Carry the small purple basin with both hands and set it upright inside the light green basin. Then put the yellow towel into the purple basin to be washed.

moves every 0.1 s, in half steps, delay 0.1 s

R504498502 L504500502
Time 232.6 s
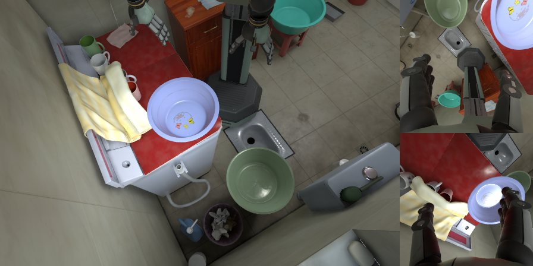C568 R438677432500600501596500471126t500425645i523574647m500574647r477574647e423596505 L539678402500600500404500528126t500576645i523426647m500426647r477426647e609595431

R502498502
R498498502498502502500
R492498505496504502500 L502498502
R483498507496506502500
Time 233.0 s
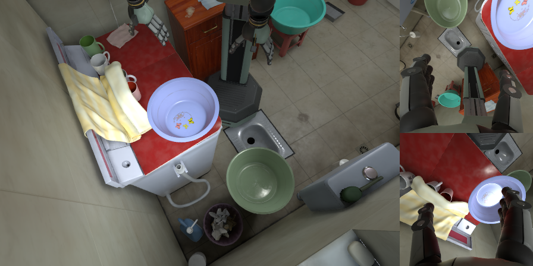C568 R437677432500600500595500469126t500425645i523574647m500574647r477574647e422596506 L539678402500600500404500528126t500576645i523426647m500426647r477426647e608595431

R473498508494508503500e494500524
R465498511492510505500e493498534
R461498515490514505500e489502541
R454500516488516503500e486508547
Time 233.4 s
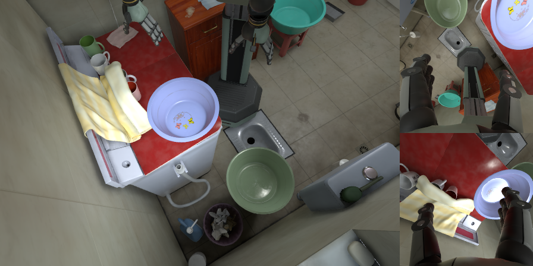C568 R429677434497600494592500462126t500425645i523574647m500574647r477574647e420596513 L539678402500600500404500528126t500576645i523426647m500426647r477426647e608595431

R450502518486516503500e484510551
R448506522486518505500e483514555
R448508524484520505500e481518559
R450512522482522500500e481524563
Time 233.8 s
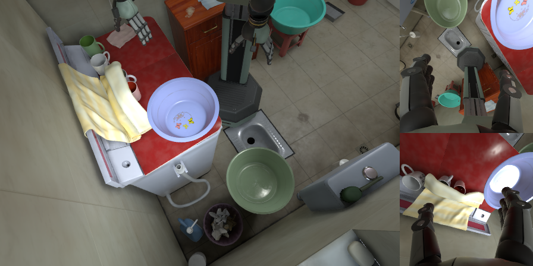C568 R417678438493598483586497449126t500425645i523574647m500574647r477574647e416599525 L539678402500600500404500528126t500576645i523426647m500426647r477426647e608595431

R452516522480522500500e481530565 L504500502
R458522523480522498500e479538564
R464526519478522496500e477544562
R471532516476522494500e477552560
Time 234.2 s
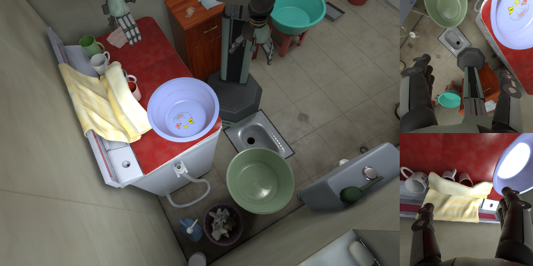C568 R406683442491595469576486437126t500425645i523574647m500574647r477574647e411607539 L539678402500600500404500528126t500576645i523426647m500426647r477426647e609595431

R481538510477522492500e477558556
R494540501477520490500e478562548
R506542495475520488500e478568542
R515544487475520488500e475578536
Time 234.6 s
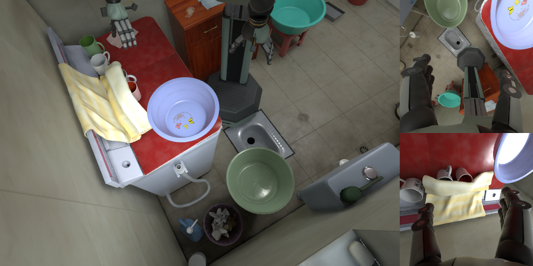C568 R403692442493588454563468429126t500425645i523574647m500574647r477574647e407621549 L539678402500600500404500528126t500576645i523426647m500426647r477426647e609595431

R524542482477516488500e476578524
R528544476479514486500e479574514
R532544475481514488500e480578504
R534546473485514491500e479580492
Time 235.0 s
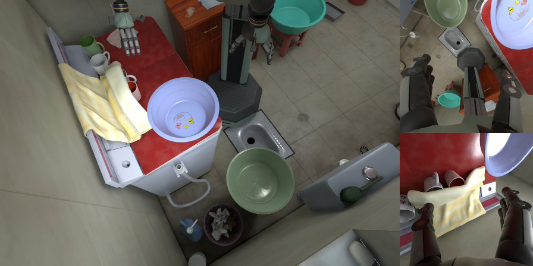C568 R409702437495580441550451429126t500425645i523574647m500574647r477574647e401638552 L539678403500600500404500528126t500576645i523426647m500426647r477426647e609595431

R537544471489512493500e480574478
R539544471492510497500e483564468
R541542471496506502500e481556458
R545540472498504506500
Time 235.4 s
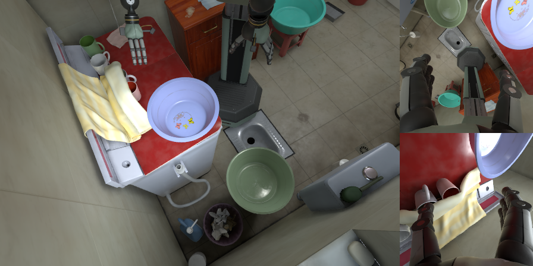C568 R415711431493577436543445429126t500425645i523574647m500574647r477574647e398650548 L539678403500600500404500528126t500576645i523426647m500426647r477426647e609595431

R545528468497502510500e487544445
R549526468497498510500e489536441
R547518468497496514500e491526441
R549508468497494518500e492516433
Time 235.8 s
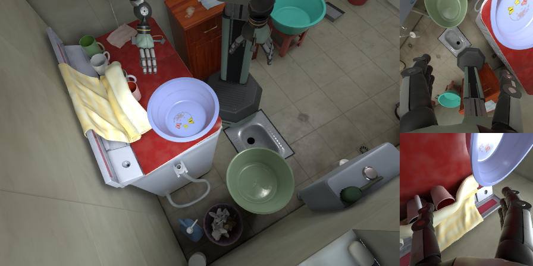C568 R424718425488575435546446430126t500425645i523574647m500574647r477574647e395661536 L539679402500600500404500528126t500576645i523426647m500426647r477426647e609594431

R547500470497494518500e496506433
R542498473495492518500e501504444
R538494475494492520500e501500444
R532490479494492520500e502492450
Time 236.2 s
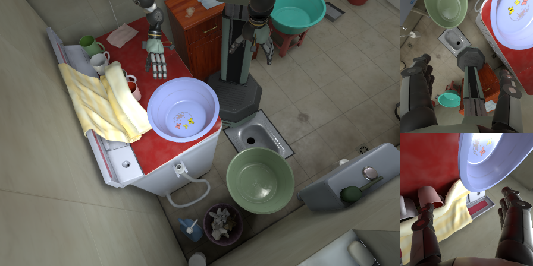C568 R434718417481570431559451435126t500425645i523574647m500574647r477574647e395663518 L539678402500600500404500528126t500576645i523426647m500426647r477426647e609595431

R528486480492492519500e506486458
R525486484492494519500e504490458
R523484486495494518500e507486458
R521484488495494516500e505484466
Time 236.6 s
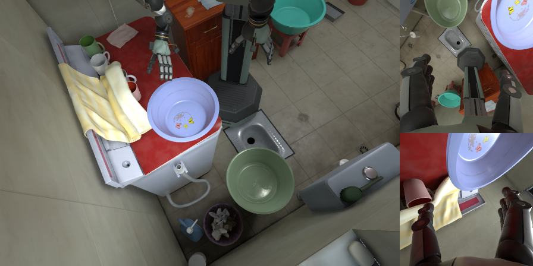C568 R439715413476563426568457441126t500425645i523574647m500574647r477574647e396660507 L539678402500600500404500528126t500576645i523426647m500426647r477426647e608595431

R517486489495494514500e504488478
R513488493495496512500e503488482
R510488495497496510500e503488486
R508490497497498508500e503494488
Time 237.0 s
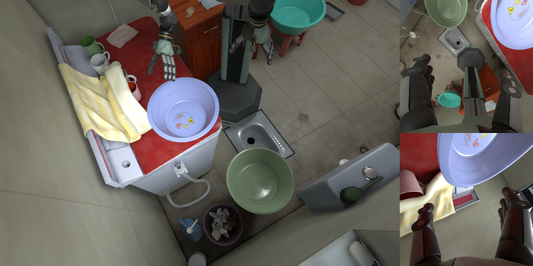C568 R441712411473558423574462445126t500425645i523574647m500574647r477574647e397657502 L539678402500600500404500528126t500576645i523426647m500426647r477426647e608595431

R506494499e502496494
hold
hold
hold
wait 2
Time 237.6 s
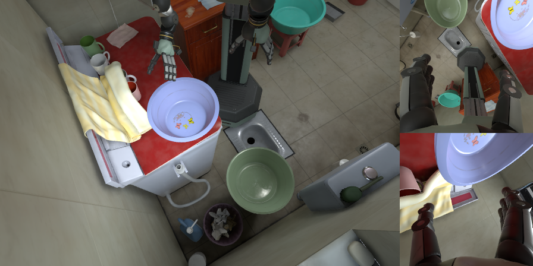C568 R441712410473557423575462445126t500425645i523574647m500574647r477574647e398657501 L539678402500600500404500528126t500576645i523426647m500426647r477426647e609595431

R508496503
hold
hold
L502500500500496500500
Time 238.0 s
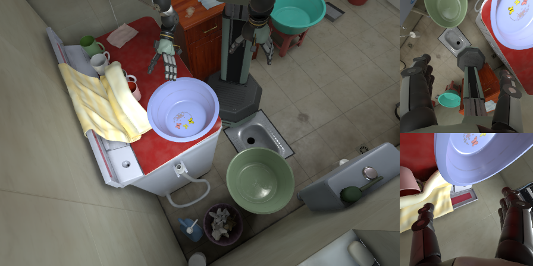C568 R442712410473557423575462445126t500425645i523574647m500574647r477574647e398657500 L539678402500600500404500528126t500576645i523426647m500426647r477426647e609595431

R504498502500498500500t500504500i500496500m500496500r500496500 L494508496496480502500t500497500i500502500m500502500r500502500
R504500502t500504502i500498501m500498501r500498501 L487518491492460505500t500493503i500504502m500504502r500504502
R502504502502500498500t500516505i500492503m500492503r500492503 L481526486489446507500t500499500i500501500m500501500r500501500
R502506502502500496500t500501499i500498499m500498499r500498499 L477530484489436509500t500497500i500503500m500503500r500503500
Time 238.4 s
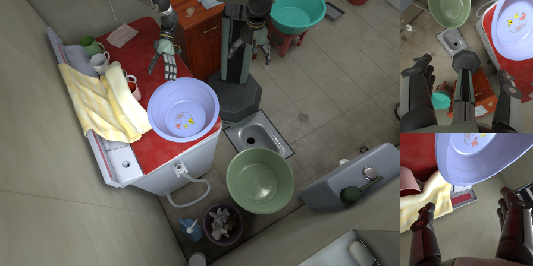C568 R442712410473558423575462446123t500430647i523570648m500570648r477570648e397657501 L536682400498600495400498501126t500572646i523428647m500428647r477428647e608598428

R500508502502498496500t500502498i500496499m500496499r500496499 L475530482489434511500t500495499i500506499m500506499r500506499
R498510504504498496500t500501497i500495498m500495498r500495498 L475530482489432513500t500492499i500509499m500509499r500509499
R498512506506498497500t500507498i500492499m500492499r500492499 L477532484491432515500t500491499i500510499m500510499r500510499e483518483
R499514506504498494500t500509499i500490499m500490499r500490499 L477532484491434515500t500492500i500510500m500510500r500510500
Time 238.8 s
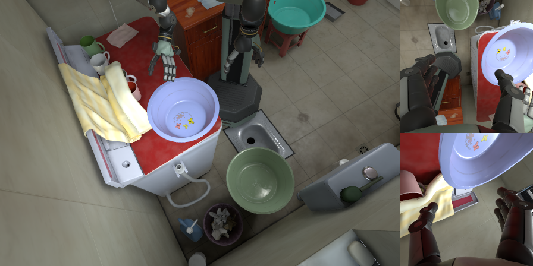C568 R441714411476561424574461445112t500434646i523564647m500564647r477564647e397658504 L530688396495599486410489458111t500566646i523437647m500437647r477437647e606602424

R498514506504498494500t500509500i500490500m500490500r500490500 L477532484493434517500t500493500i500505500m500505500r500505500
R496514504506496495500t500507500i500495500m500495500r500495500 L475530484492434519500t500494499i500505500m500505500r500505500
R496518504507496493500t500506500i500495500m500495500r500495500 L475532482492432521500t500493499i500505500m500505500r500505500
R496518504507496493500t500507500i500493500m500493500r500493500 L475532482492434523500t500493499i500506500m500506500r500506500
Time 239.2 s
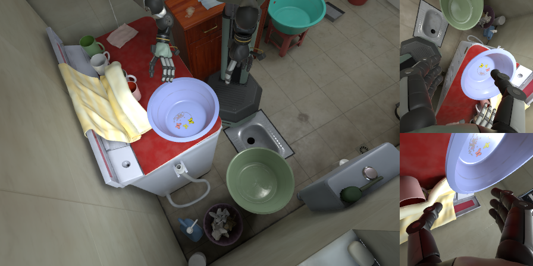C568 R439719411481565427574460445092t500444645i523553647m500553647r477553647e395659510 L523696391491597476450474418093t500557645i523446647m500446647r477446647e601608418

R498516506507496493500t500508499i500495500m500495500r500495500 L477532482494436526500t500492500i500508500m500508500r500508500
R498516506507498493500t500508499i500494500m500494500r500494500 L477532482496436526500t500492500i500510500m500510500r500510500e477524484
R498516504506498495500t500508500i500495500m500495500r500495500 L478534480496436528500t500493500i500511500m500511500r500511500e475524486
R496516504504496494500t500507500i500495500m500495500r500495500 L478536480496438528500t500493500i500505500m500505500r500505500
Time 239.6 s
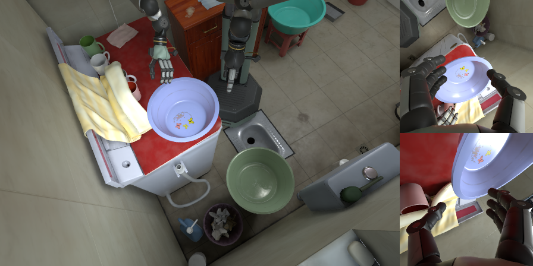C568 R438723412486570430573459445077t500452645i523546646m500546646r477546646e395660514 L518704386487593466500466406075t500548645i523456647m500456647r477456647e597614414

R496516506504498494500t500507500i500495500m500495500r500495500 L478536480497438530500t500493500i500505500m500505500r500505500
R496514506504498494500i500495500m500495500r500495500 L476538478497438534500t500501500
R498512504504498494500t500501500i500495500m500495500r500495500 L478540476497440534500t500489499i500509499m500509499r500509499
R500512504504498494500t500502500i500497500m500497500r500497500 L480542474499440536500t500501500i500501500m500501500r500501500
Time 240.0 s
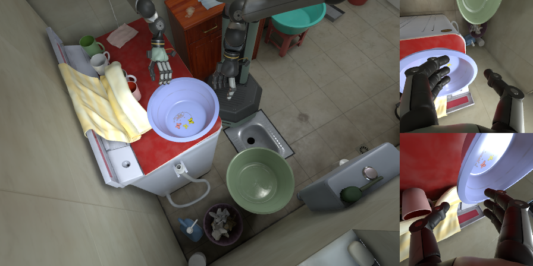C568 R437727413490573432572458445065t500458645i523541646m500541646r477541646e395661517 L512712381484589457550470419064t500544645i523462646m500462646r477462646e593623410

R500510502504498496500t500505500i500498500m500498500r500498500 L478546472499440538500t500498500e475542484
R500506502504498498500t500501500 L480550470499442538500t500499500
R500504502502498498500t500501500 L482552470501448536500t500499500
L486550471501456530500t500499500
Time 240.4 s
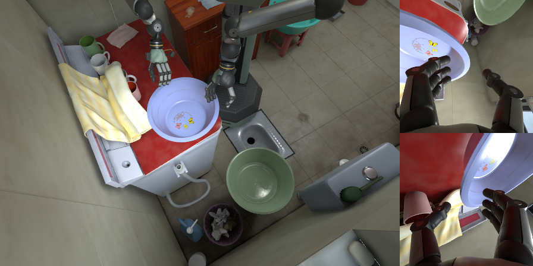C568 R436729413493575434572458445062t500460645i523539646m500539646r477539646e395661517 L507723374480584449586489449062t500541645i523461646m500461646r477461646e589634406

L494530481500474518500
R504498502500500500500
hold
hold
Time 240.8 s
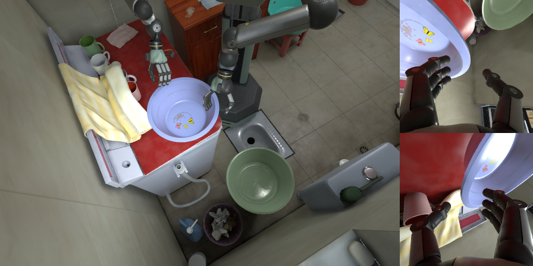C568 R436729413494575434572458445062t500460645i523539646m500539646r477539646e395661518 L506727371480582447591497460062t500541645i523461646m500461646r477461647e588638405

hold
hold
R502500500 L504500502
R502500500 L506498502
R502498500
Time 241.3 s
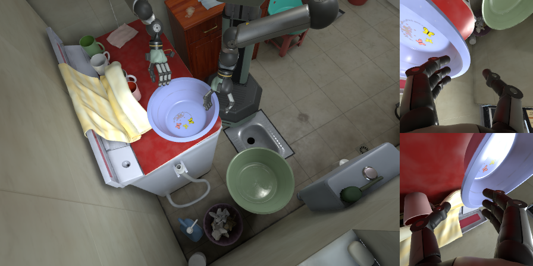C568 R436729413494575434572458445062t500460645i523539646m500539646r477539646e395661518 L506727371480582447591496459062t500541645i523461646m500461646r477461647e588638405

hold
hold
hold
R499514488 L497516490t500497500i500503500m500503500r500503500
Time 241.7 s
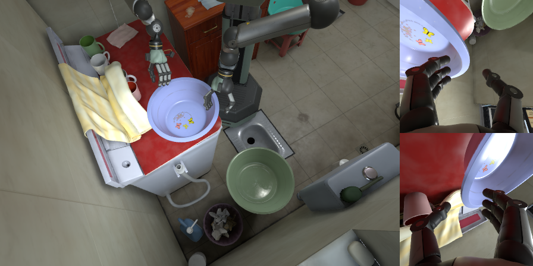C568 R436729413494575434572458445062t500460645i523539646m500539646r477539646e395661518 L506727371480582447591496459062t500541645i523461646m500461646r477461647e589638405

R498528476t500506500i500497500m500497500r500497500 L490532479t500495500
R498530474t500501500i500499500m500499500r500499500 L488534479t500499500i500501500m500501500r500501500
R498522478t500504500i500496500m500496500r500496500 L492526481t500497500i500503500m500503500r500503500
R499520484t500502500i500499500m500499500r500499500 L493522485i500501500m500501500r500501500
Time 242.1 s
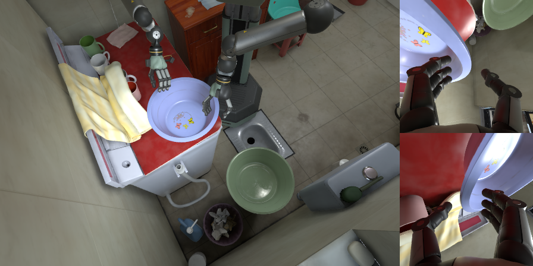C568 R435735408493575434572458444057t500462645i523537647m500537647r477537647e395663513 L503734366480582447591496460057t500538645i523463647m500463647r477463647e586643405

R501518486t500508499i500496500m500496500r500496500 L495520488t500491499i500505500m500505500r500505500e484510501
R499518484t500501500i500499500m500499500r500499500 L495522490t500498500i500502500m500502500r500502500
R499516484t500503500i500496500m500496500r500496500 L495520488t500499500i500501500m500501500r500501500
R501510492t500506500 L499512492t500490498i500506499m500506499r500506499
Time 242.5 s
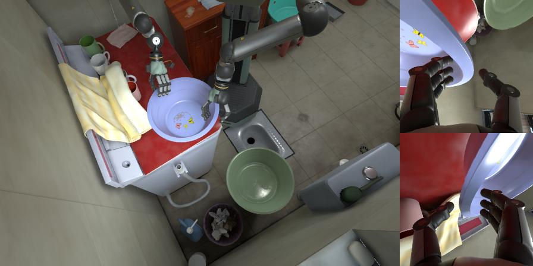C568 R434739404493575434572458445051t500466645i523535647m500535647r477535647e396665510 L502739363480582447591496459050t500534645i523466647m500466647r477466647e583646404

Rt500516497i500492499m500492499r500492499 L502502498t500499500i500501500m500501500r500501500
Rt500500501i500498500m500498500r500498500 Lt500497500i500502500m500502500r500502500
Rt500504500i500496500m500496500r500496500 Lt500500501m500501500r500501500
Rt500510497i500493499m500493499r500493499 Lt500496500i500505500m500505500r500505500
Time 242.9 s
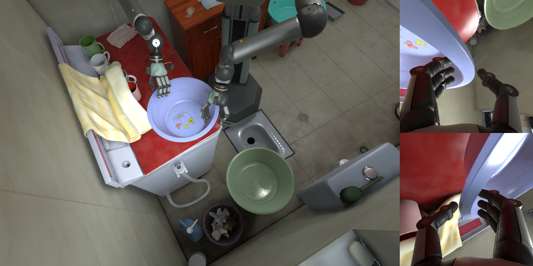C568 R434740404494575434572458445040t500473645i523530646m500530646r477530646e396666510 L502739363480582447591496459044t500530644i523469646m500469646r477469646e583646404

Rt500503500i500498500m500498500r500498500 Lt500496500
Rt500503501i500496501m500496501r500496501 Lt500496500i500505500m500505500r500505500
R502498500t500501502i500497501m500497501r500497501 Lt500496500i500505500m500504500r500504500
Rt500503501i500496500m500496500r500496500 Lt500496500i500501500m500504500r500504500
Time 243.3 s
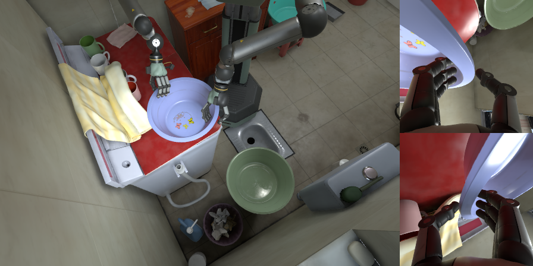C568 R434740403494575434572458445029t500478645i523525647m500525647r477525647e396666510 L502739363480582447591496459034t500526645i523474646m500475646r477475646e583646404

Rt500504500i500494500m500494500r500494500 Lt500496500i500499500m500504500r500504500
Rt500505500i500495500m500495500r500495500 Lt500496500m500504500r500504500
Rt500505500i500495500m500495500r500495500 Lt500496500m500504500r500504500
Rt500505500i500495500m500495500r500495500 Lt500496500m500504500r500504500
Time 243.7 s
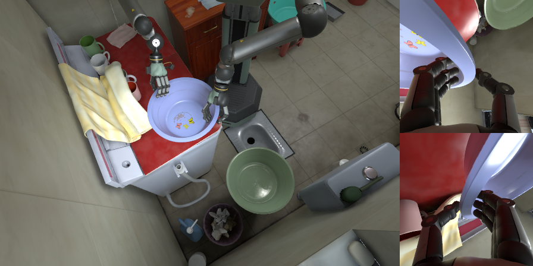C568 R434740403494575434572458445019t500483645i523519647m500519647r477519647e396666510 L502739363480582447591496459025t500522644i523473647m500479646r477479646e583646404

Rt500505500i500495500m500495500r500495500 Lt500496500m500504500r500504500
Rt500505500i500495500m500495500r500499500 Lt500496500m500501500r500504500
Rt500505500i500495500m500495500r500500499 Lt500501500m500499500r500504500
Rt500501500i500499500m500495500 Lr500504500
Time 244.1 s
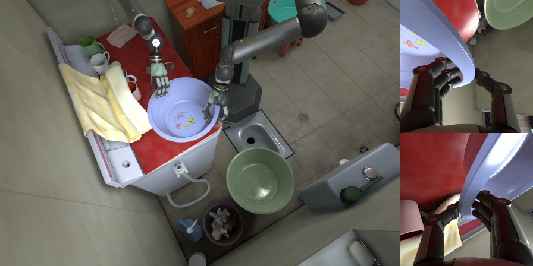C568 R434740403494575434572457445008t500487645i523515647m500514647r477518647e396666510 L502739363480582447591496459024t500521645i523473647m500479647r477484647e583646404

Rt500504499i500497499m500497499r500496499 Lr500504500
Rt500513494i500492497m500493497r500491498 Lt500491497i500504499m500505499r500503499
Rt500521489i500487495m500488495r500487496 Lt500481493i500510498m500510497r500508497
Rt500523487i500485494m500487494r500486495 Lt500478491i500511497m500512496r500510496
Ri500485494m500486494r500485495 Lr500511495
Rt500519490 Lt500478490i500512497m500513496r500513495
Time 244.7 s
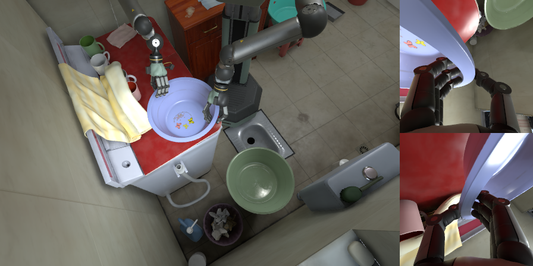C568 R434740403494575434572457445002t500492643i523513647m500512646r477516646e396666511 L502739363479582447591497459018t500517644i523475646m500481646r477485646e584646404

Li500512497
Rt500518491m500486494 Lm500513496
hold
hold
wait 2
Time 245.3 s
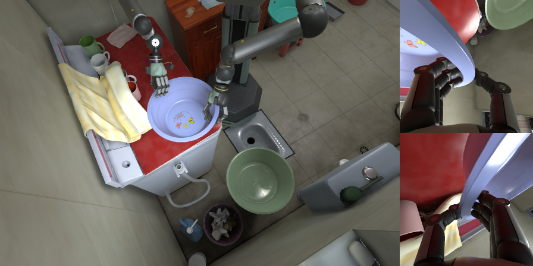C568 R434740403495574433572456446002t500492642i523513646m500512646r477516647e396666511 L502739363479582447591497459018t500517644i523475646m500481646r477485646e584646404

Re502514498
R508492499 L508492499
R521476492 L521476492
R540460481 L540462481
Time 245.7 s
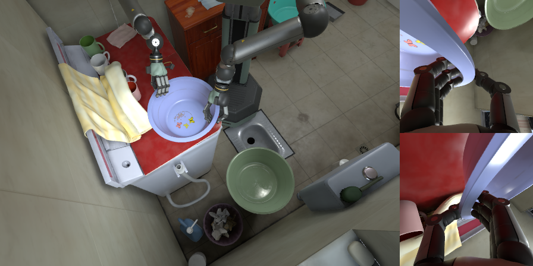C568 R436738403495574433572456446002t500492642i523513646m500512646r477515647e396667510 L503737362479582447591497459018t500517644i523475646m500481646r477486646e586645404

R563454469 L565454469498498500500
R580460461t500517491r500485493 L581458463e568472504
R588468455 L590468457e568478506
R592478454504500504500 L594478456498498498500e570488508
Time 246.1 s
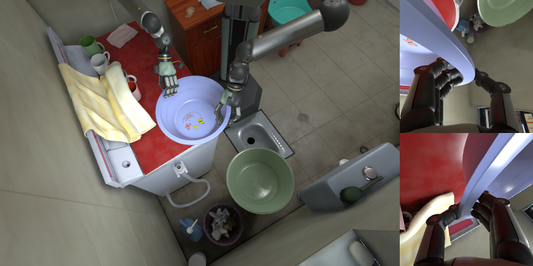C568 R449730396495574433572456446002t500492642i523513646m500512646r477515646e399667498 L516730356478582447591498460017t500517644i523476646m500481646r477486646e598641405

R594488452 L598488456e573490512
R594494452 L598494456496496498500
R594498452502500504500 L598496456
R594500454 L598500456
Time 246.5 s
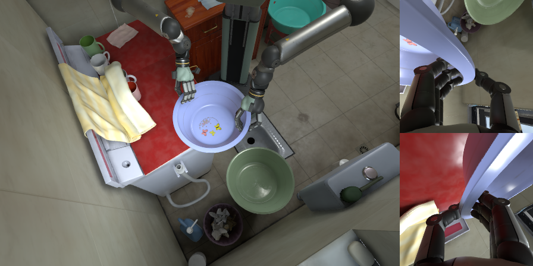C568 R472728383495575434572457446002t500492642i523513646m500512646r477515646e414667470 L540728345480582446592497461017t500517644i523476646m500481646r477486646e619640409

R596500454502500504500 L598500456498496498500
R594500452t500517492e577496424 L598502456e548504522
R594500452502500502500e580498432 L598502456e546502522
R594502454e584496437 L598500456496496498500e542506522
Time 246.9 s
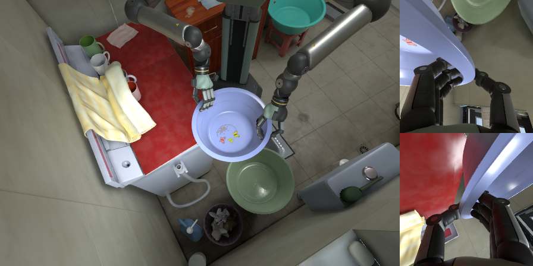C568 R493728373496575434573457447002t500492643i523513646m500512646r477515646e431667454 L561728335480582446593497462018t500517644i523476646m500482646r477486646e633641414

R596502454502498504500e589496443 L600500456e540512521
R596502454e590498451 L598500454e532512521
R594502454e594496456 L598502454498496498500e531520519
R594506452502500504500e596504462 L598506456e525526514
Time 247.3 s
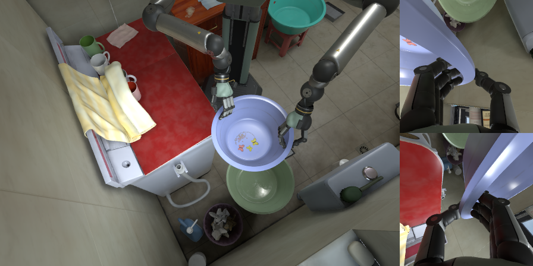C568 R513729362497575434574457448002t500492643i523513646m500512646r477515646e451667443 L582729325481582446593497464018t500517644i523476645m500481646r477486646e642644418

R592512452e599516470 L598514456
R588526453502500502500e596516478 L590526455496498498500
R580544455502500502500e594516484 L582542455496496498500
R570562458e593520490 L574560458
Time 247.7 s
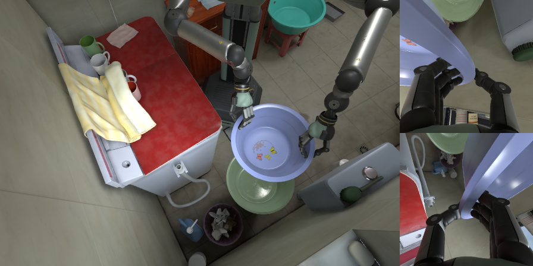C568 R531733352498575434574457449002t500492643i523513646m500512646r477515646e467669439 L600733316482582446594497465018t500517644i523476645m500481646r477486646e644647420

R553574462502500504500t500516493e584526499 L555574464
R539586469e576536508 L543586469
R524594476e567542516 L526592476
R511596483e563544519 L515594483
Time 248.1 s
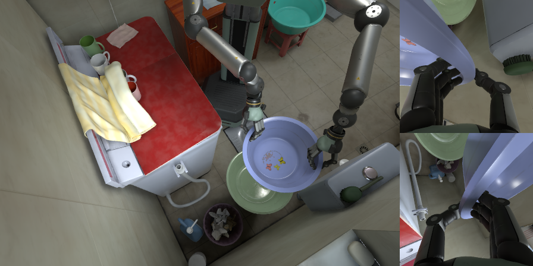C568 R543751344498575434575458449002t500492643i523513646m500511646r477515646e486676439 L612751308482582446594497465018t500517644i523476645m500481646r477486646e640657416

R503582488e554540521 L507580489
R501560492e543534520 L503558492
R498530498e523518514 L500528498
Re508502505
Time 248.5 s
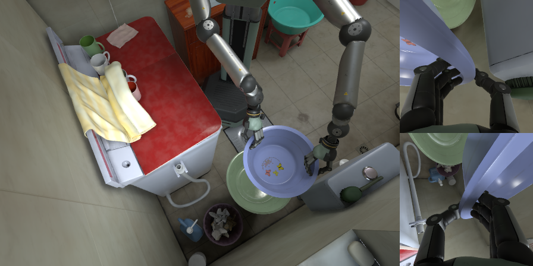C568 R544767341498575434575458449002t500492643i523512646m500511646r477514646e498686443 L614767306482582445594497465018t500517644i523476645m500482646r477486646e632670412

Re504496502
R498500504e506496504
Re508496505
Re506494502
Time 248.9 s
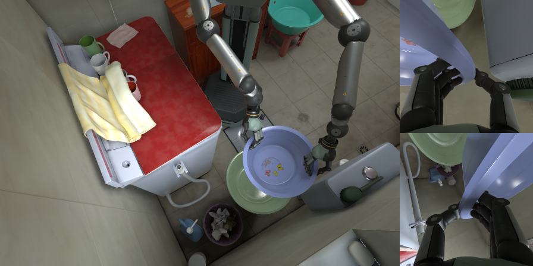C568 R544767341498575434575457449002t500492643i523512646m500511646r477514646e498687444 L613767306482582445594497466018t500517644i523476645m500482646r477486646e631670412

Re506494502
L500498502
R500500502 L500500502
R500506504e498508500 L500506502e496510500
R500514504e496516502 L500514502e496518502
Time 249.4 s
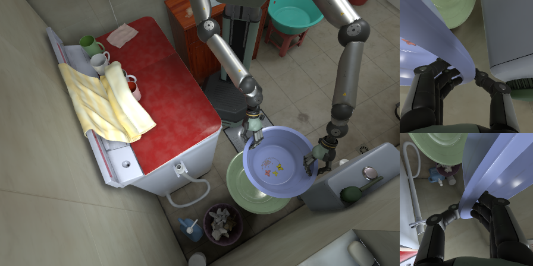C568 R544768341498575434575458449002t500491643i523512646m500511646r477514646e498688444 L613767306483582445594497466018t500517644i523476645m500482646r477486646e631671412

R500520502e504518500 L500520502e498524500
R502524502e508520501 L502524502e498528500
R500532504e504530500 L502532502e496536500
R500538502e506534501 L500536500e496540500
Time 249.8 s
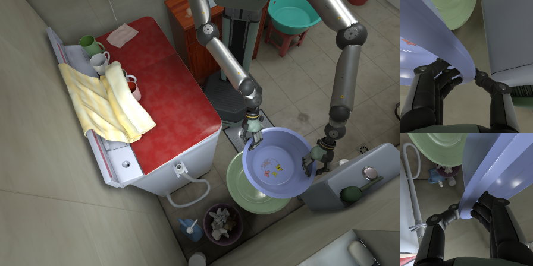C568 R544773341498575434575457449002t500492643i523512646m500511646r477514646e497694443 L613773306483582445594497466018t500517644i523476645m500482646r477486646e632677412

R500546502e508542501 L500544502e496548500
R500550502e508546503 L500550502e496552500
R500552502e512546503 L500554502e494554499
R500554504e512546503 L500554502e494554499
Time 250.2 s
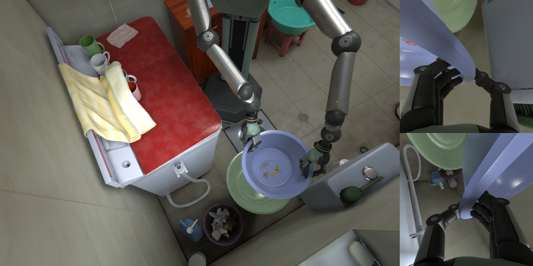C568 R544782341498575434575457449002t500491643i523512646m500511646r477514646e498702444 L613782306483582445594497466018t500517644i523476645m500482646r477486646e631685412

R502548504e510542501 L502546502e496550500
R502544504e508540501 L502542502e496546500
R502542504e508538501 L502542502e496546500
R500542502e506538499 L500540500t500477489i500511498e496546500
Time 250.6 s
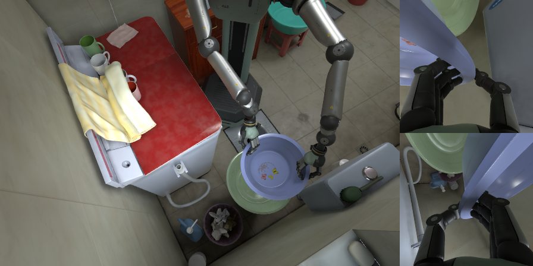C568 R544795341498575434575457449002t500491643i523512646m500511646r477514646e498715444 L613795306483582445594497466018t500517644i523476645m500482646r477486646e631698412

R500542502e506538499 L500542500e498546500
R500542502e506540501 L500542502e498546500
R500542502e506538501 L500542502e498544500
R500544504e508540501 L500544502e496546500
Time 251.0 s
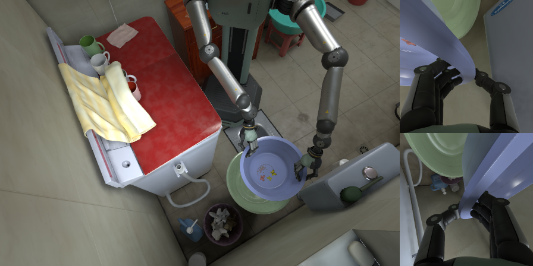C568 R544805341498575434575457449002t500491643i523512646m500511646r477514646e498726444 L613804306483582445594497466018t500517644i523476646m500482646r477486646e631709412

R500544502e508538501 L500544500e496546500
R500544502m500488495r500485493e508540501 L500544502e496548500
R500544502e508540501 L500542502e498546500
R500544504e508540501 L500544502e496548500
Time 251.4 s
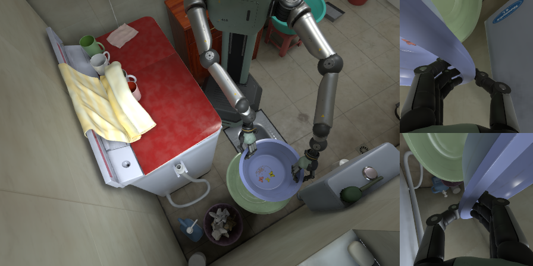C568 R544815341498575434575457449002t500491643i523512646m500511646r477514646e498736444 L613815306483582445594497466018t500517644i523476646m500482646r477486646e631719412

R502540502e506538499 L502540500e498544500
R500542502e506538499 L502542502e498546500
R500544502e508538501 L500542502e498546500
R500542502e508538501 L500542502e496546500
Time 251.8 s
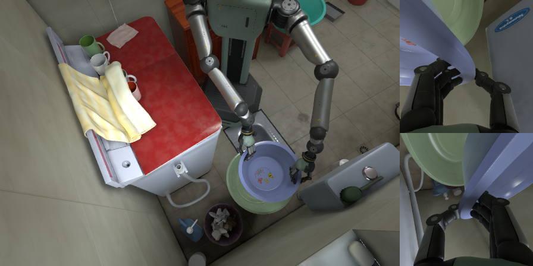C568 R544825341498575434575457449002t500491643i523512646m500511646r477514646e498745444 L613825306483582445594497465018t500517644i523476646m500482646r477486646e631729412

R500542504e506540501 L500542500e496546500
R500544502e508540501 L500544502e496548500
R500546502e508540501 L500546502e498548500
R502544502e508540501 L502544502e496546500
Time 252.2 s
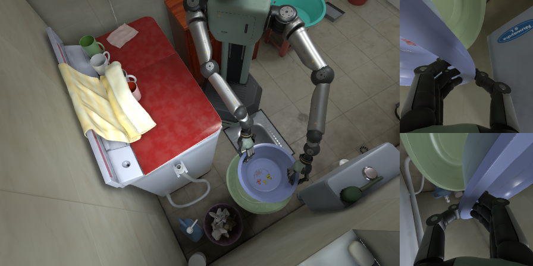C568 R544835341498575434575457449002t500491643i523512646m500511646r477514646e498756444 L613835306483582445594497466018t500517644i523476646m500482646r477486646e631739412

R500540502e506538499 L500540500e498544500
R500542502e506538499 L500540500e498544500
R500544502e508540501 L500544502e498546500
R500544502e508540501 L500544502e498546500
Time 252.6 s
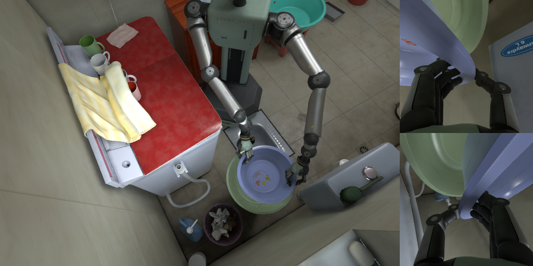C568 R544845341498575434575457449002t500491643i523512646m500511646r477514646e498765444 L613844306483582445594497466018t500517644i523476646m500482646r477486646e631748412

R500542502e506540501 L502544502e498546500
R500544502e508538501 L500544500e496546500
R500542502e508538499 L500540500e498546500
R500538502e504536498 L500538502e500544500
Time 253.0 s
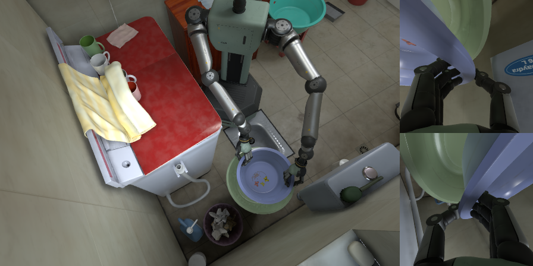C568 R544855341498575434575457449002t500491643i523512646m500511646r477514646e498775444 L613855306483582445594497466018t500517644i523476646m500482646r477486646e631759412

R500532502e500532496 L500532502e502536500
R500526502e502526498 L500526500e500530500
R500520502e506518501 L500518500e496524502
R500512502e508508503 L502512502
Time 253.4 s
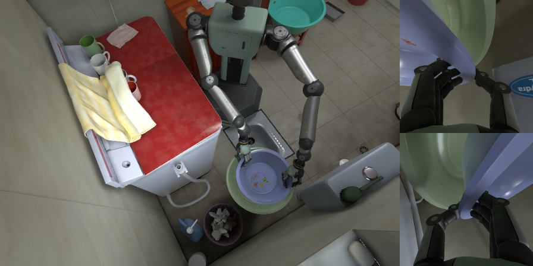C568 R544862341498575434575457449002t500491643i523512646m500511646r477514646e497783443 L613862306483582445594497466018t500517644i523476646m500482646r477486646e632765412

Re508500501
hold
hold
hold
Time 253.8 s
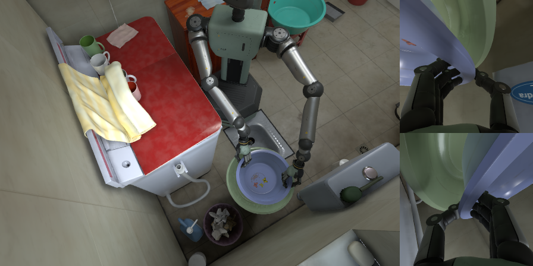C568 R544863341498575434575458449002t500491643i523512646m500511646r477514646e498783443 L614863306483582445594497466018t500517644i523476646m500482646r477486646e632766412

hold
R498500504 L498502500
R498506504 L496512502
R496512506 L496524504
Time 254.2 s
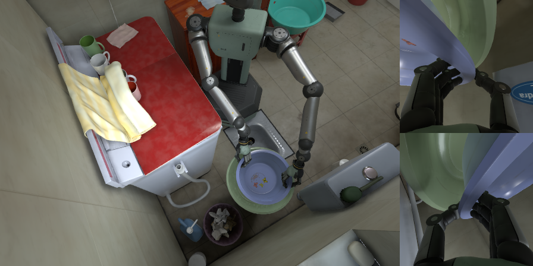C568 R544863341498575434575458449002t500491643i523512646m500511646r477514646e498783443 L613863306483582445594497466018t500517644i523476646m500482646r477486646e631767412

R496516506 L496534506
R494518505t500516493i500487494r500485493 L496538506
R496518506 L496540504
R496518506 L498538502t500476488i500511498r500510496
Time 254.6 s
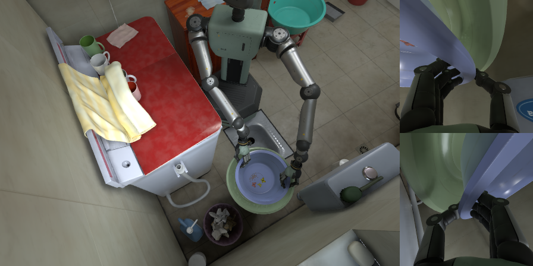C568 R543867342498575434575458449000t500493643i523509645m500509645r477512645e498786444 L612871307482582445594498465019t500518645i523475646m500481646r477486646e628773412

R496514504 L502534502
R496512504 L502530502
R496508504 L502522500
R496504502 L504516500
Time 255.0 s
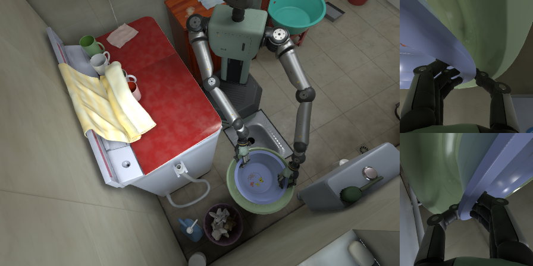C568 R542871342497575434575458449000t500493643i523509645m500509645r477512645e500787445 L611878307481582446594498465020t500518645i523474646m500481646r477486646e625778412

hold
L506504499
R498496502
hold
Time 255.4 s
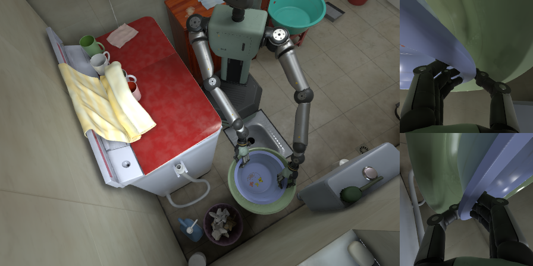C568 R542872342497575434575459449000t500493643i523509645m500509645r477512645e501788446 L611879307481582446594499465020t500518645i523474646m500481646r477486646e624779412

hold
hold
hold
hold
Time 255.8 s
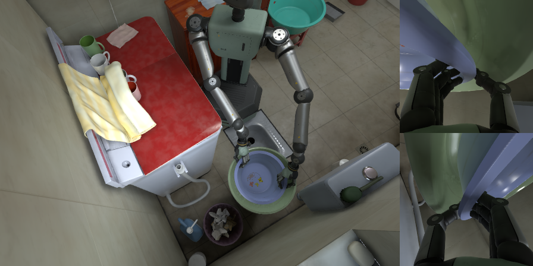C568 R542872343497575434575459449000t500493643i523509645m500509645r477512645e501788446 L611879307481582446594499465020t500518645i523474646m500481646r477486646e624779412

Ri500490496m500491496r500485493
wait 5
Ri500491497m500491497r500486494
R498494500498500498500t500507497i500496498m500496498r500493497
Rt500499500i500500499m500499500r500499500
R496492502i500501500m500501500r500501500
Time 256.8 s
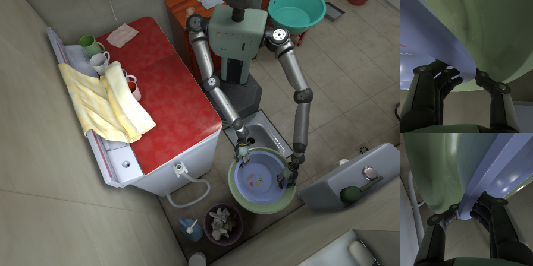C568 R542872342498575434575457450000t500492644i523509645m500509645r477513645e499788445 L611879307481582446594499465020t500518645i523474646m500481646r477486646e624779412

R498490502t500501500i500499500m500499500r500499500 L504498500
R498490500t500501499i500499500m500500499r500499499
R500490500i500500499r500499499
R500492498t500497499i500503499m500503499r500502499 Lt500475487r500509497
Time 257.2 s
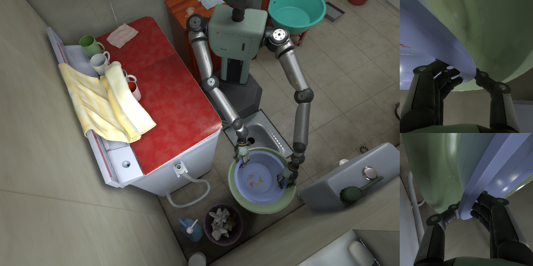C568 R542871342498575434575458449002t500490644i523510645m500510645r477515646e499788445 L611879307481582446594499466020t500518645i523474646m500481646r477486646e625779412

R500492498t500498500i500502500m500502500r500501500
Rt500495499i500505500m500505500r500504499 L504500500
R502494500t500495500i500503501m500503501r500503501e496504502
Rt500491500i500507501m500507501r500507501
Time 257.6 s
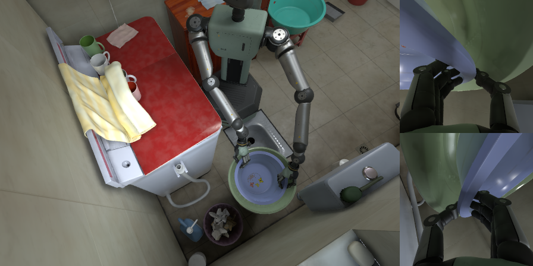C568 R542870342498575434575457449013t500484644i523514645m500514645r477518645e499788445 L611879307482582445594498466020t500518645i523474646m500481646r477487646e625779412

Rt500487499i500509501m500509501r500510501
Rt500485499i500512501m500512501r500512501
Rt500484499i500512501m500512501r500512501
Rt500488499i500508501m500508501r500507501
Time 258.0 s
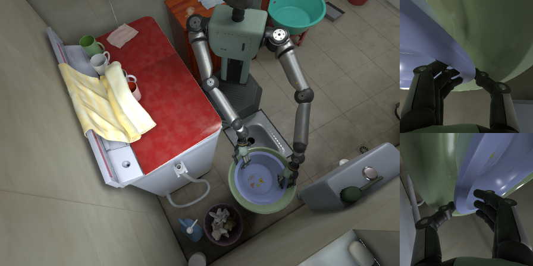C568 R542870342498575434575457449040t500469644i523526646m500526646r477530647e499788445 L611879307482582445594498466019t500518645i523474646m500481646r477487646e625778412

Ri500504500m500504500r500503500 L500500500500502498500t500481491i500509499m500510497r500507498
Rt500493500r500499500 Lt500493497i500503499m500504499r500502499
Rt500495501 L502502500498500498500t500501500i500499500m500499500r500499500
Rr500498500
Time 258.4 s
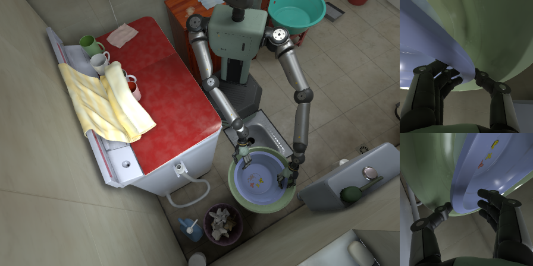C568 R543869342498575434575457450047t500465643i523530647m500530646r477532647e499788445 L611879307482582446594498465021t500519645i523474646m500480646r477486646e624779412

Rt500496501r500498500 Lt500501500i500499500m500499500r500499500
Rt500497502 Lm500499500
Rt500497502 L502500500t500501500i500499500m500499500r500499500
R496500502t500498502 L500498500t500504500i500497500m500496500r500496500
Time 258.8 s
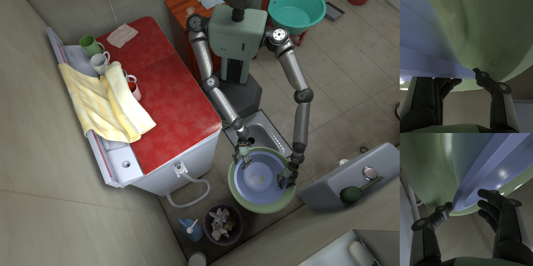C568 R543869342498575434575457449046t500466644i523530647m500530646r477530647e499788445 L611879307483582445594497465023t500519645i523472646m500479646r477485646e624779412

L498496502t500505499i500496500
R498500500t500499501e494510503 Lt500505499i500498500m500498500
Re489520507 Lt500504499i500501500m500501500r500499500
Re485526509 Lt500503500i500502500
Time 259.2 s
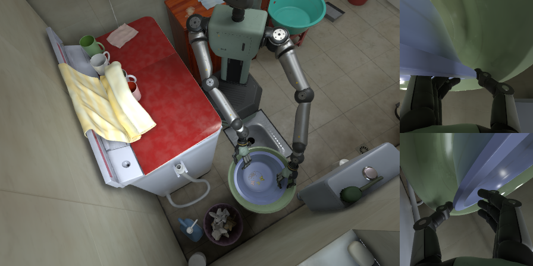C568 R542869341498575434575458449046t500466645i523530647m500530646r477530647e498788445 L611878307483582445594497466029t500523644i523469646m500476646r477481646e625778412

R500502502t500499500e487528511 Li500503500m500501500
R500502502500500500500t500501500e489528513 Li500503500
Re493528513 Li500503500
R500500502e495524512 L500496502t500506500i500499500m500497500r500495500
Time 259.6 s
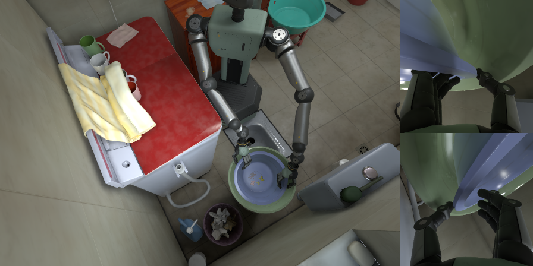C568 R542869341498575434575458449045t500467645i523530647m500530646r477530647e496794447 L611878307483582445594497466030t500524644i523472646m500477646r477481646e625778412

R500494500e499512506 L500490502t500507500i500499500r500493500
R502490496e504500500 L498484502t500507501i500499501
R504486494 L496476502t500506501i500499501m500497500r500495500
R504486494t500501499 L498476502t500502500
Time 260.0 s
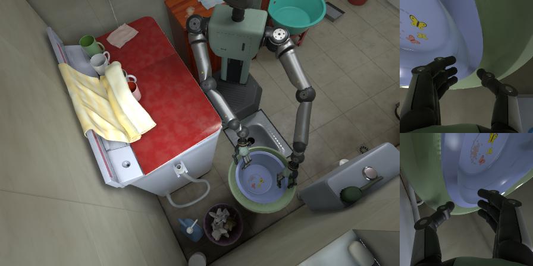C568 R543868341498575434575458449045t500467646i523530647m500530646r477530647e496796449 L610875308483582445594497465040t500531645i523471647m500474646r477474646e627775412

L500484502t500499500i500501500r500498500
Lt500498500i500501500
R500498502 Lt500498500r500499500
hold
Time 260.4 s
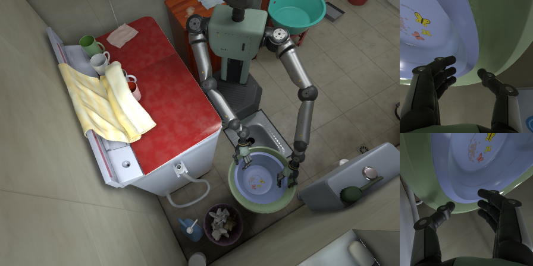C568 R543867340498575434575457449044t500468645i523530647m500530646r477530647e496796448 L610873308482582445594497465041t500531645i523472647m500472646r477473646e628774412

hold
hold
hold
R498500502 L498498502
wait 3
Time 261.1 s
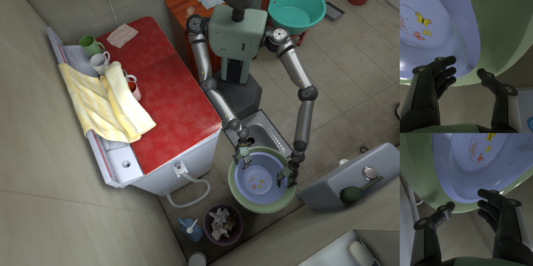C568 R542867340498575434575457449044t500468645i523530647m500530646r477530647e495796448 L610873308482582445594497465040t500530645i523472647m500472646r477472646e628774412

hold
R500494502 L500494500
R500486502e502486500 L500486500e496484498
R500478500e504474500 L500478502e494476498
R502470500e504468500 L500470502e496472500
R500466502e502466500 L502466502e498468500
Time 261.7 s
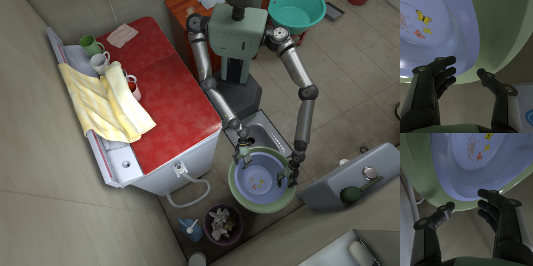C568 R543863340498575434575457449044t500468645i523530647m500530646r477530647e495791448 L610870308482582445594497465040t500530645i523472647m500472646r477472646e628769412

R500460502e500460500 L500458500e498462500
R500452502e498458500 L500452500e500456500
R500446502e494458499 L500446502e504452500
R500450502e496456500 L500448502e502452500
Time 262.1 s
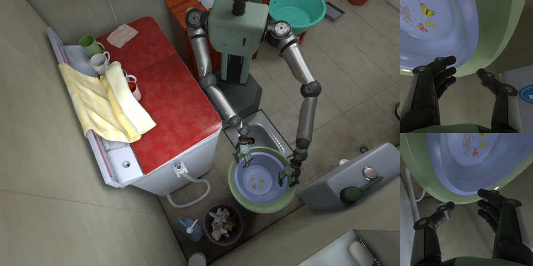C568 R542853340498575434575457449044t500468645i523530647m500530646r477530647e494782448 L610860308482582445594497465040t500530645i523472647m500472646r477472646e629759412

R500454502e502456500 L500454502e498458500
R500456500e504456500 L500458502e498460500
R500456500e502456500 L502456502e498458500
R502454502e500456498 L502454500e498456500
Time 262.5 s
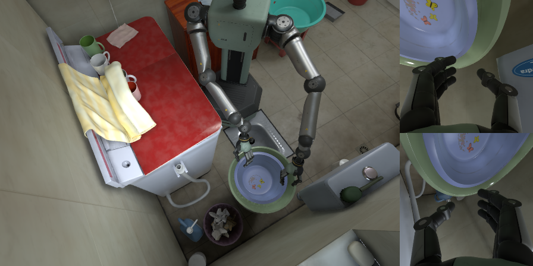C568 R542843340498575434575458449044t500468645i523530647m500530646r477530647e494773448 L610850308482582445594497465040t500530645i523472647m500472646r477472646e629749412

R502458502e502458500 L500458500e498460500
R500460502e502460500 L500460502e498462500
R500460502e502458500 L500460502e498460500
R500456502e502458500 L502456502e498458500
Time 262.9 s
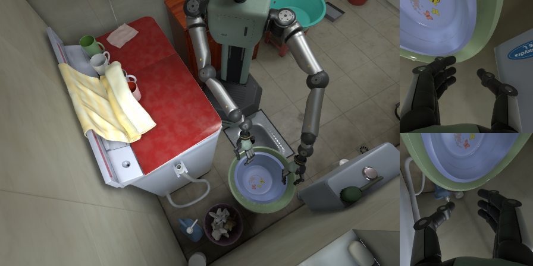C568 R542834340498575434575457449044t500468645i523530647m500530646r477530647e494764448 L610841308482582445594497465040t500530645i523472647m500472646r477472646e629740412

R500454502e502456500 L500454502e498458500
R500456502e502454500 L500456500e496458500
R500456500e504454500 L500458502e496458500
R502454500e502456500 L500454502e500458500
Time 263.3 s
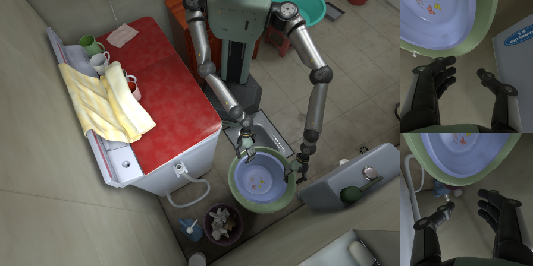C568 R542826340498575434575457449044t500468645i523530647m500530646r477530647e494756448 L610832308482582445594497465040t500530645i523472647m500472646r477472646e629733412

R502456502e502458500 L500454500e500458500
R500456502e500458500 L502456502e498458500
R500460502e502458500 L502460502e498460500
R500458502e500458500 L500456500e498460500
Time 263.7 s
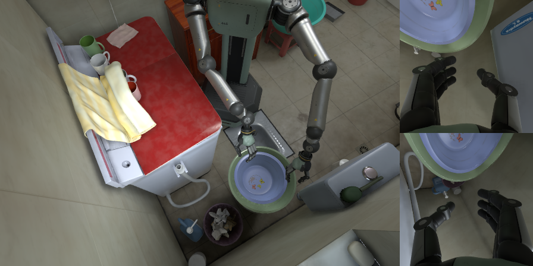C568 R542815340498575434575457449044t500468645i523530647m500530646r477530647e494745448 L610822308482582445594497465040t500530645i523472647m500472646r477472646e629721412

R500460502e502458500 L500460502e496462500
R500456502e502456500 L500456502e498458500
R502456502e502456500 L500456502e498458500
R500456502e502458500 L500458502e498460500
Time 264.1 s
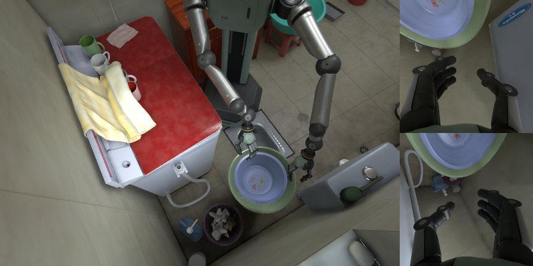C568 R542806340498575434575457449044t500468645i523530647m500530646r477530647e494735448 L610813308482582445594497465040t500530645i523472647m500472646r477472646e629711412

R500458502e502458500 L502458502e498460500
R500458502e502458500 L500456500e498460500
R502456502e502458498 L500456500e498458500
R502458502e502458500 L500460502e498462500
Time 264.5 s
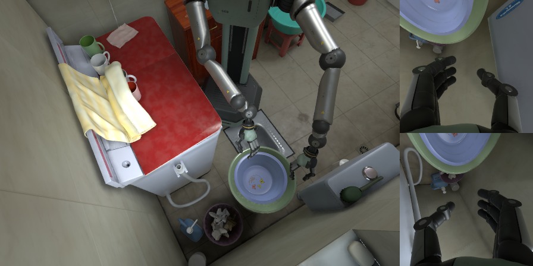C568 R542797340498575434575457449044t500468645i523530647m500530646r477530647e494726448 L610803307482582445594497465040t500530645i523472647m500472646r477472646e629702412

R500458502e502458500 L500458502e498460500
R500458502e502458500 L502458502e498458500
R500462502e504458500 L500460502e496462500
R500468502e510458501 L500468502e492470499
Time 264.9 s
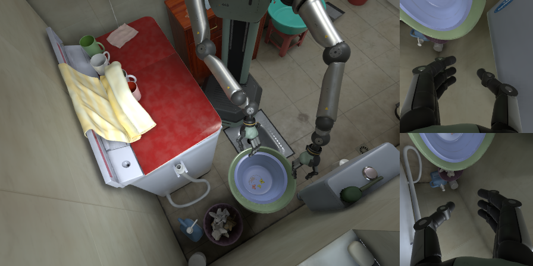C568 R542788340498575434575457449044t500468645i523530647m500530646r477530647e495717448 L610794308482582445594497465040t500530645i523472647m500472646r477472646e629693412

R500476502e508468501 L500478502e492478499
R500484502e504482500 L500484502e498486498
R500494502
hold
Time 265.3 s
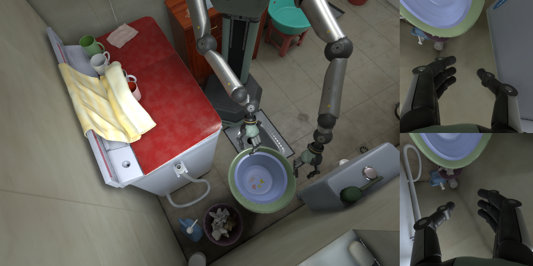C568 R542784340498575434575458449044t500468645i523530647m500530646r477530647e495713448 L610790308482582445594497465040t500530645i523472647m500472646r477472646e628690412

hold
hold
hold
R499460510497486508500t500497500i500503500m500503500r500503500 L521482518
R497422518495470518500t500498500i500502500m500502500r500502500 L541468534
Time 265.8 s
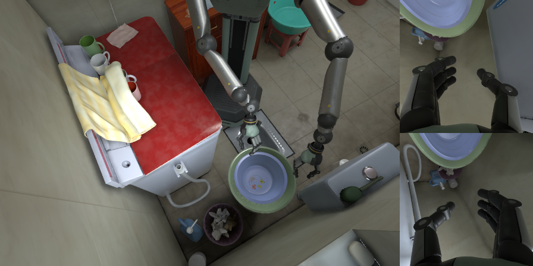C568 R543781341499574433578459453045t500468645i523530647m500530646r477531647e492713448 L611789309482582445594497465040t500530645i523472647m500472646r477472646e631688413

R488396525490458525500t500495500i500505500m500505500r500505500 L553460543
R482386527487452531500t500498500i500502500m500502500r500502500 L552460545
R472384528485450537500t500495500i500505500m500505500r500504500 L552460545
R466392527485452539500t500498500i500502500m500502500r500501500 L550462544
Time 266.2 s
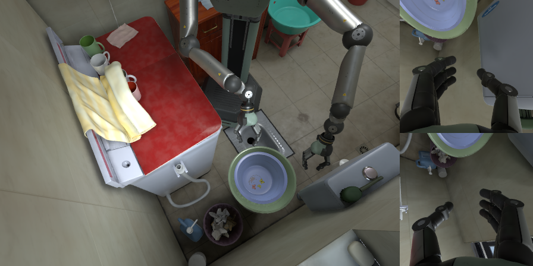C568 R539757346507568427596476486052t500464645i523534647m500534646r477534647e471708446 L622781318482582445594497466040t500530645i523472647m500472646r477472646e646680421

R455398528484454543500t500495500i500505500m500505500r500505500e416440493 L552462545
R449406528482458545500t500498500i500501500m500502500r500502500 L553460543
R444412527482460545500t500495500i500504500m500504500r500505500 L553460543500500500500
R438418527482460547500t500493500i500507500m500507500r500507500 L552460545
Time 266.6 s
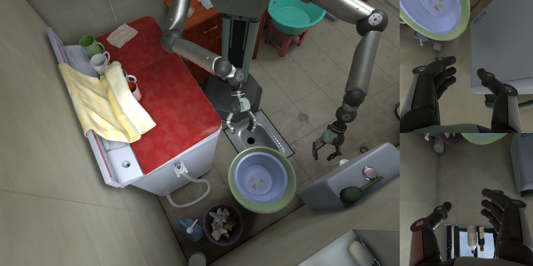C568 R528736352510560421598508519059t500461645i523537646m500538646r477538647e452695446 L634773328483582445594497466040t500530645i523472647m500472646r477472646e659675432

R432426526482464549500t500490500i500510500m500510500r500510500 L551462542
R422432526482468551500t500489500i500511500m500511500r500511500 L551464540
R409436527483470555500t500488500i500512500m500511500r500511500 L547466538
R399442528483474555500t500488500i500512500m500511500r500511500 L537472533
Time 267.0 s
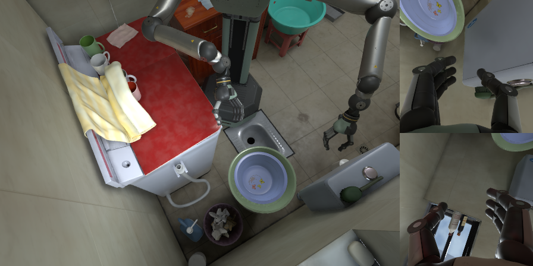C568 R510721357509553415579548539082t500450645i523550647m500550647r477550647e434681452 L644765337483582445594497466040t500530645i523472647m500472646r477472646e668673444

R391450527485480555500t500491500m500508500r500508500e425438554 L521484518
R384458524487484555500t500494500m500505500
R380464522489488555500
R378472522491492553500
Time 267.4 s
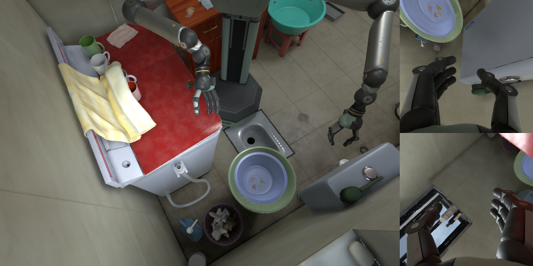C568 R485711362500545411546579540098t500442645i523558647m500557647r477557647e418670465 L647763339482582445594497466040t500530645i523472647m500472646r477472646e670673447

R378476522496494552500
R376480524498498550500e452472568
R376486522500500548500e458476565
R376490520502502548500e465486563
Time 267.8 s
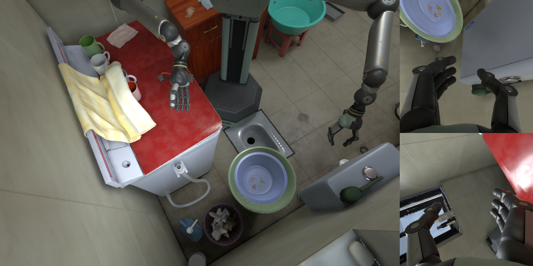C568 R457707366487541410512591539099t500441645i523558647m500558647r477557647e407664480 L647763339482582445594497466040t500530645i523472647m500472646r477472646e670673447

R374492520504502549500e467492561
R374492520506504549500e473492558 L502500502
R378492522508506547500e479494554
R377494526510506547500e480496550
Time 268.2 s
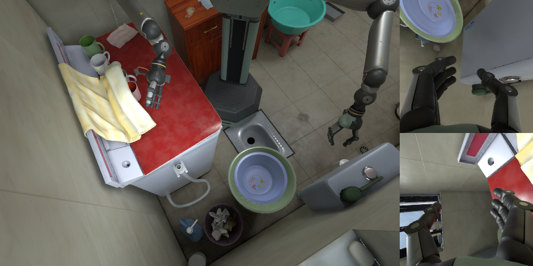C568 R428706370470537412480588543099t500441645i523558647m500558647r477557647e401663493 L647763339483582445594497466040t500530645i523472647m500472646r477472646e670673447

R381496530512508547500
R379500536514512547500
R382506542516514546500
R385512551518518546500
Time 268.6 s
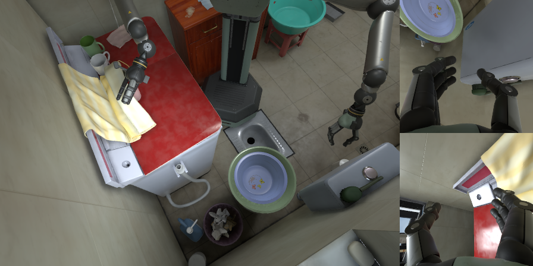C568 R400707378452532419455571554099t500441645i523558647m500558647r477557647e397663504 L647763339483582445594497466040t500530645i523472647m500472646r477472646e670673447

R398520562521524542500e496500526
R408530571521528538500
R419542580521532536500
R427554580519534532500
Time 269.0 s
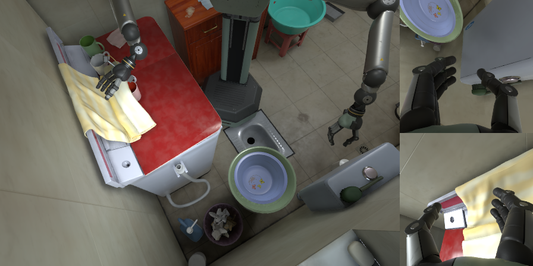C568 R378713393428526435450547573099t500441645i523558647m500558647r477557647e396664509 L647763339483582445594497466040t500530645i523472647m500472646r477472646e670673447

R426562566518530528500
R426566542514524525500
R433562514508516521500
R449548492505508514500
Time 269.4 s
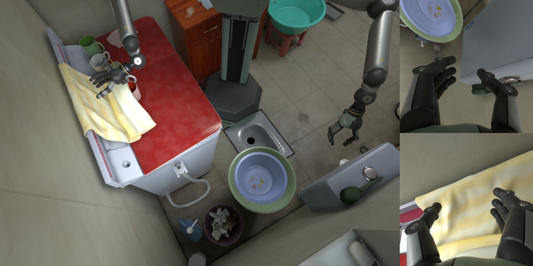C568 R361728403414516452457530586099t500441645i523558647m500558647r477557647e398665501 L647763339483582445594497466040t500530645i523472647m500472646r477472646e670673447

R473526492
R494506499500500502500
hold
hold
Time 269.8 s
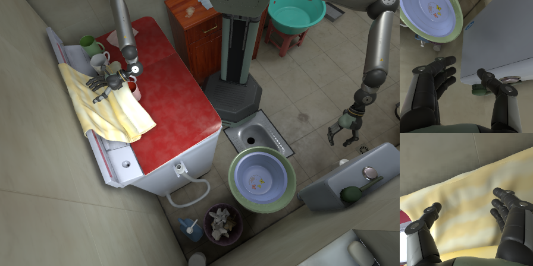C568 R357731401413514453457528586099t500441645i523558647m500558647r477557647e399665497 L647763339483582445594497466040t500530645i523472647m500472646r477472646e670673447

hold
R502500500
R502500500 L504500500
R504498500 L506500501
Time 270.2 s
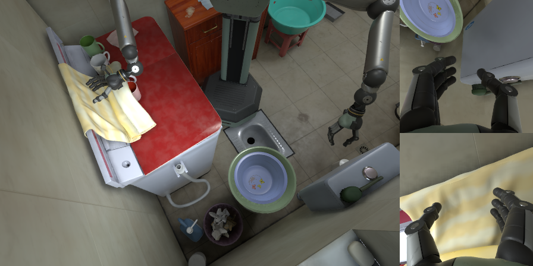C568 R357731401413514453457528586099t500441645i523558647m500558647r477557647e399665497 L647763339483582445594497466040t500530645i523472647m500472646r477472646e670673447

R506498501
hold
L502500500
hold
R494500498502500502500
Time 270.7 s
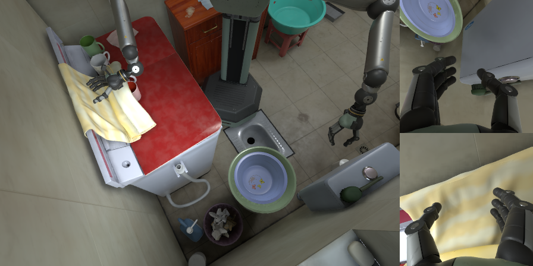C568 R358731401413514453457528586099t500441645i523558647m500558647r477557647e399665497 L647763339483582445594497466040t500530645i523472647m500472646r477472646e670673447

R479504490506500502500
R469510485508500503500e505508486
R465512485508498505500e503512486
R465510485508498505500e501518490
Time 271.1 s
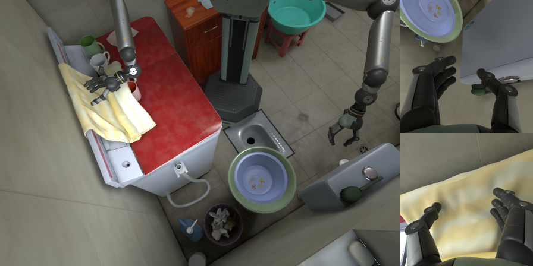C568 R352733399413514453457523587099t500441645i523558647m500558647r477557647e400667494 L647763339483582445594497466040t500530645i523472647m500472646r477472646e670673447

R469508487508498505500e501518492
R475508490508498505500e501518494
R481506490e500518496
R487504493504500502500e502514494
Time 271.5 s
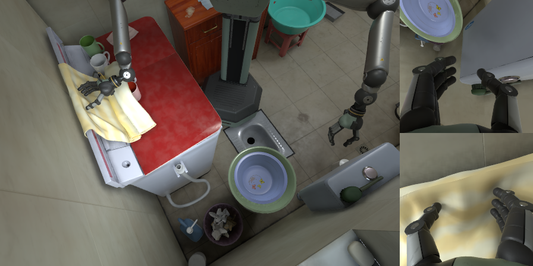C568 R345736396413514453455516588099t500441645i523558647m500558647r477557647e400671493 L647763339483582445594497466040t500530645i523472647m500472646r477472646e670673447

R486504495504500502500e500512496
R490500495
R496498500
hold
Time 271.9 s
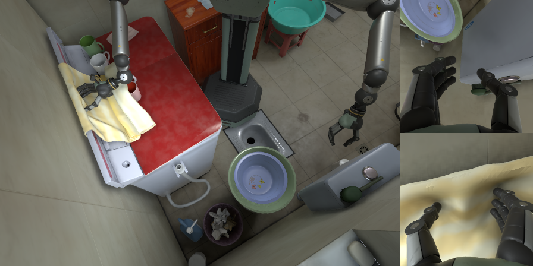C568 R342737394413514453455514588100t500440645i523558647m500558647r477557647e400673492 L647763339483582445594497466040t500530645i523472647m500472646r477472646e670673447

hold
hold
hold
R500496502
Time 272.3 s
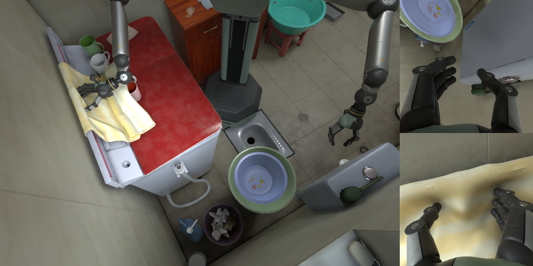C568 R342737394413514453455514588100t500440645i523558647m500558647r477557647e401673492 L647763339483582445594497466040t500530645i523472647m500472646r477472646e670673447

hold
hold
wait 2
R500496500t500503500i500497500m500497500r500498500
R498496500t500508501e500506504
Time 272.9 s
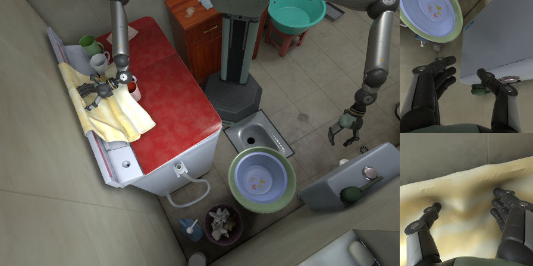C568 R342736394413514453455514588099t500441645i523558647m500557647r477557647e400673492 L647763339483582445594497466040t500530645i523472647m500472646r477472646e670673447

Rt500521501i500490501m500491501r500492501
Rt500533498i500483501m500484501r500485501
Rt500536495i500480501m500482500r500482500
Rt500529494i500483500m500485499r500484499
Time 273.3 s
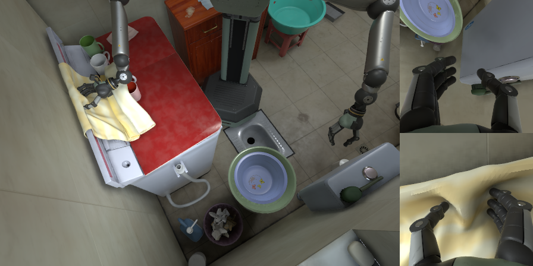C568 R342736394413514453455514588058t500467644i523546647m500543647r477544648e400673493 L647763339482582445594497466040t500530645i523472647m500472646r477472646e670673447

Rt500520493i500484498m500486498r500486498
Rt500524490i500473495m500476495r500476495
Rt500521491i500474495m500477495r500478495
R500498498t500517493i500479496m500482496r500482496
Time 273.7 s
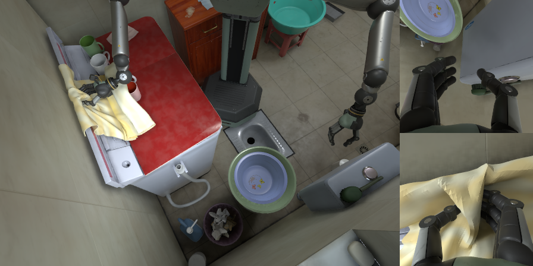C568 R342736394413514453455514588008t500494636i523521644m500519643r477520644e400673493 L647763339483582445594497466040t500530645i523472647m500472646r477472646e670673447

Rt500512496i500485497m500487497r500487497
Rt500510497i500489499m500488498r500490499
Rt500511496i500491499m500486497r500492499
Rt500513494i500492498m500485496r500493498
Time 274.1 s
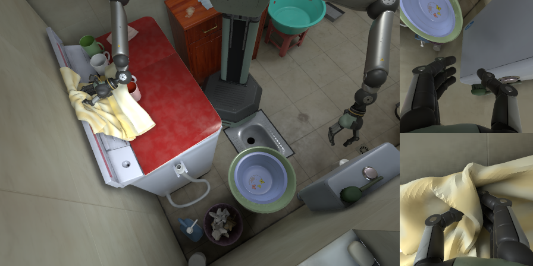C568 R342736394413514453455514588002t500497637i523510643m500517645r477510642e400673493 L647763339483582445594497466040t500530645i523472647m500472646r477472646e670673447

R502498500t500514493i500491497m500483495r500493498
Rt500515492i500491497r500493498
Ri500491497m500482494r500493498
Rt500516491i500491497m500481493r500493497
Rr500493497
Ri500491496m500480493r500492497
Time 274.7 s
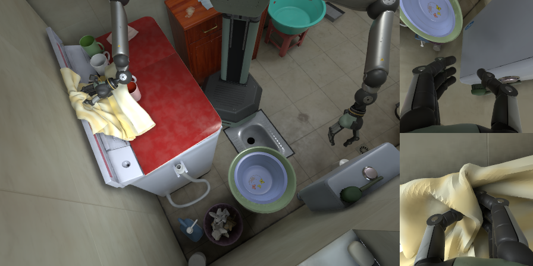C568 R342736394413514453455514588002t500498639i523507644m500517647r477506643e400673492 L647763339483582445594497466040t500530645i523472647m500472646r477472646e670673447

Rt500517490i500490496
hold
hold
Ri500490496m500479492
Rr500492497
hold
Rt500518489
hold
Ri500489495m500478492
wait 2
R517484509498500500500r500492496e492494521
R533464517496500498500e489490539
R537436519494500499500t500519488e484482549
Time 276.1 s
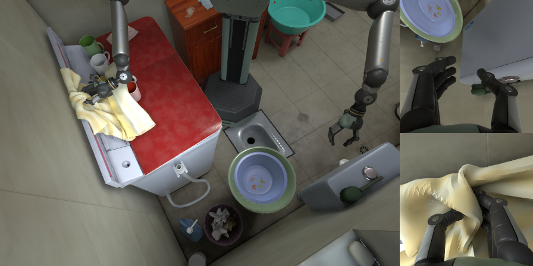C568 R344735395413514453455515588002t500498639i523506644m500518647r477504643e399672497 L647763339483582445594497466040t500530645i523472647m500472646r477472646e670673447

R531414517490500501500 L504500502
R521398510490502503500m500477491
R514392503490502503500
R510392501490500503500
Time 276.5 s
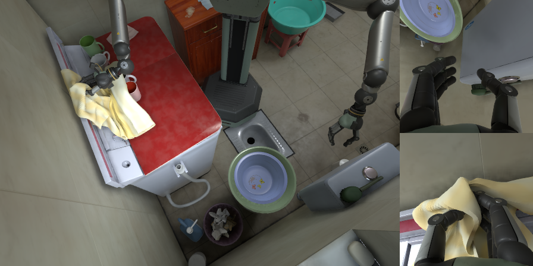C568 R350715398412510453456521587002t500498640i523505643m500518647r477504643e396667506 L647763339482582445594497466040t500530645i523472647m500472646r477472646e670673447

R506392499490500503500
R506390499490500503500
R508388499490500503500i500490496
R510390499490498505500
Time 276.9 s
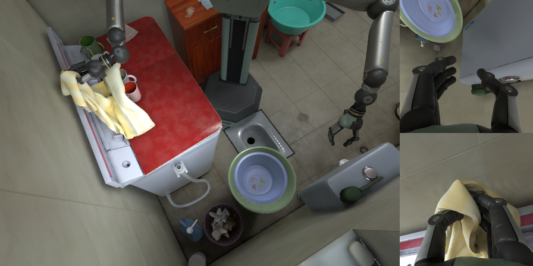C568 R350692397412505452455527585002t500498640i523505643m500518648r477504643e396664512 L647763339483582445594497466040t500530645i523472647m500472646r477472646e670673447

R514388497490498505500
R518392496490496505500e501478508
R525390494488494505500
R529394492487492507500
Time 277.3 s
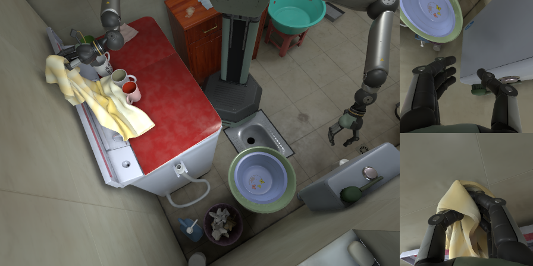C568 R353668396414498450452532582002t500498640i523505644m500518648r477504643e396659514 L647763339483582445594497466040t500530645i523472647m500472646r477472646e670673447

R531396493487490507500
R535394491485486507500
R539396489485486507500
R541400487487484507500
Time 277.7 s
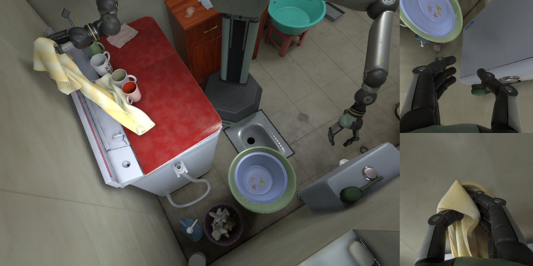C568 R360645394418489443444537574002t500498640i523505644m500517648r477504643e396655515 L647763339483582445594497466040t500530645i523472647m500472646r477472646e670673447

R545402488487482507500r500492497
R549402488485482507500
R553406486483480507500
R558408483483478507500m500477491r500492496
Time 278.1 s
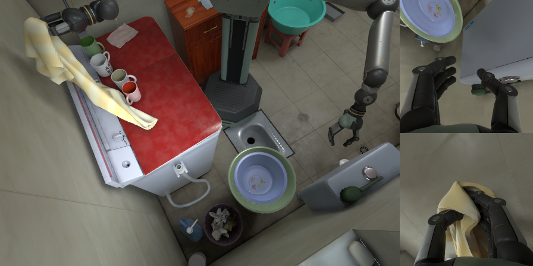C568 R370624391427479435433541562001t500498640i523505644m500517647r477504643e397651515 L647763339483582445594497466040t500530645i523472647m500472646r477472646e670673447

R564414479485478507500t500520487
R570418476486478505500e509472485
R577428472488476505500e511470483
R583434471490476505500
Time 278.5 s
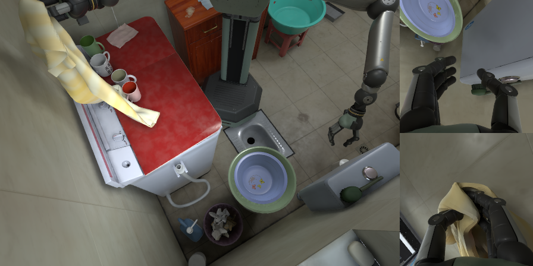C568 R383606385440469427422544545001t500498640i523504644m500517648r477504643e399646512 L647763339483582445594497466040t500530645i523472647m500472646r477472646e670673447

R587442467490476503500i500490495
R591450464490478501500
R594460462494478499500
R596466460496478502500
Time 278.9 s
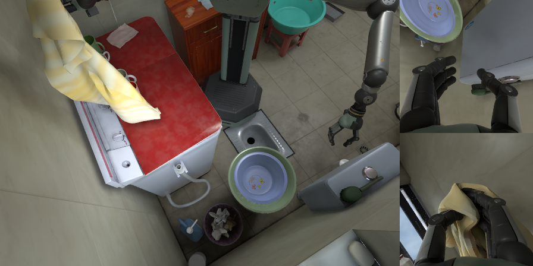C568 R403594377454463420415546528001t500498640i523504644m500517648r477504643e403641504 L647763339483582445594497466040t500530645i523472647m500472646r477472646e670673447

R598472460496478502500
R600480460496480500500e524474458
R600484458498480500500m500477491
R600490458498480500500
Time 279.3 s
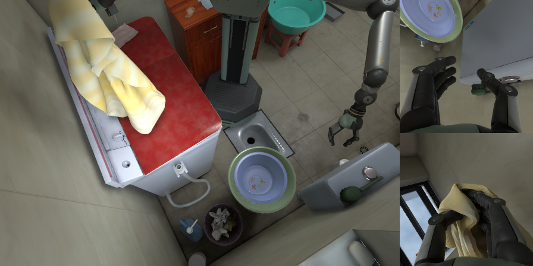C568 R424589368467461414412546513001t500498640i523504644m500517648r477504643e408635495 L647763339483582445594497466040t500530645i523472647m500472646r477472646e670673447

R600496456500482500500
R598496458500482500500
R602498458500482500500r500492496
R602500460500482500500
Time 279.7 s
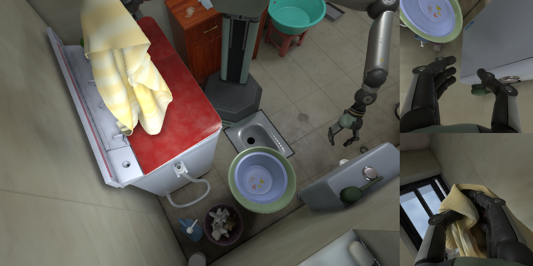C568 R445589358479461410411546501001t500498640i523504643m500517648r477504643e415633484 L647763339483582445594497466040t500530645i523472647m500472646r477472646e670673447

R604500461502482500500
R600504460502482498500
R604506461502482498500
R602510462502482500500
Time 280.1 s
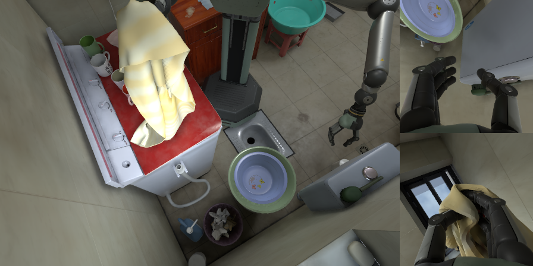C568 R467590348491462408412547489001t500498640i523503643m500517648r477504643e424631473 L647763339483582445594497466040t500530645i523472647m500472646r477472646e670673447

R599512466502482500500
R601514466504480498500
R601516468504480498500
R603518469504482498500i500492496
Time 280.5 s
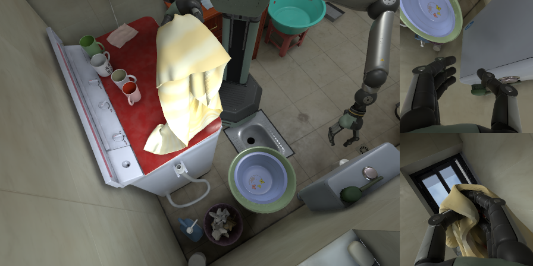C568 R489593340504465406415548479001t500498640i523503643m500517648r477504643e435631463 L647763339483582445594497466040t500530645i523472647m500472646r477472646e670673447

R603518470504482498500
R603522472506482499500
R599526472506482499500
R597526474506482501500
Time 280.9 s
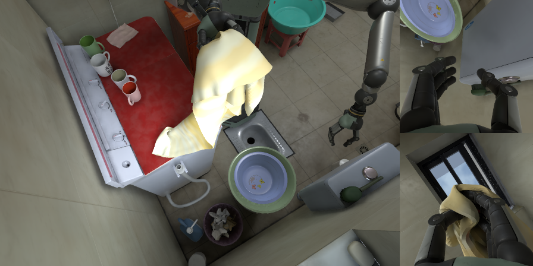C568 R512598333516469406419550470001t500498640i523503643m500517648r477504643e447633454 L647763339483582445594497466040t500530645i523472647m500472646r477472646e670673447

R590526477506482501500
R588526481506484499500
R582526483506486499500
R578526484506486499500
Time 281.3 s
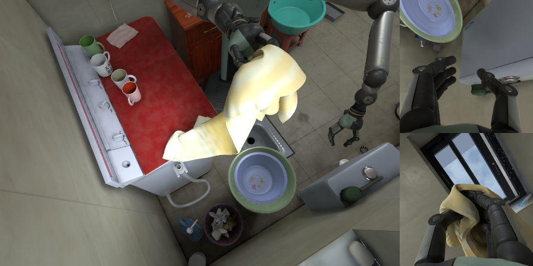C568 R532604328528474408424552462001t500498640i523503643m500517648r477504643e460635448 L647763339483582445594497466040t500530645i523472647m500472646r477472646e670673447

R573524486504486500500
R567522486504486500500
R561520487504488500500
R557518489504490498500
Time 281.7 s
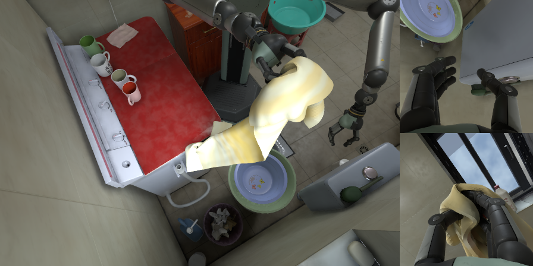C568 R547610324537477410428554457001t500498640i523502643m500517647r477504643e471639444 L647763339483582445594497466040t500530645i523472647m500472646r477472646e670673447

R555516491504490498500
R549514492504492500500
R543512494504492500500
R537512495504492500500
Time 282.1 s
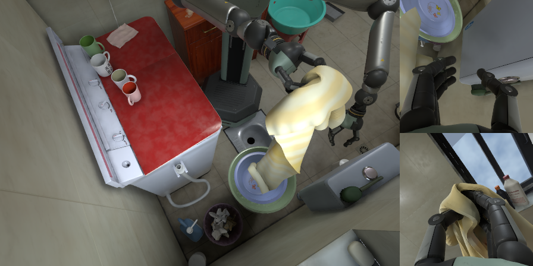C568 R559614321543480412431555454001t500498640i523502643m500517647r477504643e481641443 L647763339482582445594497466040t500530645i523472647m500472646r477472646e670673447

R533510495502494500500
R528508496502496500500
R524506498502496500500
R512502501
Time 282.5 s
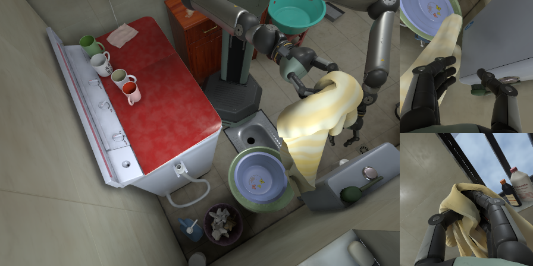C568 R567617319547482414433556452001t500498640i523502643m500517647r477504643e489643442 L647763339482582445594497466040t500530645i523472647m500472646r477472646e670673447

hold
hold
hold
hold
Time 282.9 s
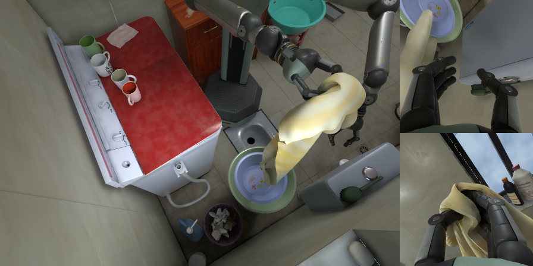C568 R568617319548482414433556452001t500498640i523502643m500517647r477504643e489644442 L647763339482582445594497466040t500530645i523472647m500472646r477472646e670673447

R499496506
hold
hold
R498498504500500498500
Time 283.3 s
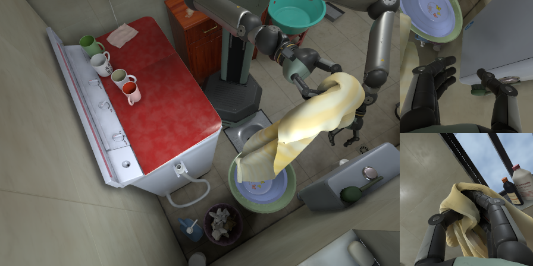C568 R568617319548483414433556452001t500498640i523502643m500517647r477504643e489643442 L647763339482582445594497466040t500530645i523472647m500472646r477472646e670673447

hold
Rm500477491
hold
hold
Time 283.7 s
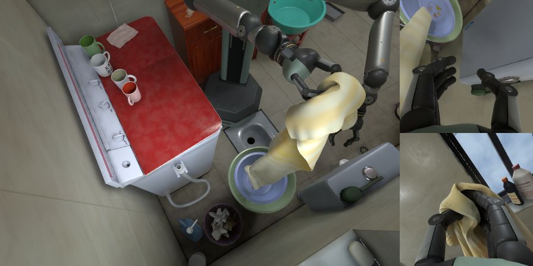C568 R567617319548482414433557452001t500498640i523502643m500517647r477504643e489644442 L647763339482582445594497466040t500530645i523472647m500472646r477472646e670673447

hold
hold
hold
hold
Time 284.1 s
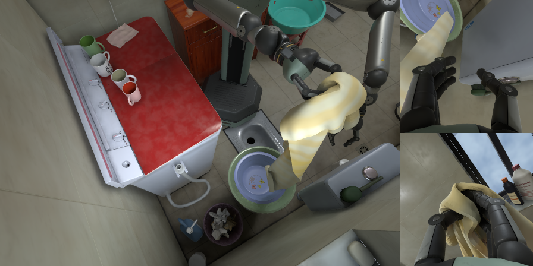C568 R567617319547482414433557452001t500498640i523502643m500517648r477504643e489644442 L647763339482582445594497466040t500530645i523472647m500472646r477472646e670673447

hold
hold
hold
hold
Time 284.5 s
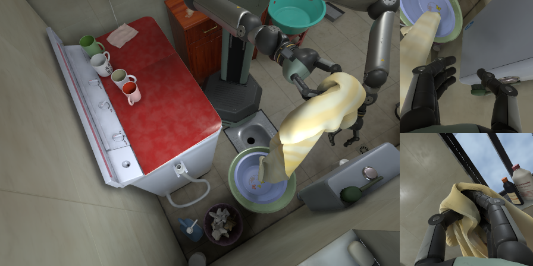C568 R567617319547482414433557452001t500498640i523502643m500517648r477504643e489644442 L647763339482582445594497466040t500530645i523472647m500472646r477472646e670673447

hold
hold
hold
hold
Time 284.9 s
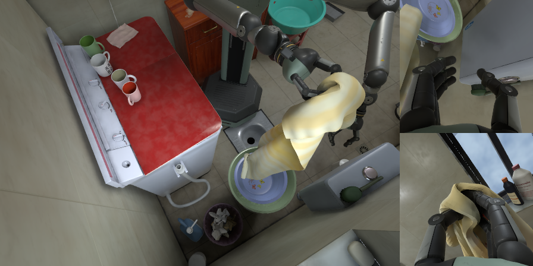C568 R567617319547482414433557452001t500498640i523502643m500517648r477504643e489644442 L647763339482582445594497466040t500530645i523472647m500472646r477472646e670673447

hold
hold
hold
hold
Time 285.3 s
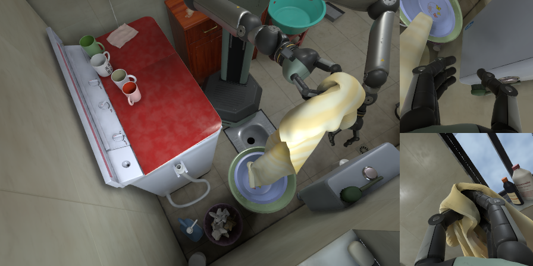C568 R567617319547482414433557452001t500498640i523502643m500517648r477504643e489644442 L647763339482582445594497466040t500530645i523472647m500472646r477472646e670673447

hold
hold
hold
hold
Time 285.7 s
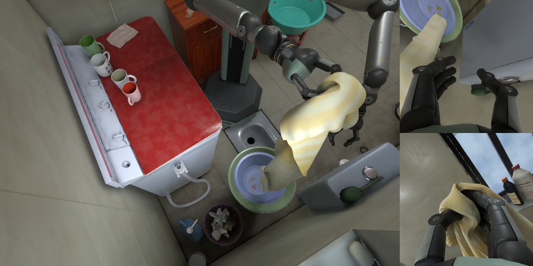C568 R567617319547482414433557452001t500498640i523502643m500517648r477504643e489644442 L647763339482582445594497466040t500530645i523472647m500472646r477472646e670673447

hold
hold
hold
hold
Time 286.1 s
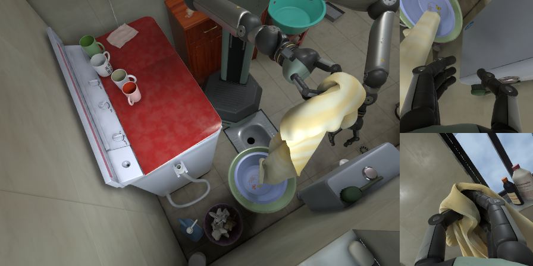C568 R567617319547482414433557452001t500498640i523502643m500517648r477504643e489644442 L647763339482582445594497466040t500530645i523472647m500472646r477472646e670673447

hold
hold
hold
hold
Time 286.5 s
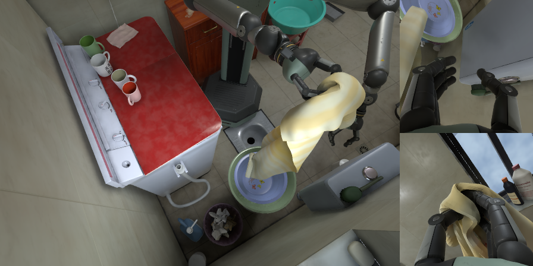C568 R567617319547482414433557452001t500498640i523502643m500517648r477504643e489644442 L647763339482582445594497466040t500530645i523472647m500472646r477472646e670673447

hold
hold
hold
hold
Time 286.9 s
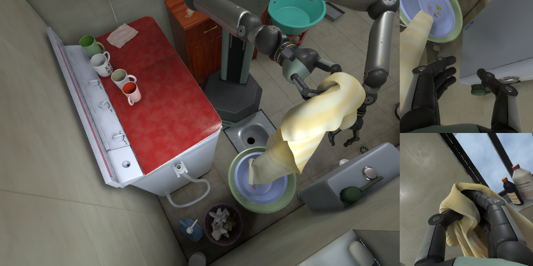C568 R567617319547482414433557452001t500498640i523502643m500517648r477504643e489644442 L647763339482582445594497466040t500530645i523472647m500472646r477472646e670673447

hold
hold
hold
hold
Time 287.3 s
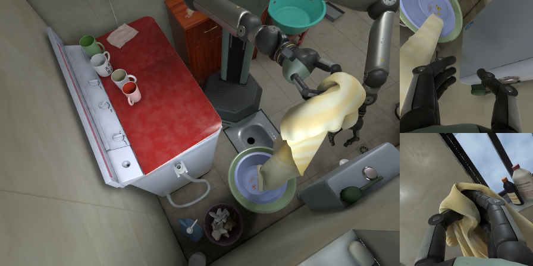C568 R567617319547482414433557452001t500498640i523502643m500517648r477504643e489644442 L647763339482582445594497466040t500530645i523472647m500472646r477472646e670673447

hold
hold
hold
hold
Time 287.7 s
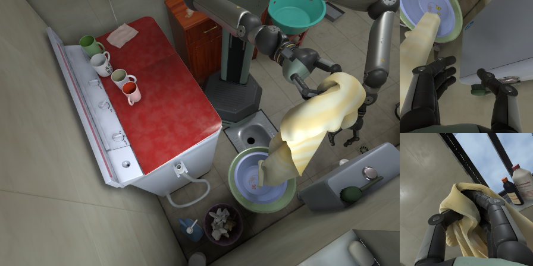C568 R567617319547482414433557452001t500498640i523502643m500517648r477504643e489644442 L647763339482582445594497466040t500530645i523472647m500472646r477472646e670673447

hold
hold
hold
hold
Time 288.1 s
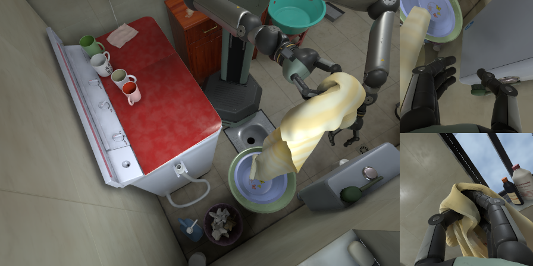C568 R567617319547482414433557452001t500498640i523502643m500517648r477504643e489644442 L647763339482582445594497466040t500530645i523472647m500472646r477472646e670673447

hold
hold
hold
hold
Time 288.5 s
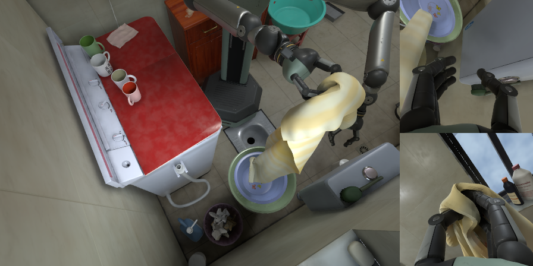C568 R567617319547482414433557452001t500498640i523502643m500517648r477504643e489644442 L647763339482582445594497466040t500530645i523472647m500472646r477472646e670673447

hold
hold
hold
hold
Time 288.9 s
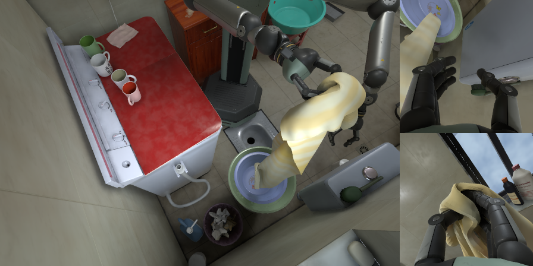C568 R567617319547482414433557452001t500498640i523502643m500517648r477504643e489644442 L647763339482582445594497466040t500530645i523472647m500472646r477472646e670673447

hold
hold
hold
hold
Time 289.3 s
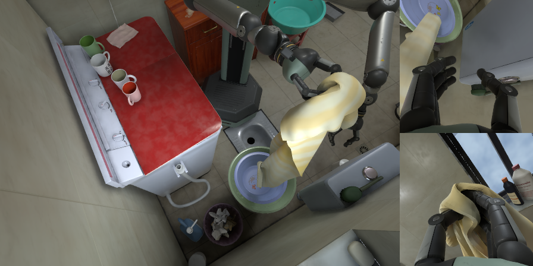C568 R567617319547482414433557452001t500498640i523502643m500517648r477504643e489644442 L647763339482582445594497466040t500530645i523472647m500472646r477472646e670673447

hold
hold
hold
hold
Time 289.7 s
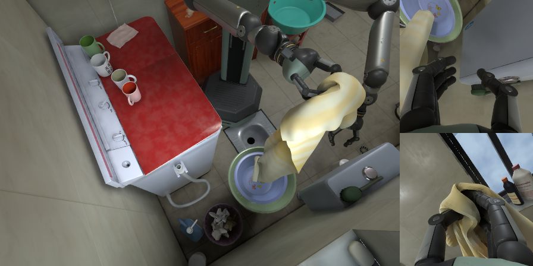C568 R567617319547482414433557452001t500498640i523502643m500517648r477504643e489644442 L647763339482582445594497466040t500530645i523472647m500472646r477472646e670673447

hold
hold
hold
hold
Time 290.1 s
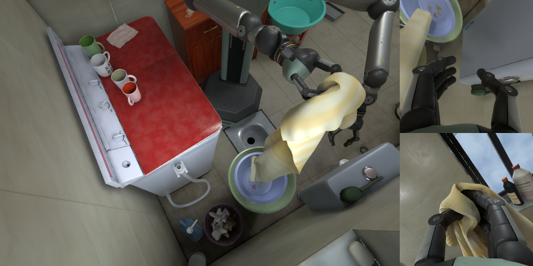C568 R567617319547482414433557452001t500498640i523502643m500517648r477504643e489644442 L647763339482582445594497466040t500530645i523472647m500472646r477472646e670673447

hold
hold
hold
hold
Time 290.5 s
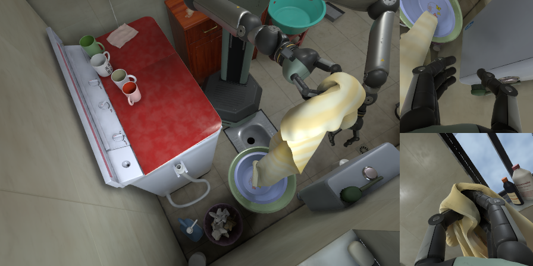C568 R567617319547482414433557452001t500498640i523502643m500517648r477504643e489644442 L647763339482582445594497466040t500530645i523472647m500472646r477472646e670673447

hold
hold
hold
hold
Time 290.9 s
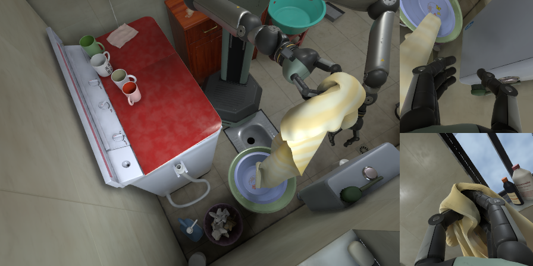C568 R567617319547482414433557452001t500498640i523502643m500517648r477504643e489644442 L647763339482582445594497466040t500530645i523472647m500472646r477472646e670673447

hold
hold
hold
hold
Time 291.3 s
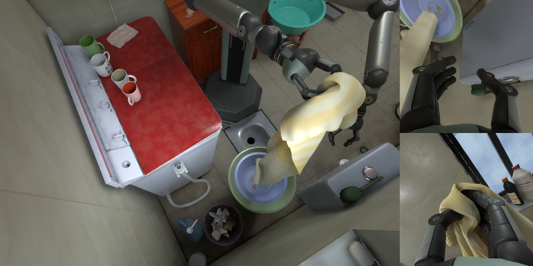C568 R567617319547482414433557452001t500498640i523502643m500517648r477504643e489644442 L647763339482582445594497466040t500530645i523472647m500472646r477472646e670673447

hold
hold
hold
hold
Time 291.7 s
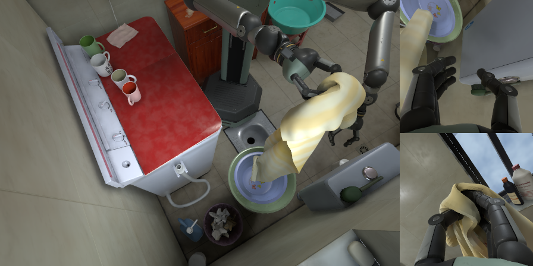C568 R567617319547482414433557452001t500498640i523502643m500517648r477504643e489644442 L647763339482582445594497466040t500530645i523472647m500472646r477472646e670673447

hold
hold
hold
hold
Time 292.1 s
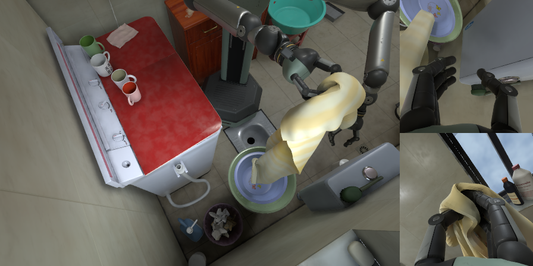C568 R567617319547482414433557452001t500498640i523502643m500517648r477504643e489644442 L647763339482582445594497466040t500530645i523472647m500472646r477472646e670673447

hold
hold
hold
hold
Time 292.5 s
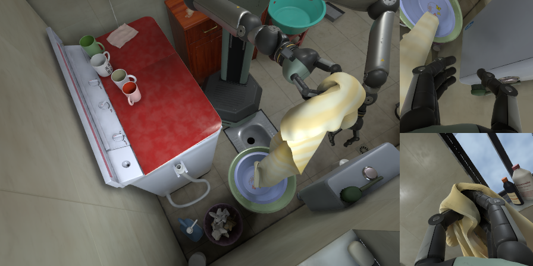C568 R567617319547482414433557452001t500498640i523502643m500517648r477504643e489644442 L647763339482582445594497466040t500530645i523472647m500472646r477472646e670673447

hold
hold
hold
hold
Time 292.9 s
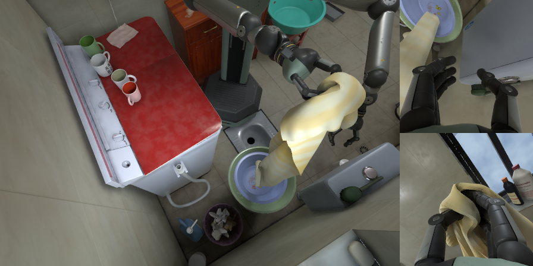C568 R567617319547482414433557452001t500498640i523502643m500517648r477504643e489644442 L647763339482582445594497466040t500530645i523472647m500472646r477472646e670673447

hold
hold
hold
hold
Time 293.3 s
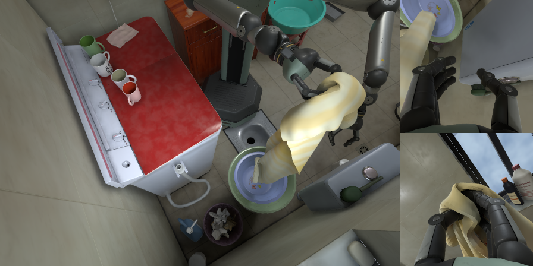C568 R567617319547482414433557452001t500498640i523502643m500517648r477504643e489644442 L647763339482582445594497466040t500530645i523472647m500472646r477472646e670673447

hold
hold
hold
hold
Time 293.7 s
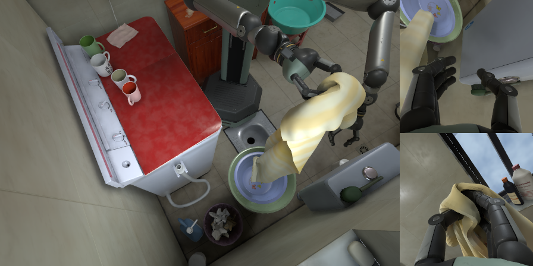C568 R567617319547482414433557452001t500498640i523502643m500517648r477504643e489644442 L647763339482582445594497466040t500530645i523472647m500472646r477472646e670673447

hold
hold
hold
hold
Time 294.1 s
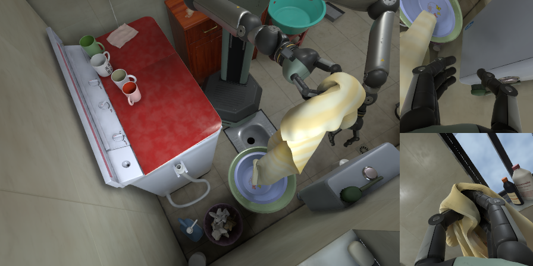C568 R567617319547482414433557452001t500498640i523502643m500517648r477504643e489644442 L647763339482582445594497466040t500530645i523472647m500472646r477472646e670673447

hold
hold
hold
hold
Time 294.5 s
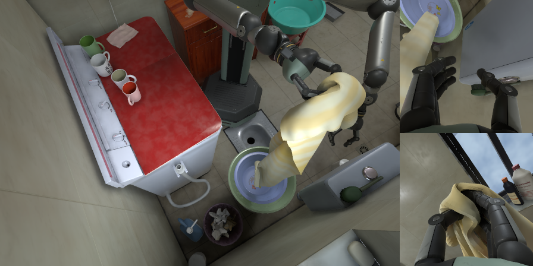C568 R567617319547482414433557452001t500498640i523502643m500517648r477504643e489644442 L647763339482582445594497466040t500530645i523472647m500472646r477472646e670673447

hold
hold
hold
R500526504504500500500
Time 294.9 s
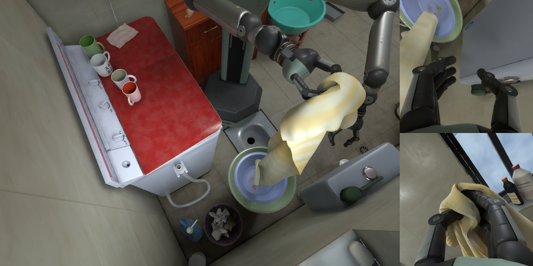C568 R567617319547482414433557452001t500498640i523502643m500517648r477504643e489644442 L647763339482582445594497466040t500530645i523472647m500472646r477472646e670673447

R499556506508500503500
R500582504512498503500
R500594504514498501500
R500604504514500501500
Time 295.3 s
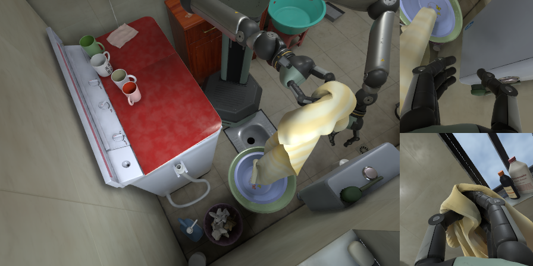C568 R568631319548489413433559455001t500498640i523502643m500517648r477504643e484648440 L647763339482582445594497466040t500530645i523472647m500472646r477472646e670673447

R501602506514500503500
R501604506516500503500
R501606506516500503500
R501606506516500503500
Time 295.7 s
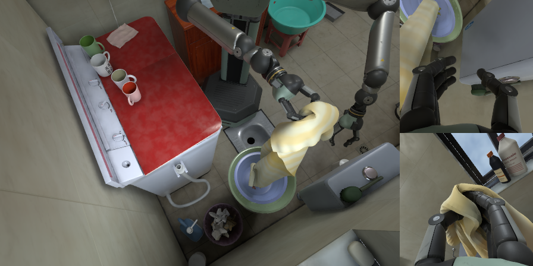C568 R568655320548500412431562462001t500498640i523502643m500517648r477504643e480656438 L647763339482582445594497466040t500530645i523472647m500472646r477472646e670673447

R500604504516500501500
R500608504516500501500
R501604506514500501500
R499606506514502501500
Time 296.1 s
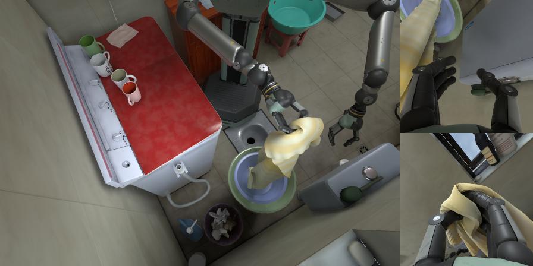C568 R568679320548511413430565470001t500498640i523502642m500517648r477504643e480665437 L647763339482582445594497466040t500530645i523472647m500472646r477472646e670673447

R499604506514502501500
R499606506514502501500r500491496
R499604508514502501500
R497604510516502501500
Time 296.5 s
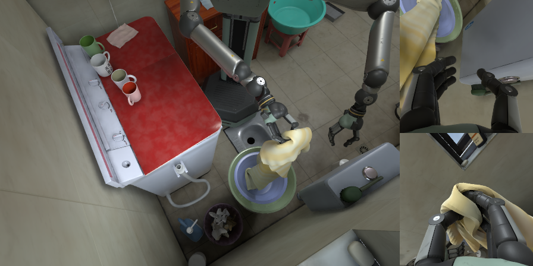C568 R568703321546520414429567478001t500498640i523502642m500517648r477504644e482675437 L647763339482582445594497466040t500530645i523472647m500472646r477472646e670673447

R497604510516502501500i500493497
R497606512514502501500
R497604514514502499500t500520487m500476490
R497602514514502499500
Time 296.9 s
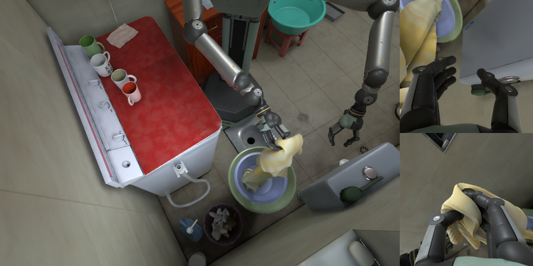C568 R567728323545531416428568486001t500499640i523501642m500517648r477504644e486686438 L647763339482582445594497466040t500530645i523472647m500472646r477472646e670673447

R497604516516500501500
R497604516516500501500
R499596516514502501500
R497584516512502501500
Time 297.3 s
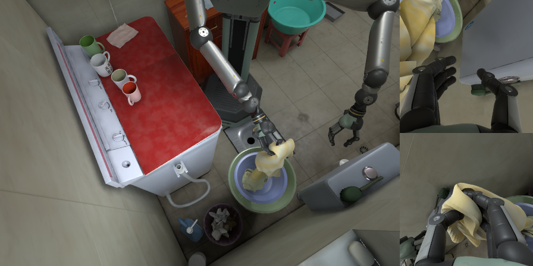C568 R567748325545539419428569494000t500499640i523501642m500517648r477504644e491694441 L647763339482582445594497466040t500530645i523472647m500472646r477472646e670673447

R497564512510502501500r500490495
R497534508
hold
hold
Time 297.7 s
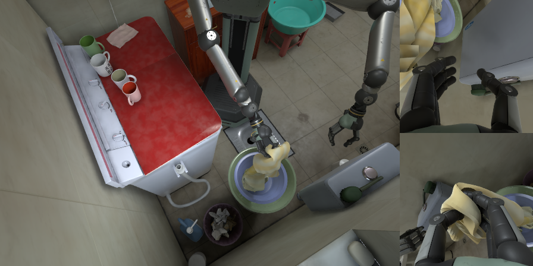C568 R567763328543545422427569499000t500499640i523501642m500517648r477504644e498701444 L647763339482582445594497466040t500530645i523472647m500472646r477472646e670673447

hold
hold
hold
hold
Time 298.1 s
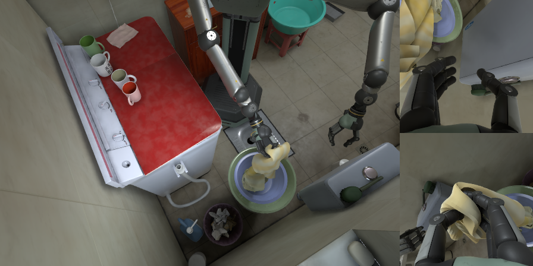C568 R566763328543545422427569499000t500499640i523501642m500517648r477504644e498701444 L647763339482582445594497466040t500530645i523472647m500472646r477472646e670673447

R500498500
hold
hold
hold
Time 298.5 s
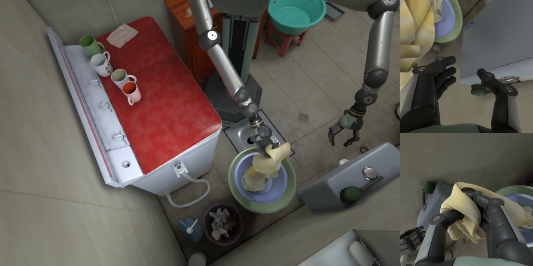C568 R567763327543545422427569499000t500499640i523501642m500517648r477504644e500701444 L647763339482582445594497466040t500530645i523472647m500472646r477472646e670673447

hold
hold
hold
hold
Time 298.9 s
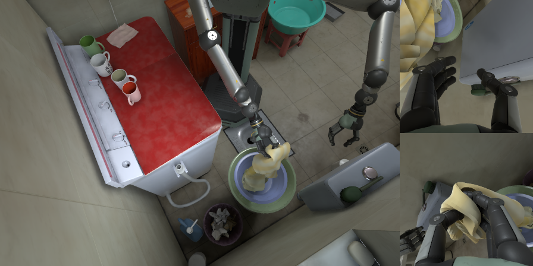C568 R567763327543545422427569499000t500499640i523501642m500517648r477504644e499701444 L647763339482582445594497466040t500530645i523472647m500472646r477472646e670673447

hold
hold
hold
hold
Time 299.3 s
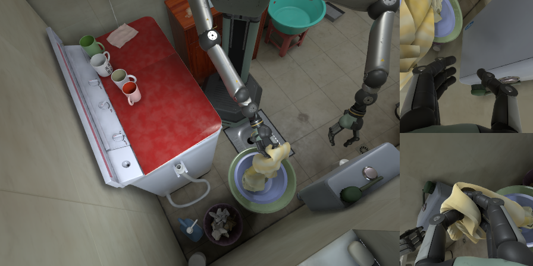C568 R567763327543545422427569499000t500499640i523501642m500517648r477504644e499701444 L647763339482582445594497466040t500530645i523472647m500472646r477472646e670673447

hold
hold
hold
hold
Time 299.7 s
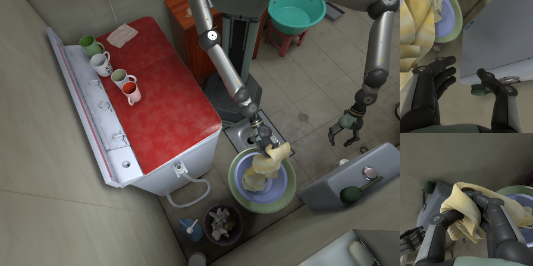C568 R567763327543545422427569499000t500499640i523501642m500517648r477504644e499701444 L647763339482582445594497466040t500530645i523472647m500472646r477472646e670673447

hold
hold
hold
hold
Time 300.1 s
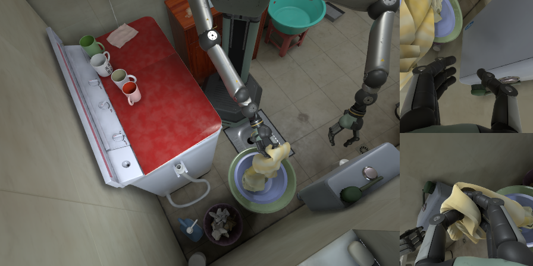C568 R567763327543545422427569499000t500499640i523501642m500517648r477504644e499701444 L647763339482582445594497466040t500530645i523472647m500472646r477472646e670673447

hold
hold
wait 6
R500500504 L500500504
R500504504e496508500 L500506504e500506500
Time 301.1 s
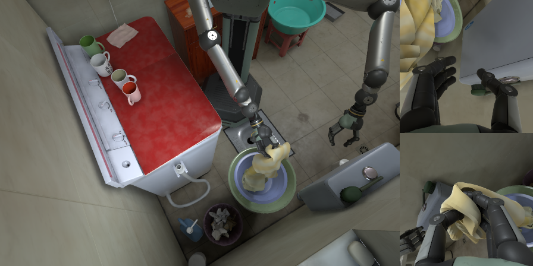C568 R567763327543545422427569499000t500499640i523501642m500517648r477504644e499701444 L647763339482582445594497466040t500530645i523472647m500472646r477472646e670673447

R500512502e496516498 L500514502e500514500
R500520502e498522498 L500518502e500522500
R500524502e498528500 L500524502e500528502
R498530502e498532500 L500532504e500534500
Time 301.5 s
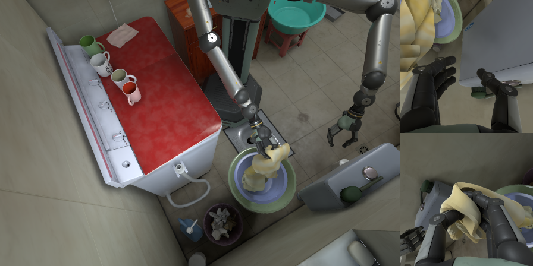C568 R567768327543545422427569499000t500499640i523501642m500517648r477504644e499706444 L647768339482582445594497466040t500530645i523472647m500472646r477472646e670677447

R498538502e500538500 L500538502e500540500
R500542502e504544502 L498542502e500542500
R500546502e512548505 L500548502e498542498
R500544502e510544505 L500544502e498540498
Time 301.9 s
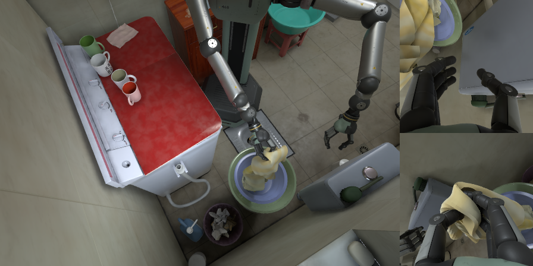C568 R566778327543545422427569499000t500499640i523501642m500517648r477504644e500716445 L647778339482582445594497466040t500530645i523472647m500472646r477472646e669686446

R500542502e504542500 L500542502e500540500
R502540504e500542500 L498538502e500542500
R500538504e500540500 L498538504e500540500
R500536502e502536500 L500536504e500536500
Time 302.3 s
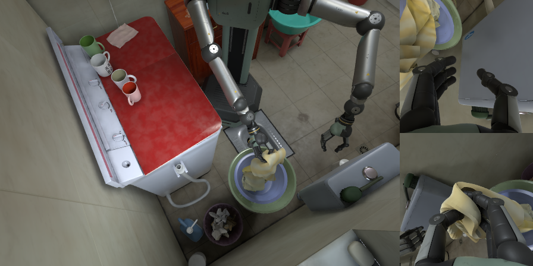C568 R567787327543545422427569499000t500499640i523501642m500517648r477504644e501725445 L647787339482582445594497466040t500530645i523472647m500472646r477472646e669695446

R500536502e500538500 L500536502e500538500
R500536502e496538498 L500536502e500542500
R498538502e496540498 L502538502e500542502
R500540502e500542500 L500540502e500542500
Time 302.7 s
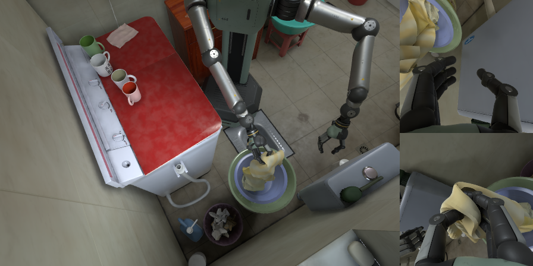C568 R567796327543545422427569499000t500499640i523501642m500517648r477503644e501733445 L647796339482582445594497466040t500530645i523472647m500472646r477472646e669704446

R500542502t500520487e502544502 L500544502e500544500
R500538502e500542500 L498540502e500544500
R500538502i500493497e500540500 L500538502e500540500
R500536502m500475490e498538498 L500534502e500538500
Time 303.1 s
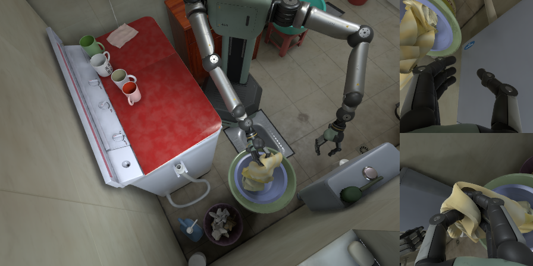C568 R567805327543545422427569499000t500499640i523501642m500517648r477503644e501743445 L647805339482582445594497466040t500530645i523472647m500472646r477472646e669713446

R500540502e500542500 L498538502e500542500
R498540502e498542500 L500540502e500542500
R500538502e498540500 L500540502e500542500
R500534502e496538498 L500536502e500540502
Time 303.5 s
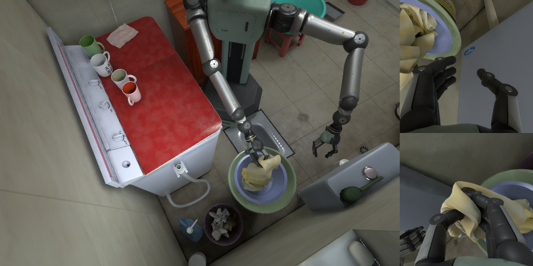C568 R567814327543545422427569499000t500499640i523500642m500518648r477502643e501752445 L647814339482582445594497466040t500530645i523472647m500472646r477472646e669722446

R500540502e502542500 L500540504e500540500
R500540502e500542500 L500540502e500542500
R500542502t500520486e500544500 L498540500e500544500
R498538502e498540500 L500538502e500542500
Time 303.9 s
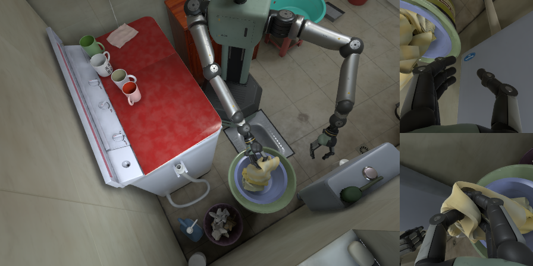C568 R566823327543545422427569499000t500500640i523500642m500518648r477502643e501761445 L647823339482582445594497466040t500530645i523472647m500472646r477472646e669732446

R500536504e500538500 L500536502e500538500
R500530502e500534500 L500532502e500532500
R500532502e500534500 L500532502e500534500
R500534502e500536500 L498534502e500536500
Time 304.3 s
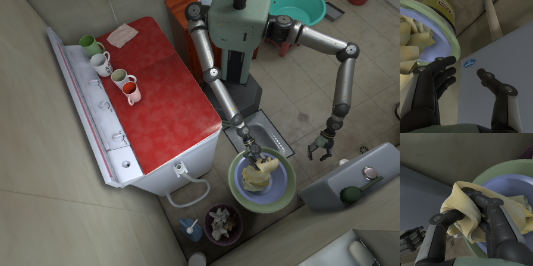C568 R567831327543545422427569499000t500500640i523500642m500518648r477501643e501769445 L647831339482582445594497466040t500530645i523472647m500472646r477472646e669740446

R500534502e500536500 L500536502e500536500
R500534502e500536500 L500534502e500536500
R500532500e500534498 L500530502e500534502
R500536500e500538498 L500536502e500538500
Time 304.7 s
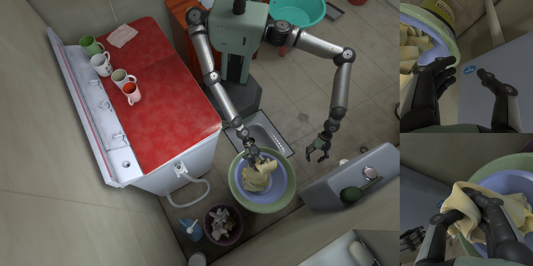C568 R567838327543545422427569499000t500500640i523500642m500518648r477501643e501775445 L647838339482582445594497466040t500530645i523472647m500472646r477472646e669746446

R500540502e498542500 L500540502e500544500
R500542502e500544500 L500542502e500544500
R500538502e498540500 L500538502e500540500
R500540502e500542500 L498538500e500540500
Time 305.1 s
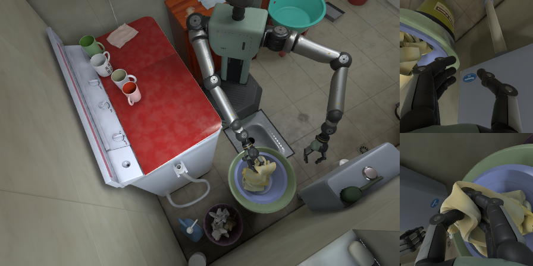C568 R567849328543545422427569499000t500500640i523500642m500518648r477500642e501786445 L647849339482582445594497466040t500530645i523472647m500472646r477472646e669757446

R498540502e500542500 L500540500e500542500
R500538502e500540500 L500538502e500540500
R500536502e498538498 L500536502e502538502
R500532502e496536498 L500532502e502538502
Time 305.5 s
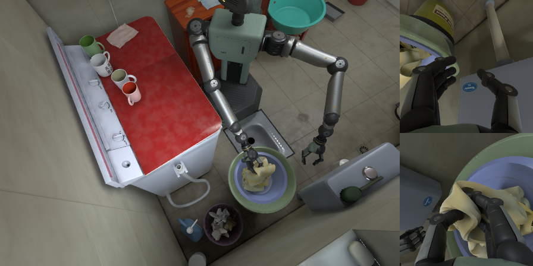C568 R567856327543545422427569499000t500500640i523500642m500518648r477500642e501793445 L647856339482582445594497466040t500530645i523472647m500472646r477472646e669763446

R500528500e492532495 L500528502e502536502
R500522500e488526495 L500520502e502532502
R498516502e490520497 L500516502e502522502
R498506502e496510500 L500508500e500510500
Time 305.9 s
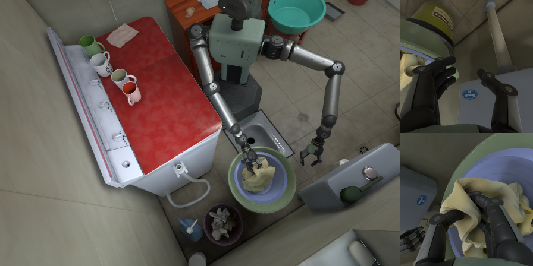C568 R567863327543545422427569499000t500500640i523500642m500518648r477499642e499801444 L647862339482582445594497466040t500530645i523472647m500472646r477472646e670772447

hold
hold
L500500502
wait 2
R495512508506500504500
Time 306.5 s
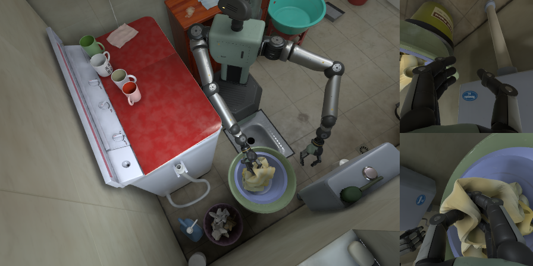C568 R567863327543545422427569499000t500500640i523500642m500518648r477499642e499801444 L647863339482582445594497466040t500530645i523472647m500472646r477472646e670773447

R493526515511500507500
R490530519513500507500
R490528519513500507500
R491522517511500507500
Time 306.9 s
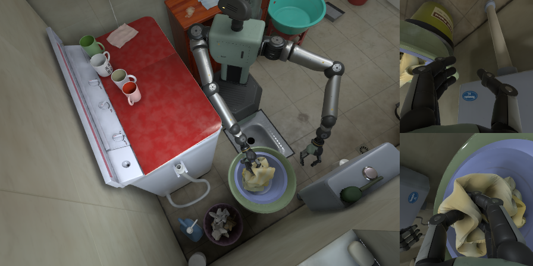C568 R565869331541553426424565505000t500500640i523499642m500518648r477498641e498801444 L647863339482582445594497466040t500530645i523472647m500472646r477472646e670773447

R495516514510498505500t500519487r500496498
R495508508t500508494i500503500m500484493r500505501
R500502504502500500500t500485503i500520504m500502498r500522505
Rt500469504i500528504m500514498r500531505
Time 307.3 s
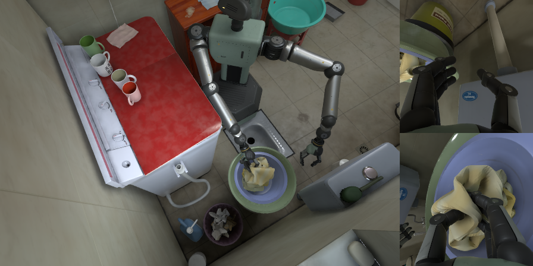C568 R564872333540558429422562508001t500499640i523501642m500518648r477500642e498800444 L647863339482582445594497466040t500530645i523472647m500472646r477472646e670773447

Rt500464505i500526504m500516499r500528504
Ri500521501r500519501
Rt500487501i500511500m500506500r500509500
Ri500505500
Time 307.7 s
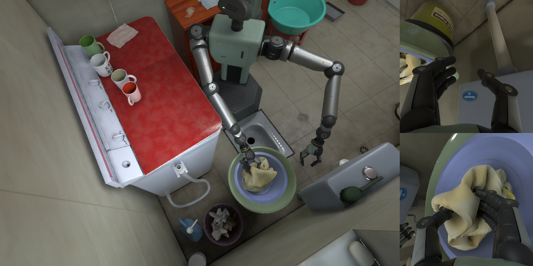C568 R564872333539558429422562508044t500470645i523528647m500532647r477530647e498800444 L647863339482582445594497466040t500530645i523472647m500472646r477472646e670773447

Rt500499500r500501500
hold
hold
hold
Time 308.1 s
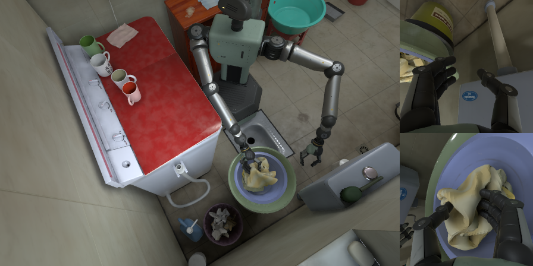C568 R564872333539558429422562508050t500465645i523533647m500533647r477533646e498800444 L647863339482582445594497466040t500530645i523472647m500472646r477472646e670773447

hold
R500500500
hold
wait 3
R498492500 L500492502
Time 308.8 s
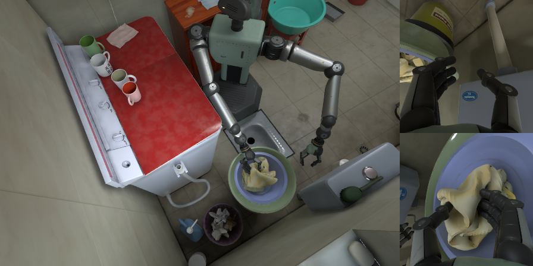C568 R564872333540558429422562508050t500465645i523533647m500533647r477533646e499801444 L647863339482582445594497466040t500530645i523472647m500472646r477472646e670773447

R498482500e500482500 L500480502e500482500
R500470502e504470502 L500468502e500466498
R502458502e502460500 L498458500e500460498
R500452502e492454495 L500452502e502460502
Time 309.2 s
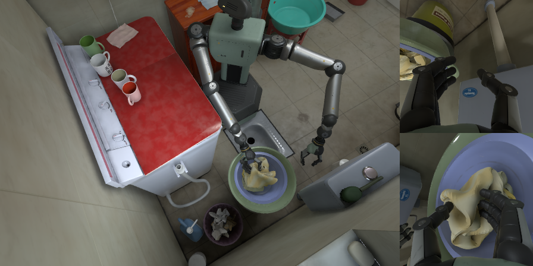C568 R564868332540558429422562508050t500465645i523533647m500533647r477533646e499797444 L647859339482582445594497466040t500530645i523472647m500472646r477472646e670769447

R498450502e490456495 L500450502e502462504
R498450502e494456498 L500452502e502458502
R500456502e502458500 L500458502e500456498
R502454502e502456500 L500454500e500456500
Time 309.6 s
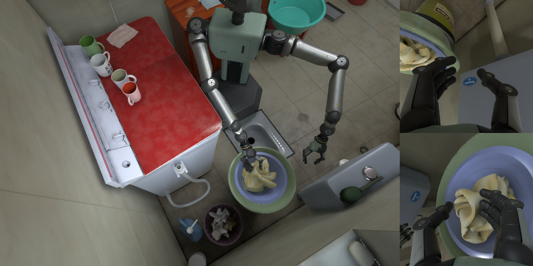C568 R564857333539558429422562508050t500465645i523533647m500533647r477533646e497785443 L647848339482582445594497466040t500530645i523472647m500472646r477472646e670758447

R502454502e502456500 L500454502e500456500
R500456502e502458500 L500456502e500456500
R500456502e500456500 L500454500e500454500
R500456502e500456500 L500454500e500456500
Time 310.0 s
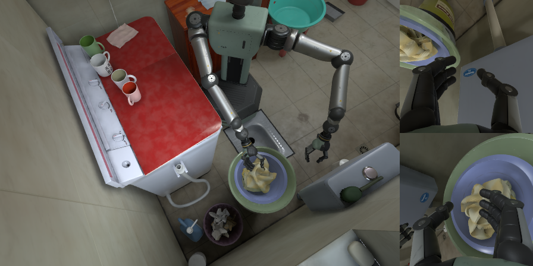C568 R564847333539558429422562508050t500465645i523533647m500533647r477533646e498775443 L647838339482582445594497466040t500530645i523472647m500472646r477472646e670748447

R500456502e500458500 L500456502e500458500
R500456502e502458500 L500458502e500456500
R500454500e500454500 L500452502e500454500
R500458502e502460500 L500458502e500460500
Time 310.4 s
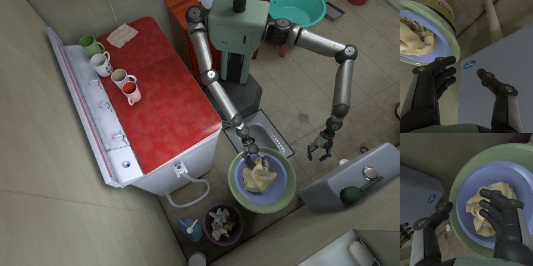C568 R564838333539559429422562508050t500465645i523533647m500533647r477533646e498765443 L647828339482582445594497466040t500530645i523472647m500472646r477472646e670738447

R500462502e504464502 L500464502e500462498
R498470502e512466505 L500470502e498460496
R500478502e510476505 L498476500e498470496
L500492502
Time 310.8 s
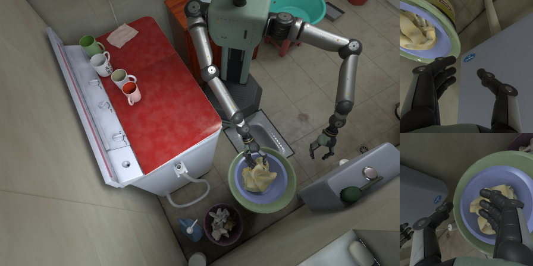C568 R564830333540558429422562508050t500465645i523533647m500533647r477533646e499758444 L647821339482582445594497466040t500530645i523472647m500472646r477472646e670730446

hold
hold
hold
hold
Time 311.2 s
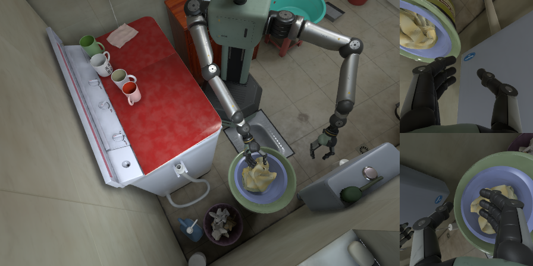C568 R564830333540558429422562508050t500465645i523533647m500533647r477533646e499758444 L647821339482582445594497466040t500530645i523472647m500472646r477472646e670730447

hold
hold
hold
hold
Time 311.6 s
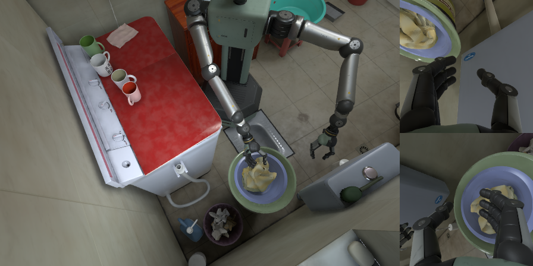C568 R564830333539558429422562508050t500465645i523533647m500533647r477533646e499758444 L647821339482582445594497466040t500530645i523472647m500472646r477472646e670730447

hold
hold
hold
hold
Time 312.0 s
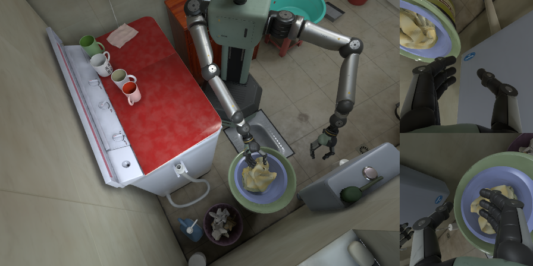C568 R564830333539558429422562508050t500465645i523533647m500533647r477533646e499758444 L647821339482582445594497466040t500530645i523472647m500472646r477472646e670730447

done
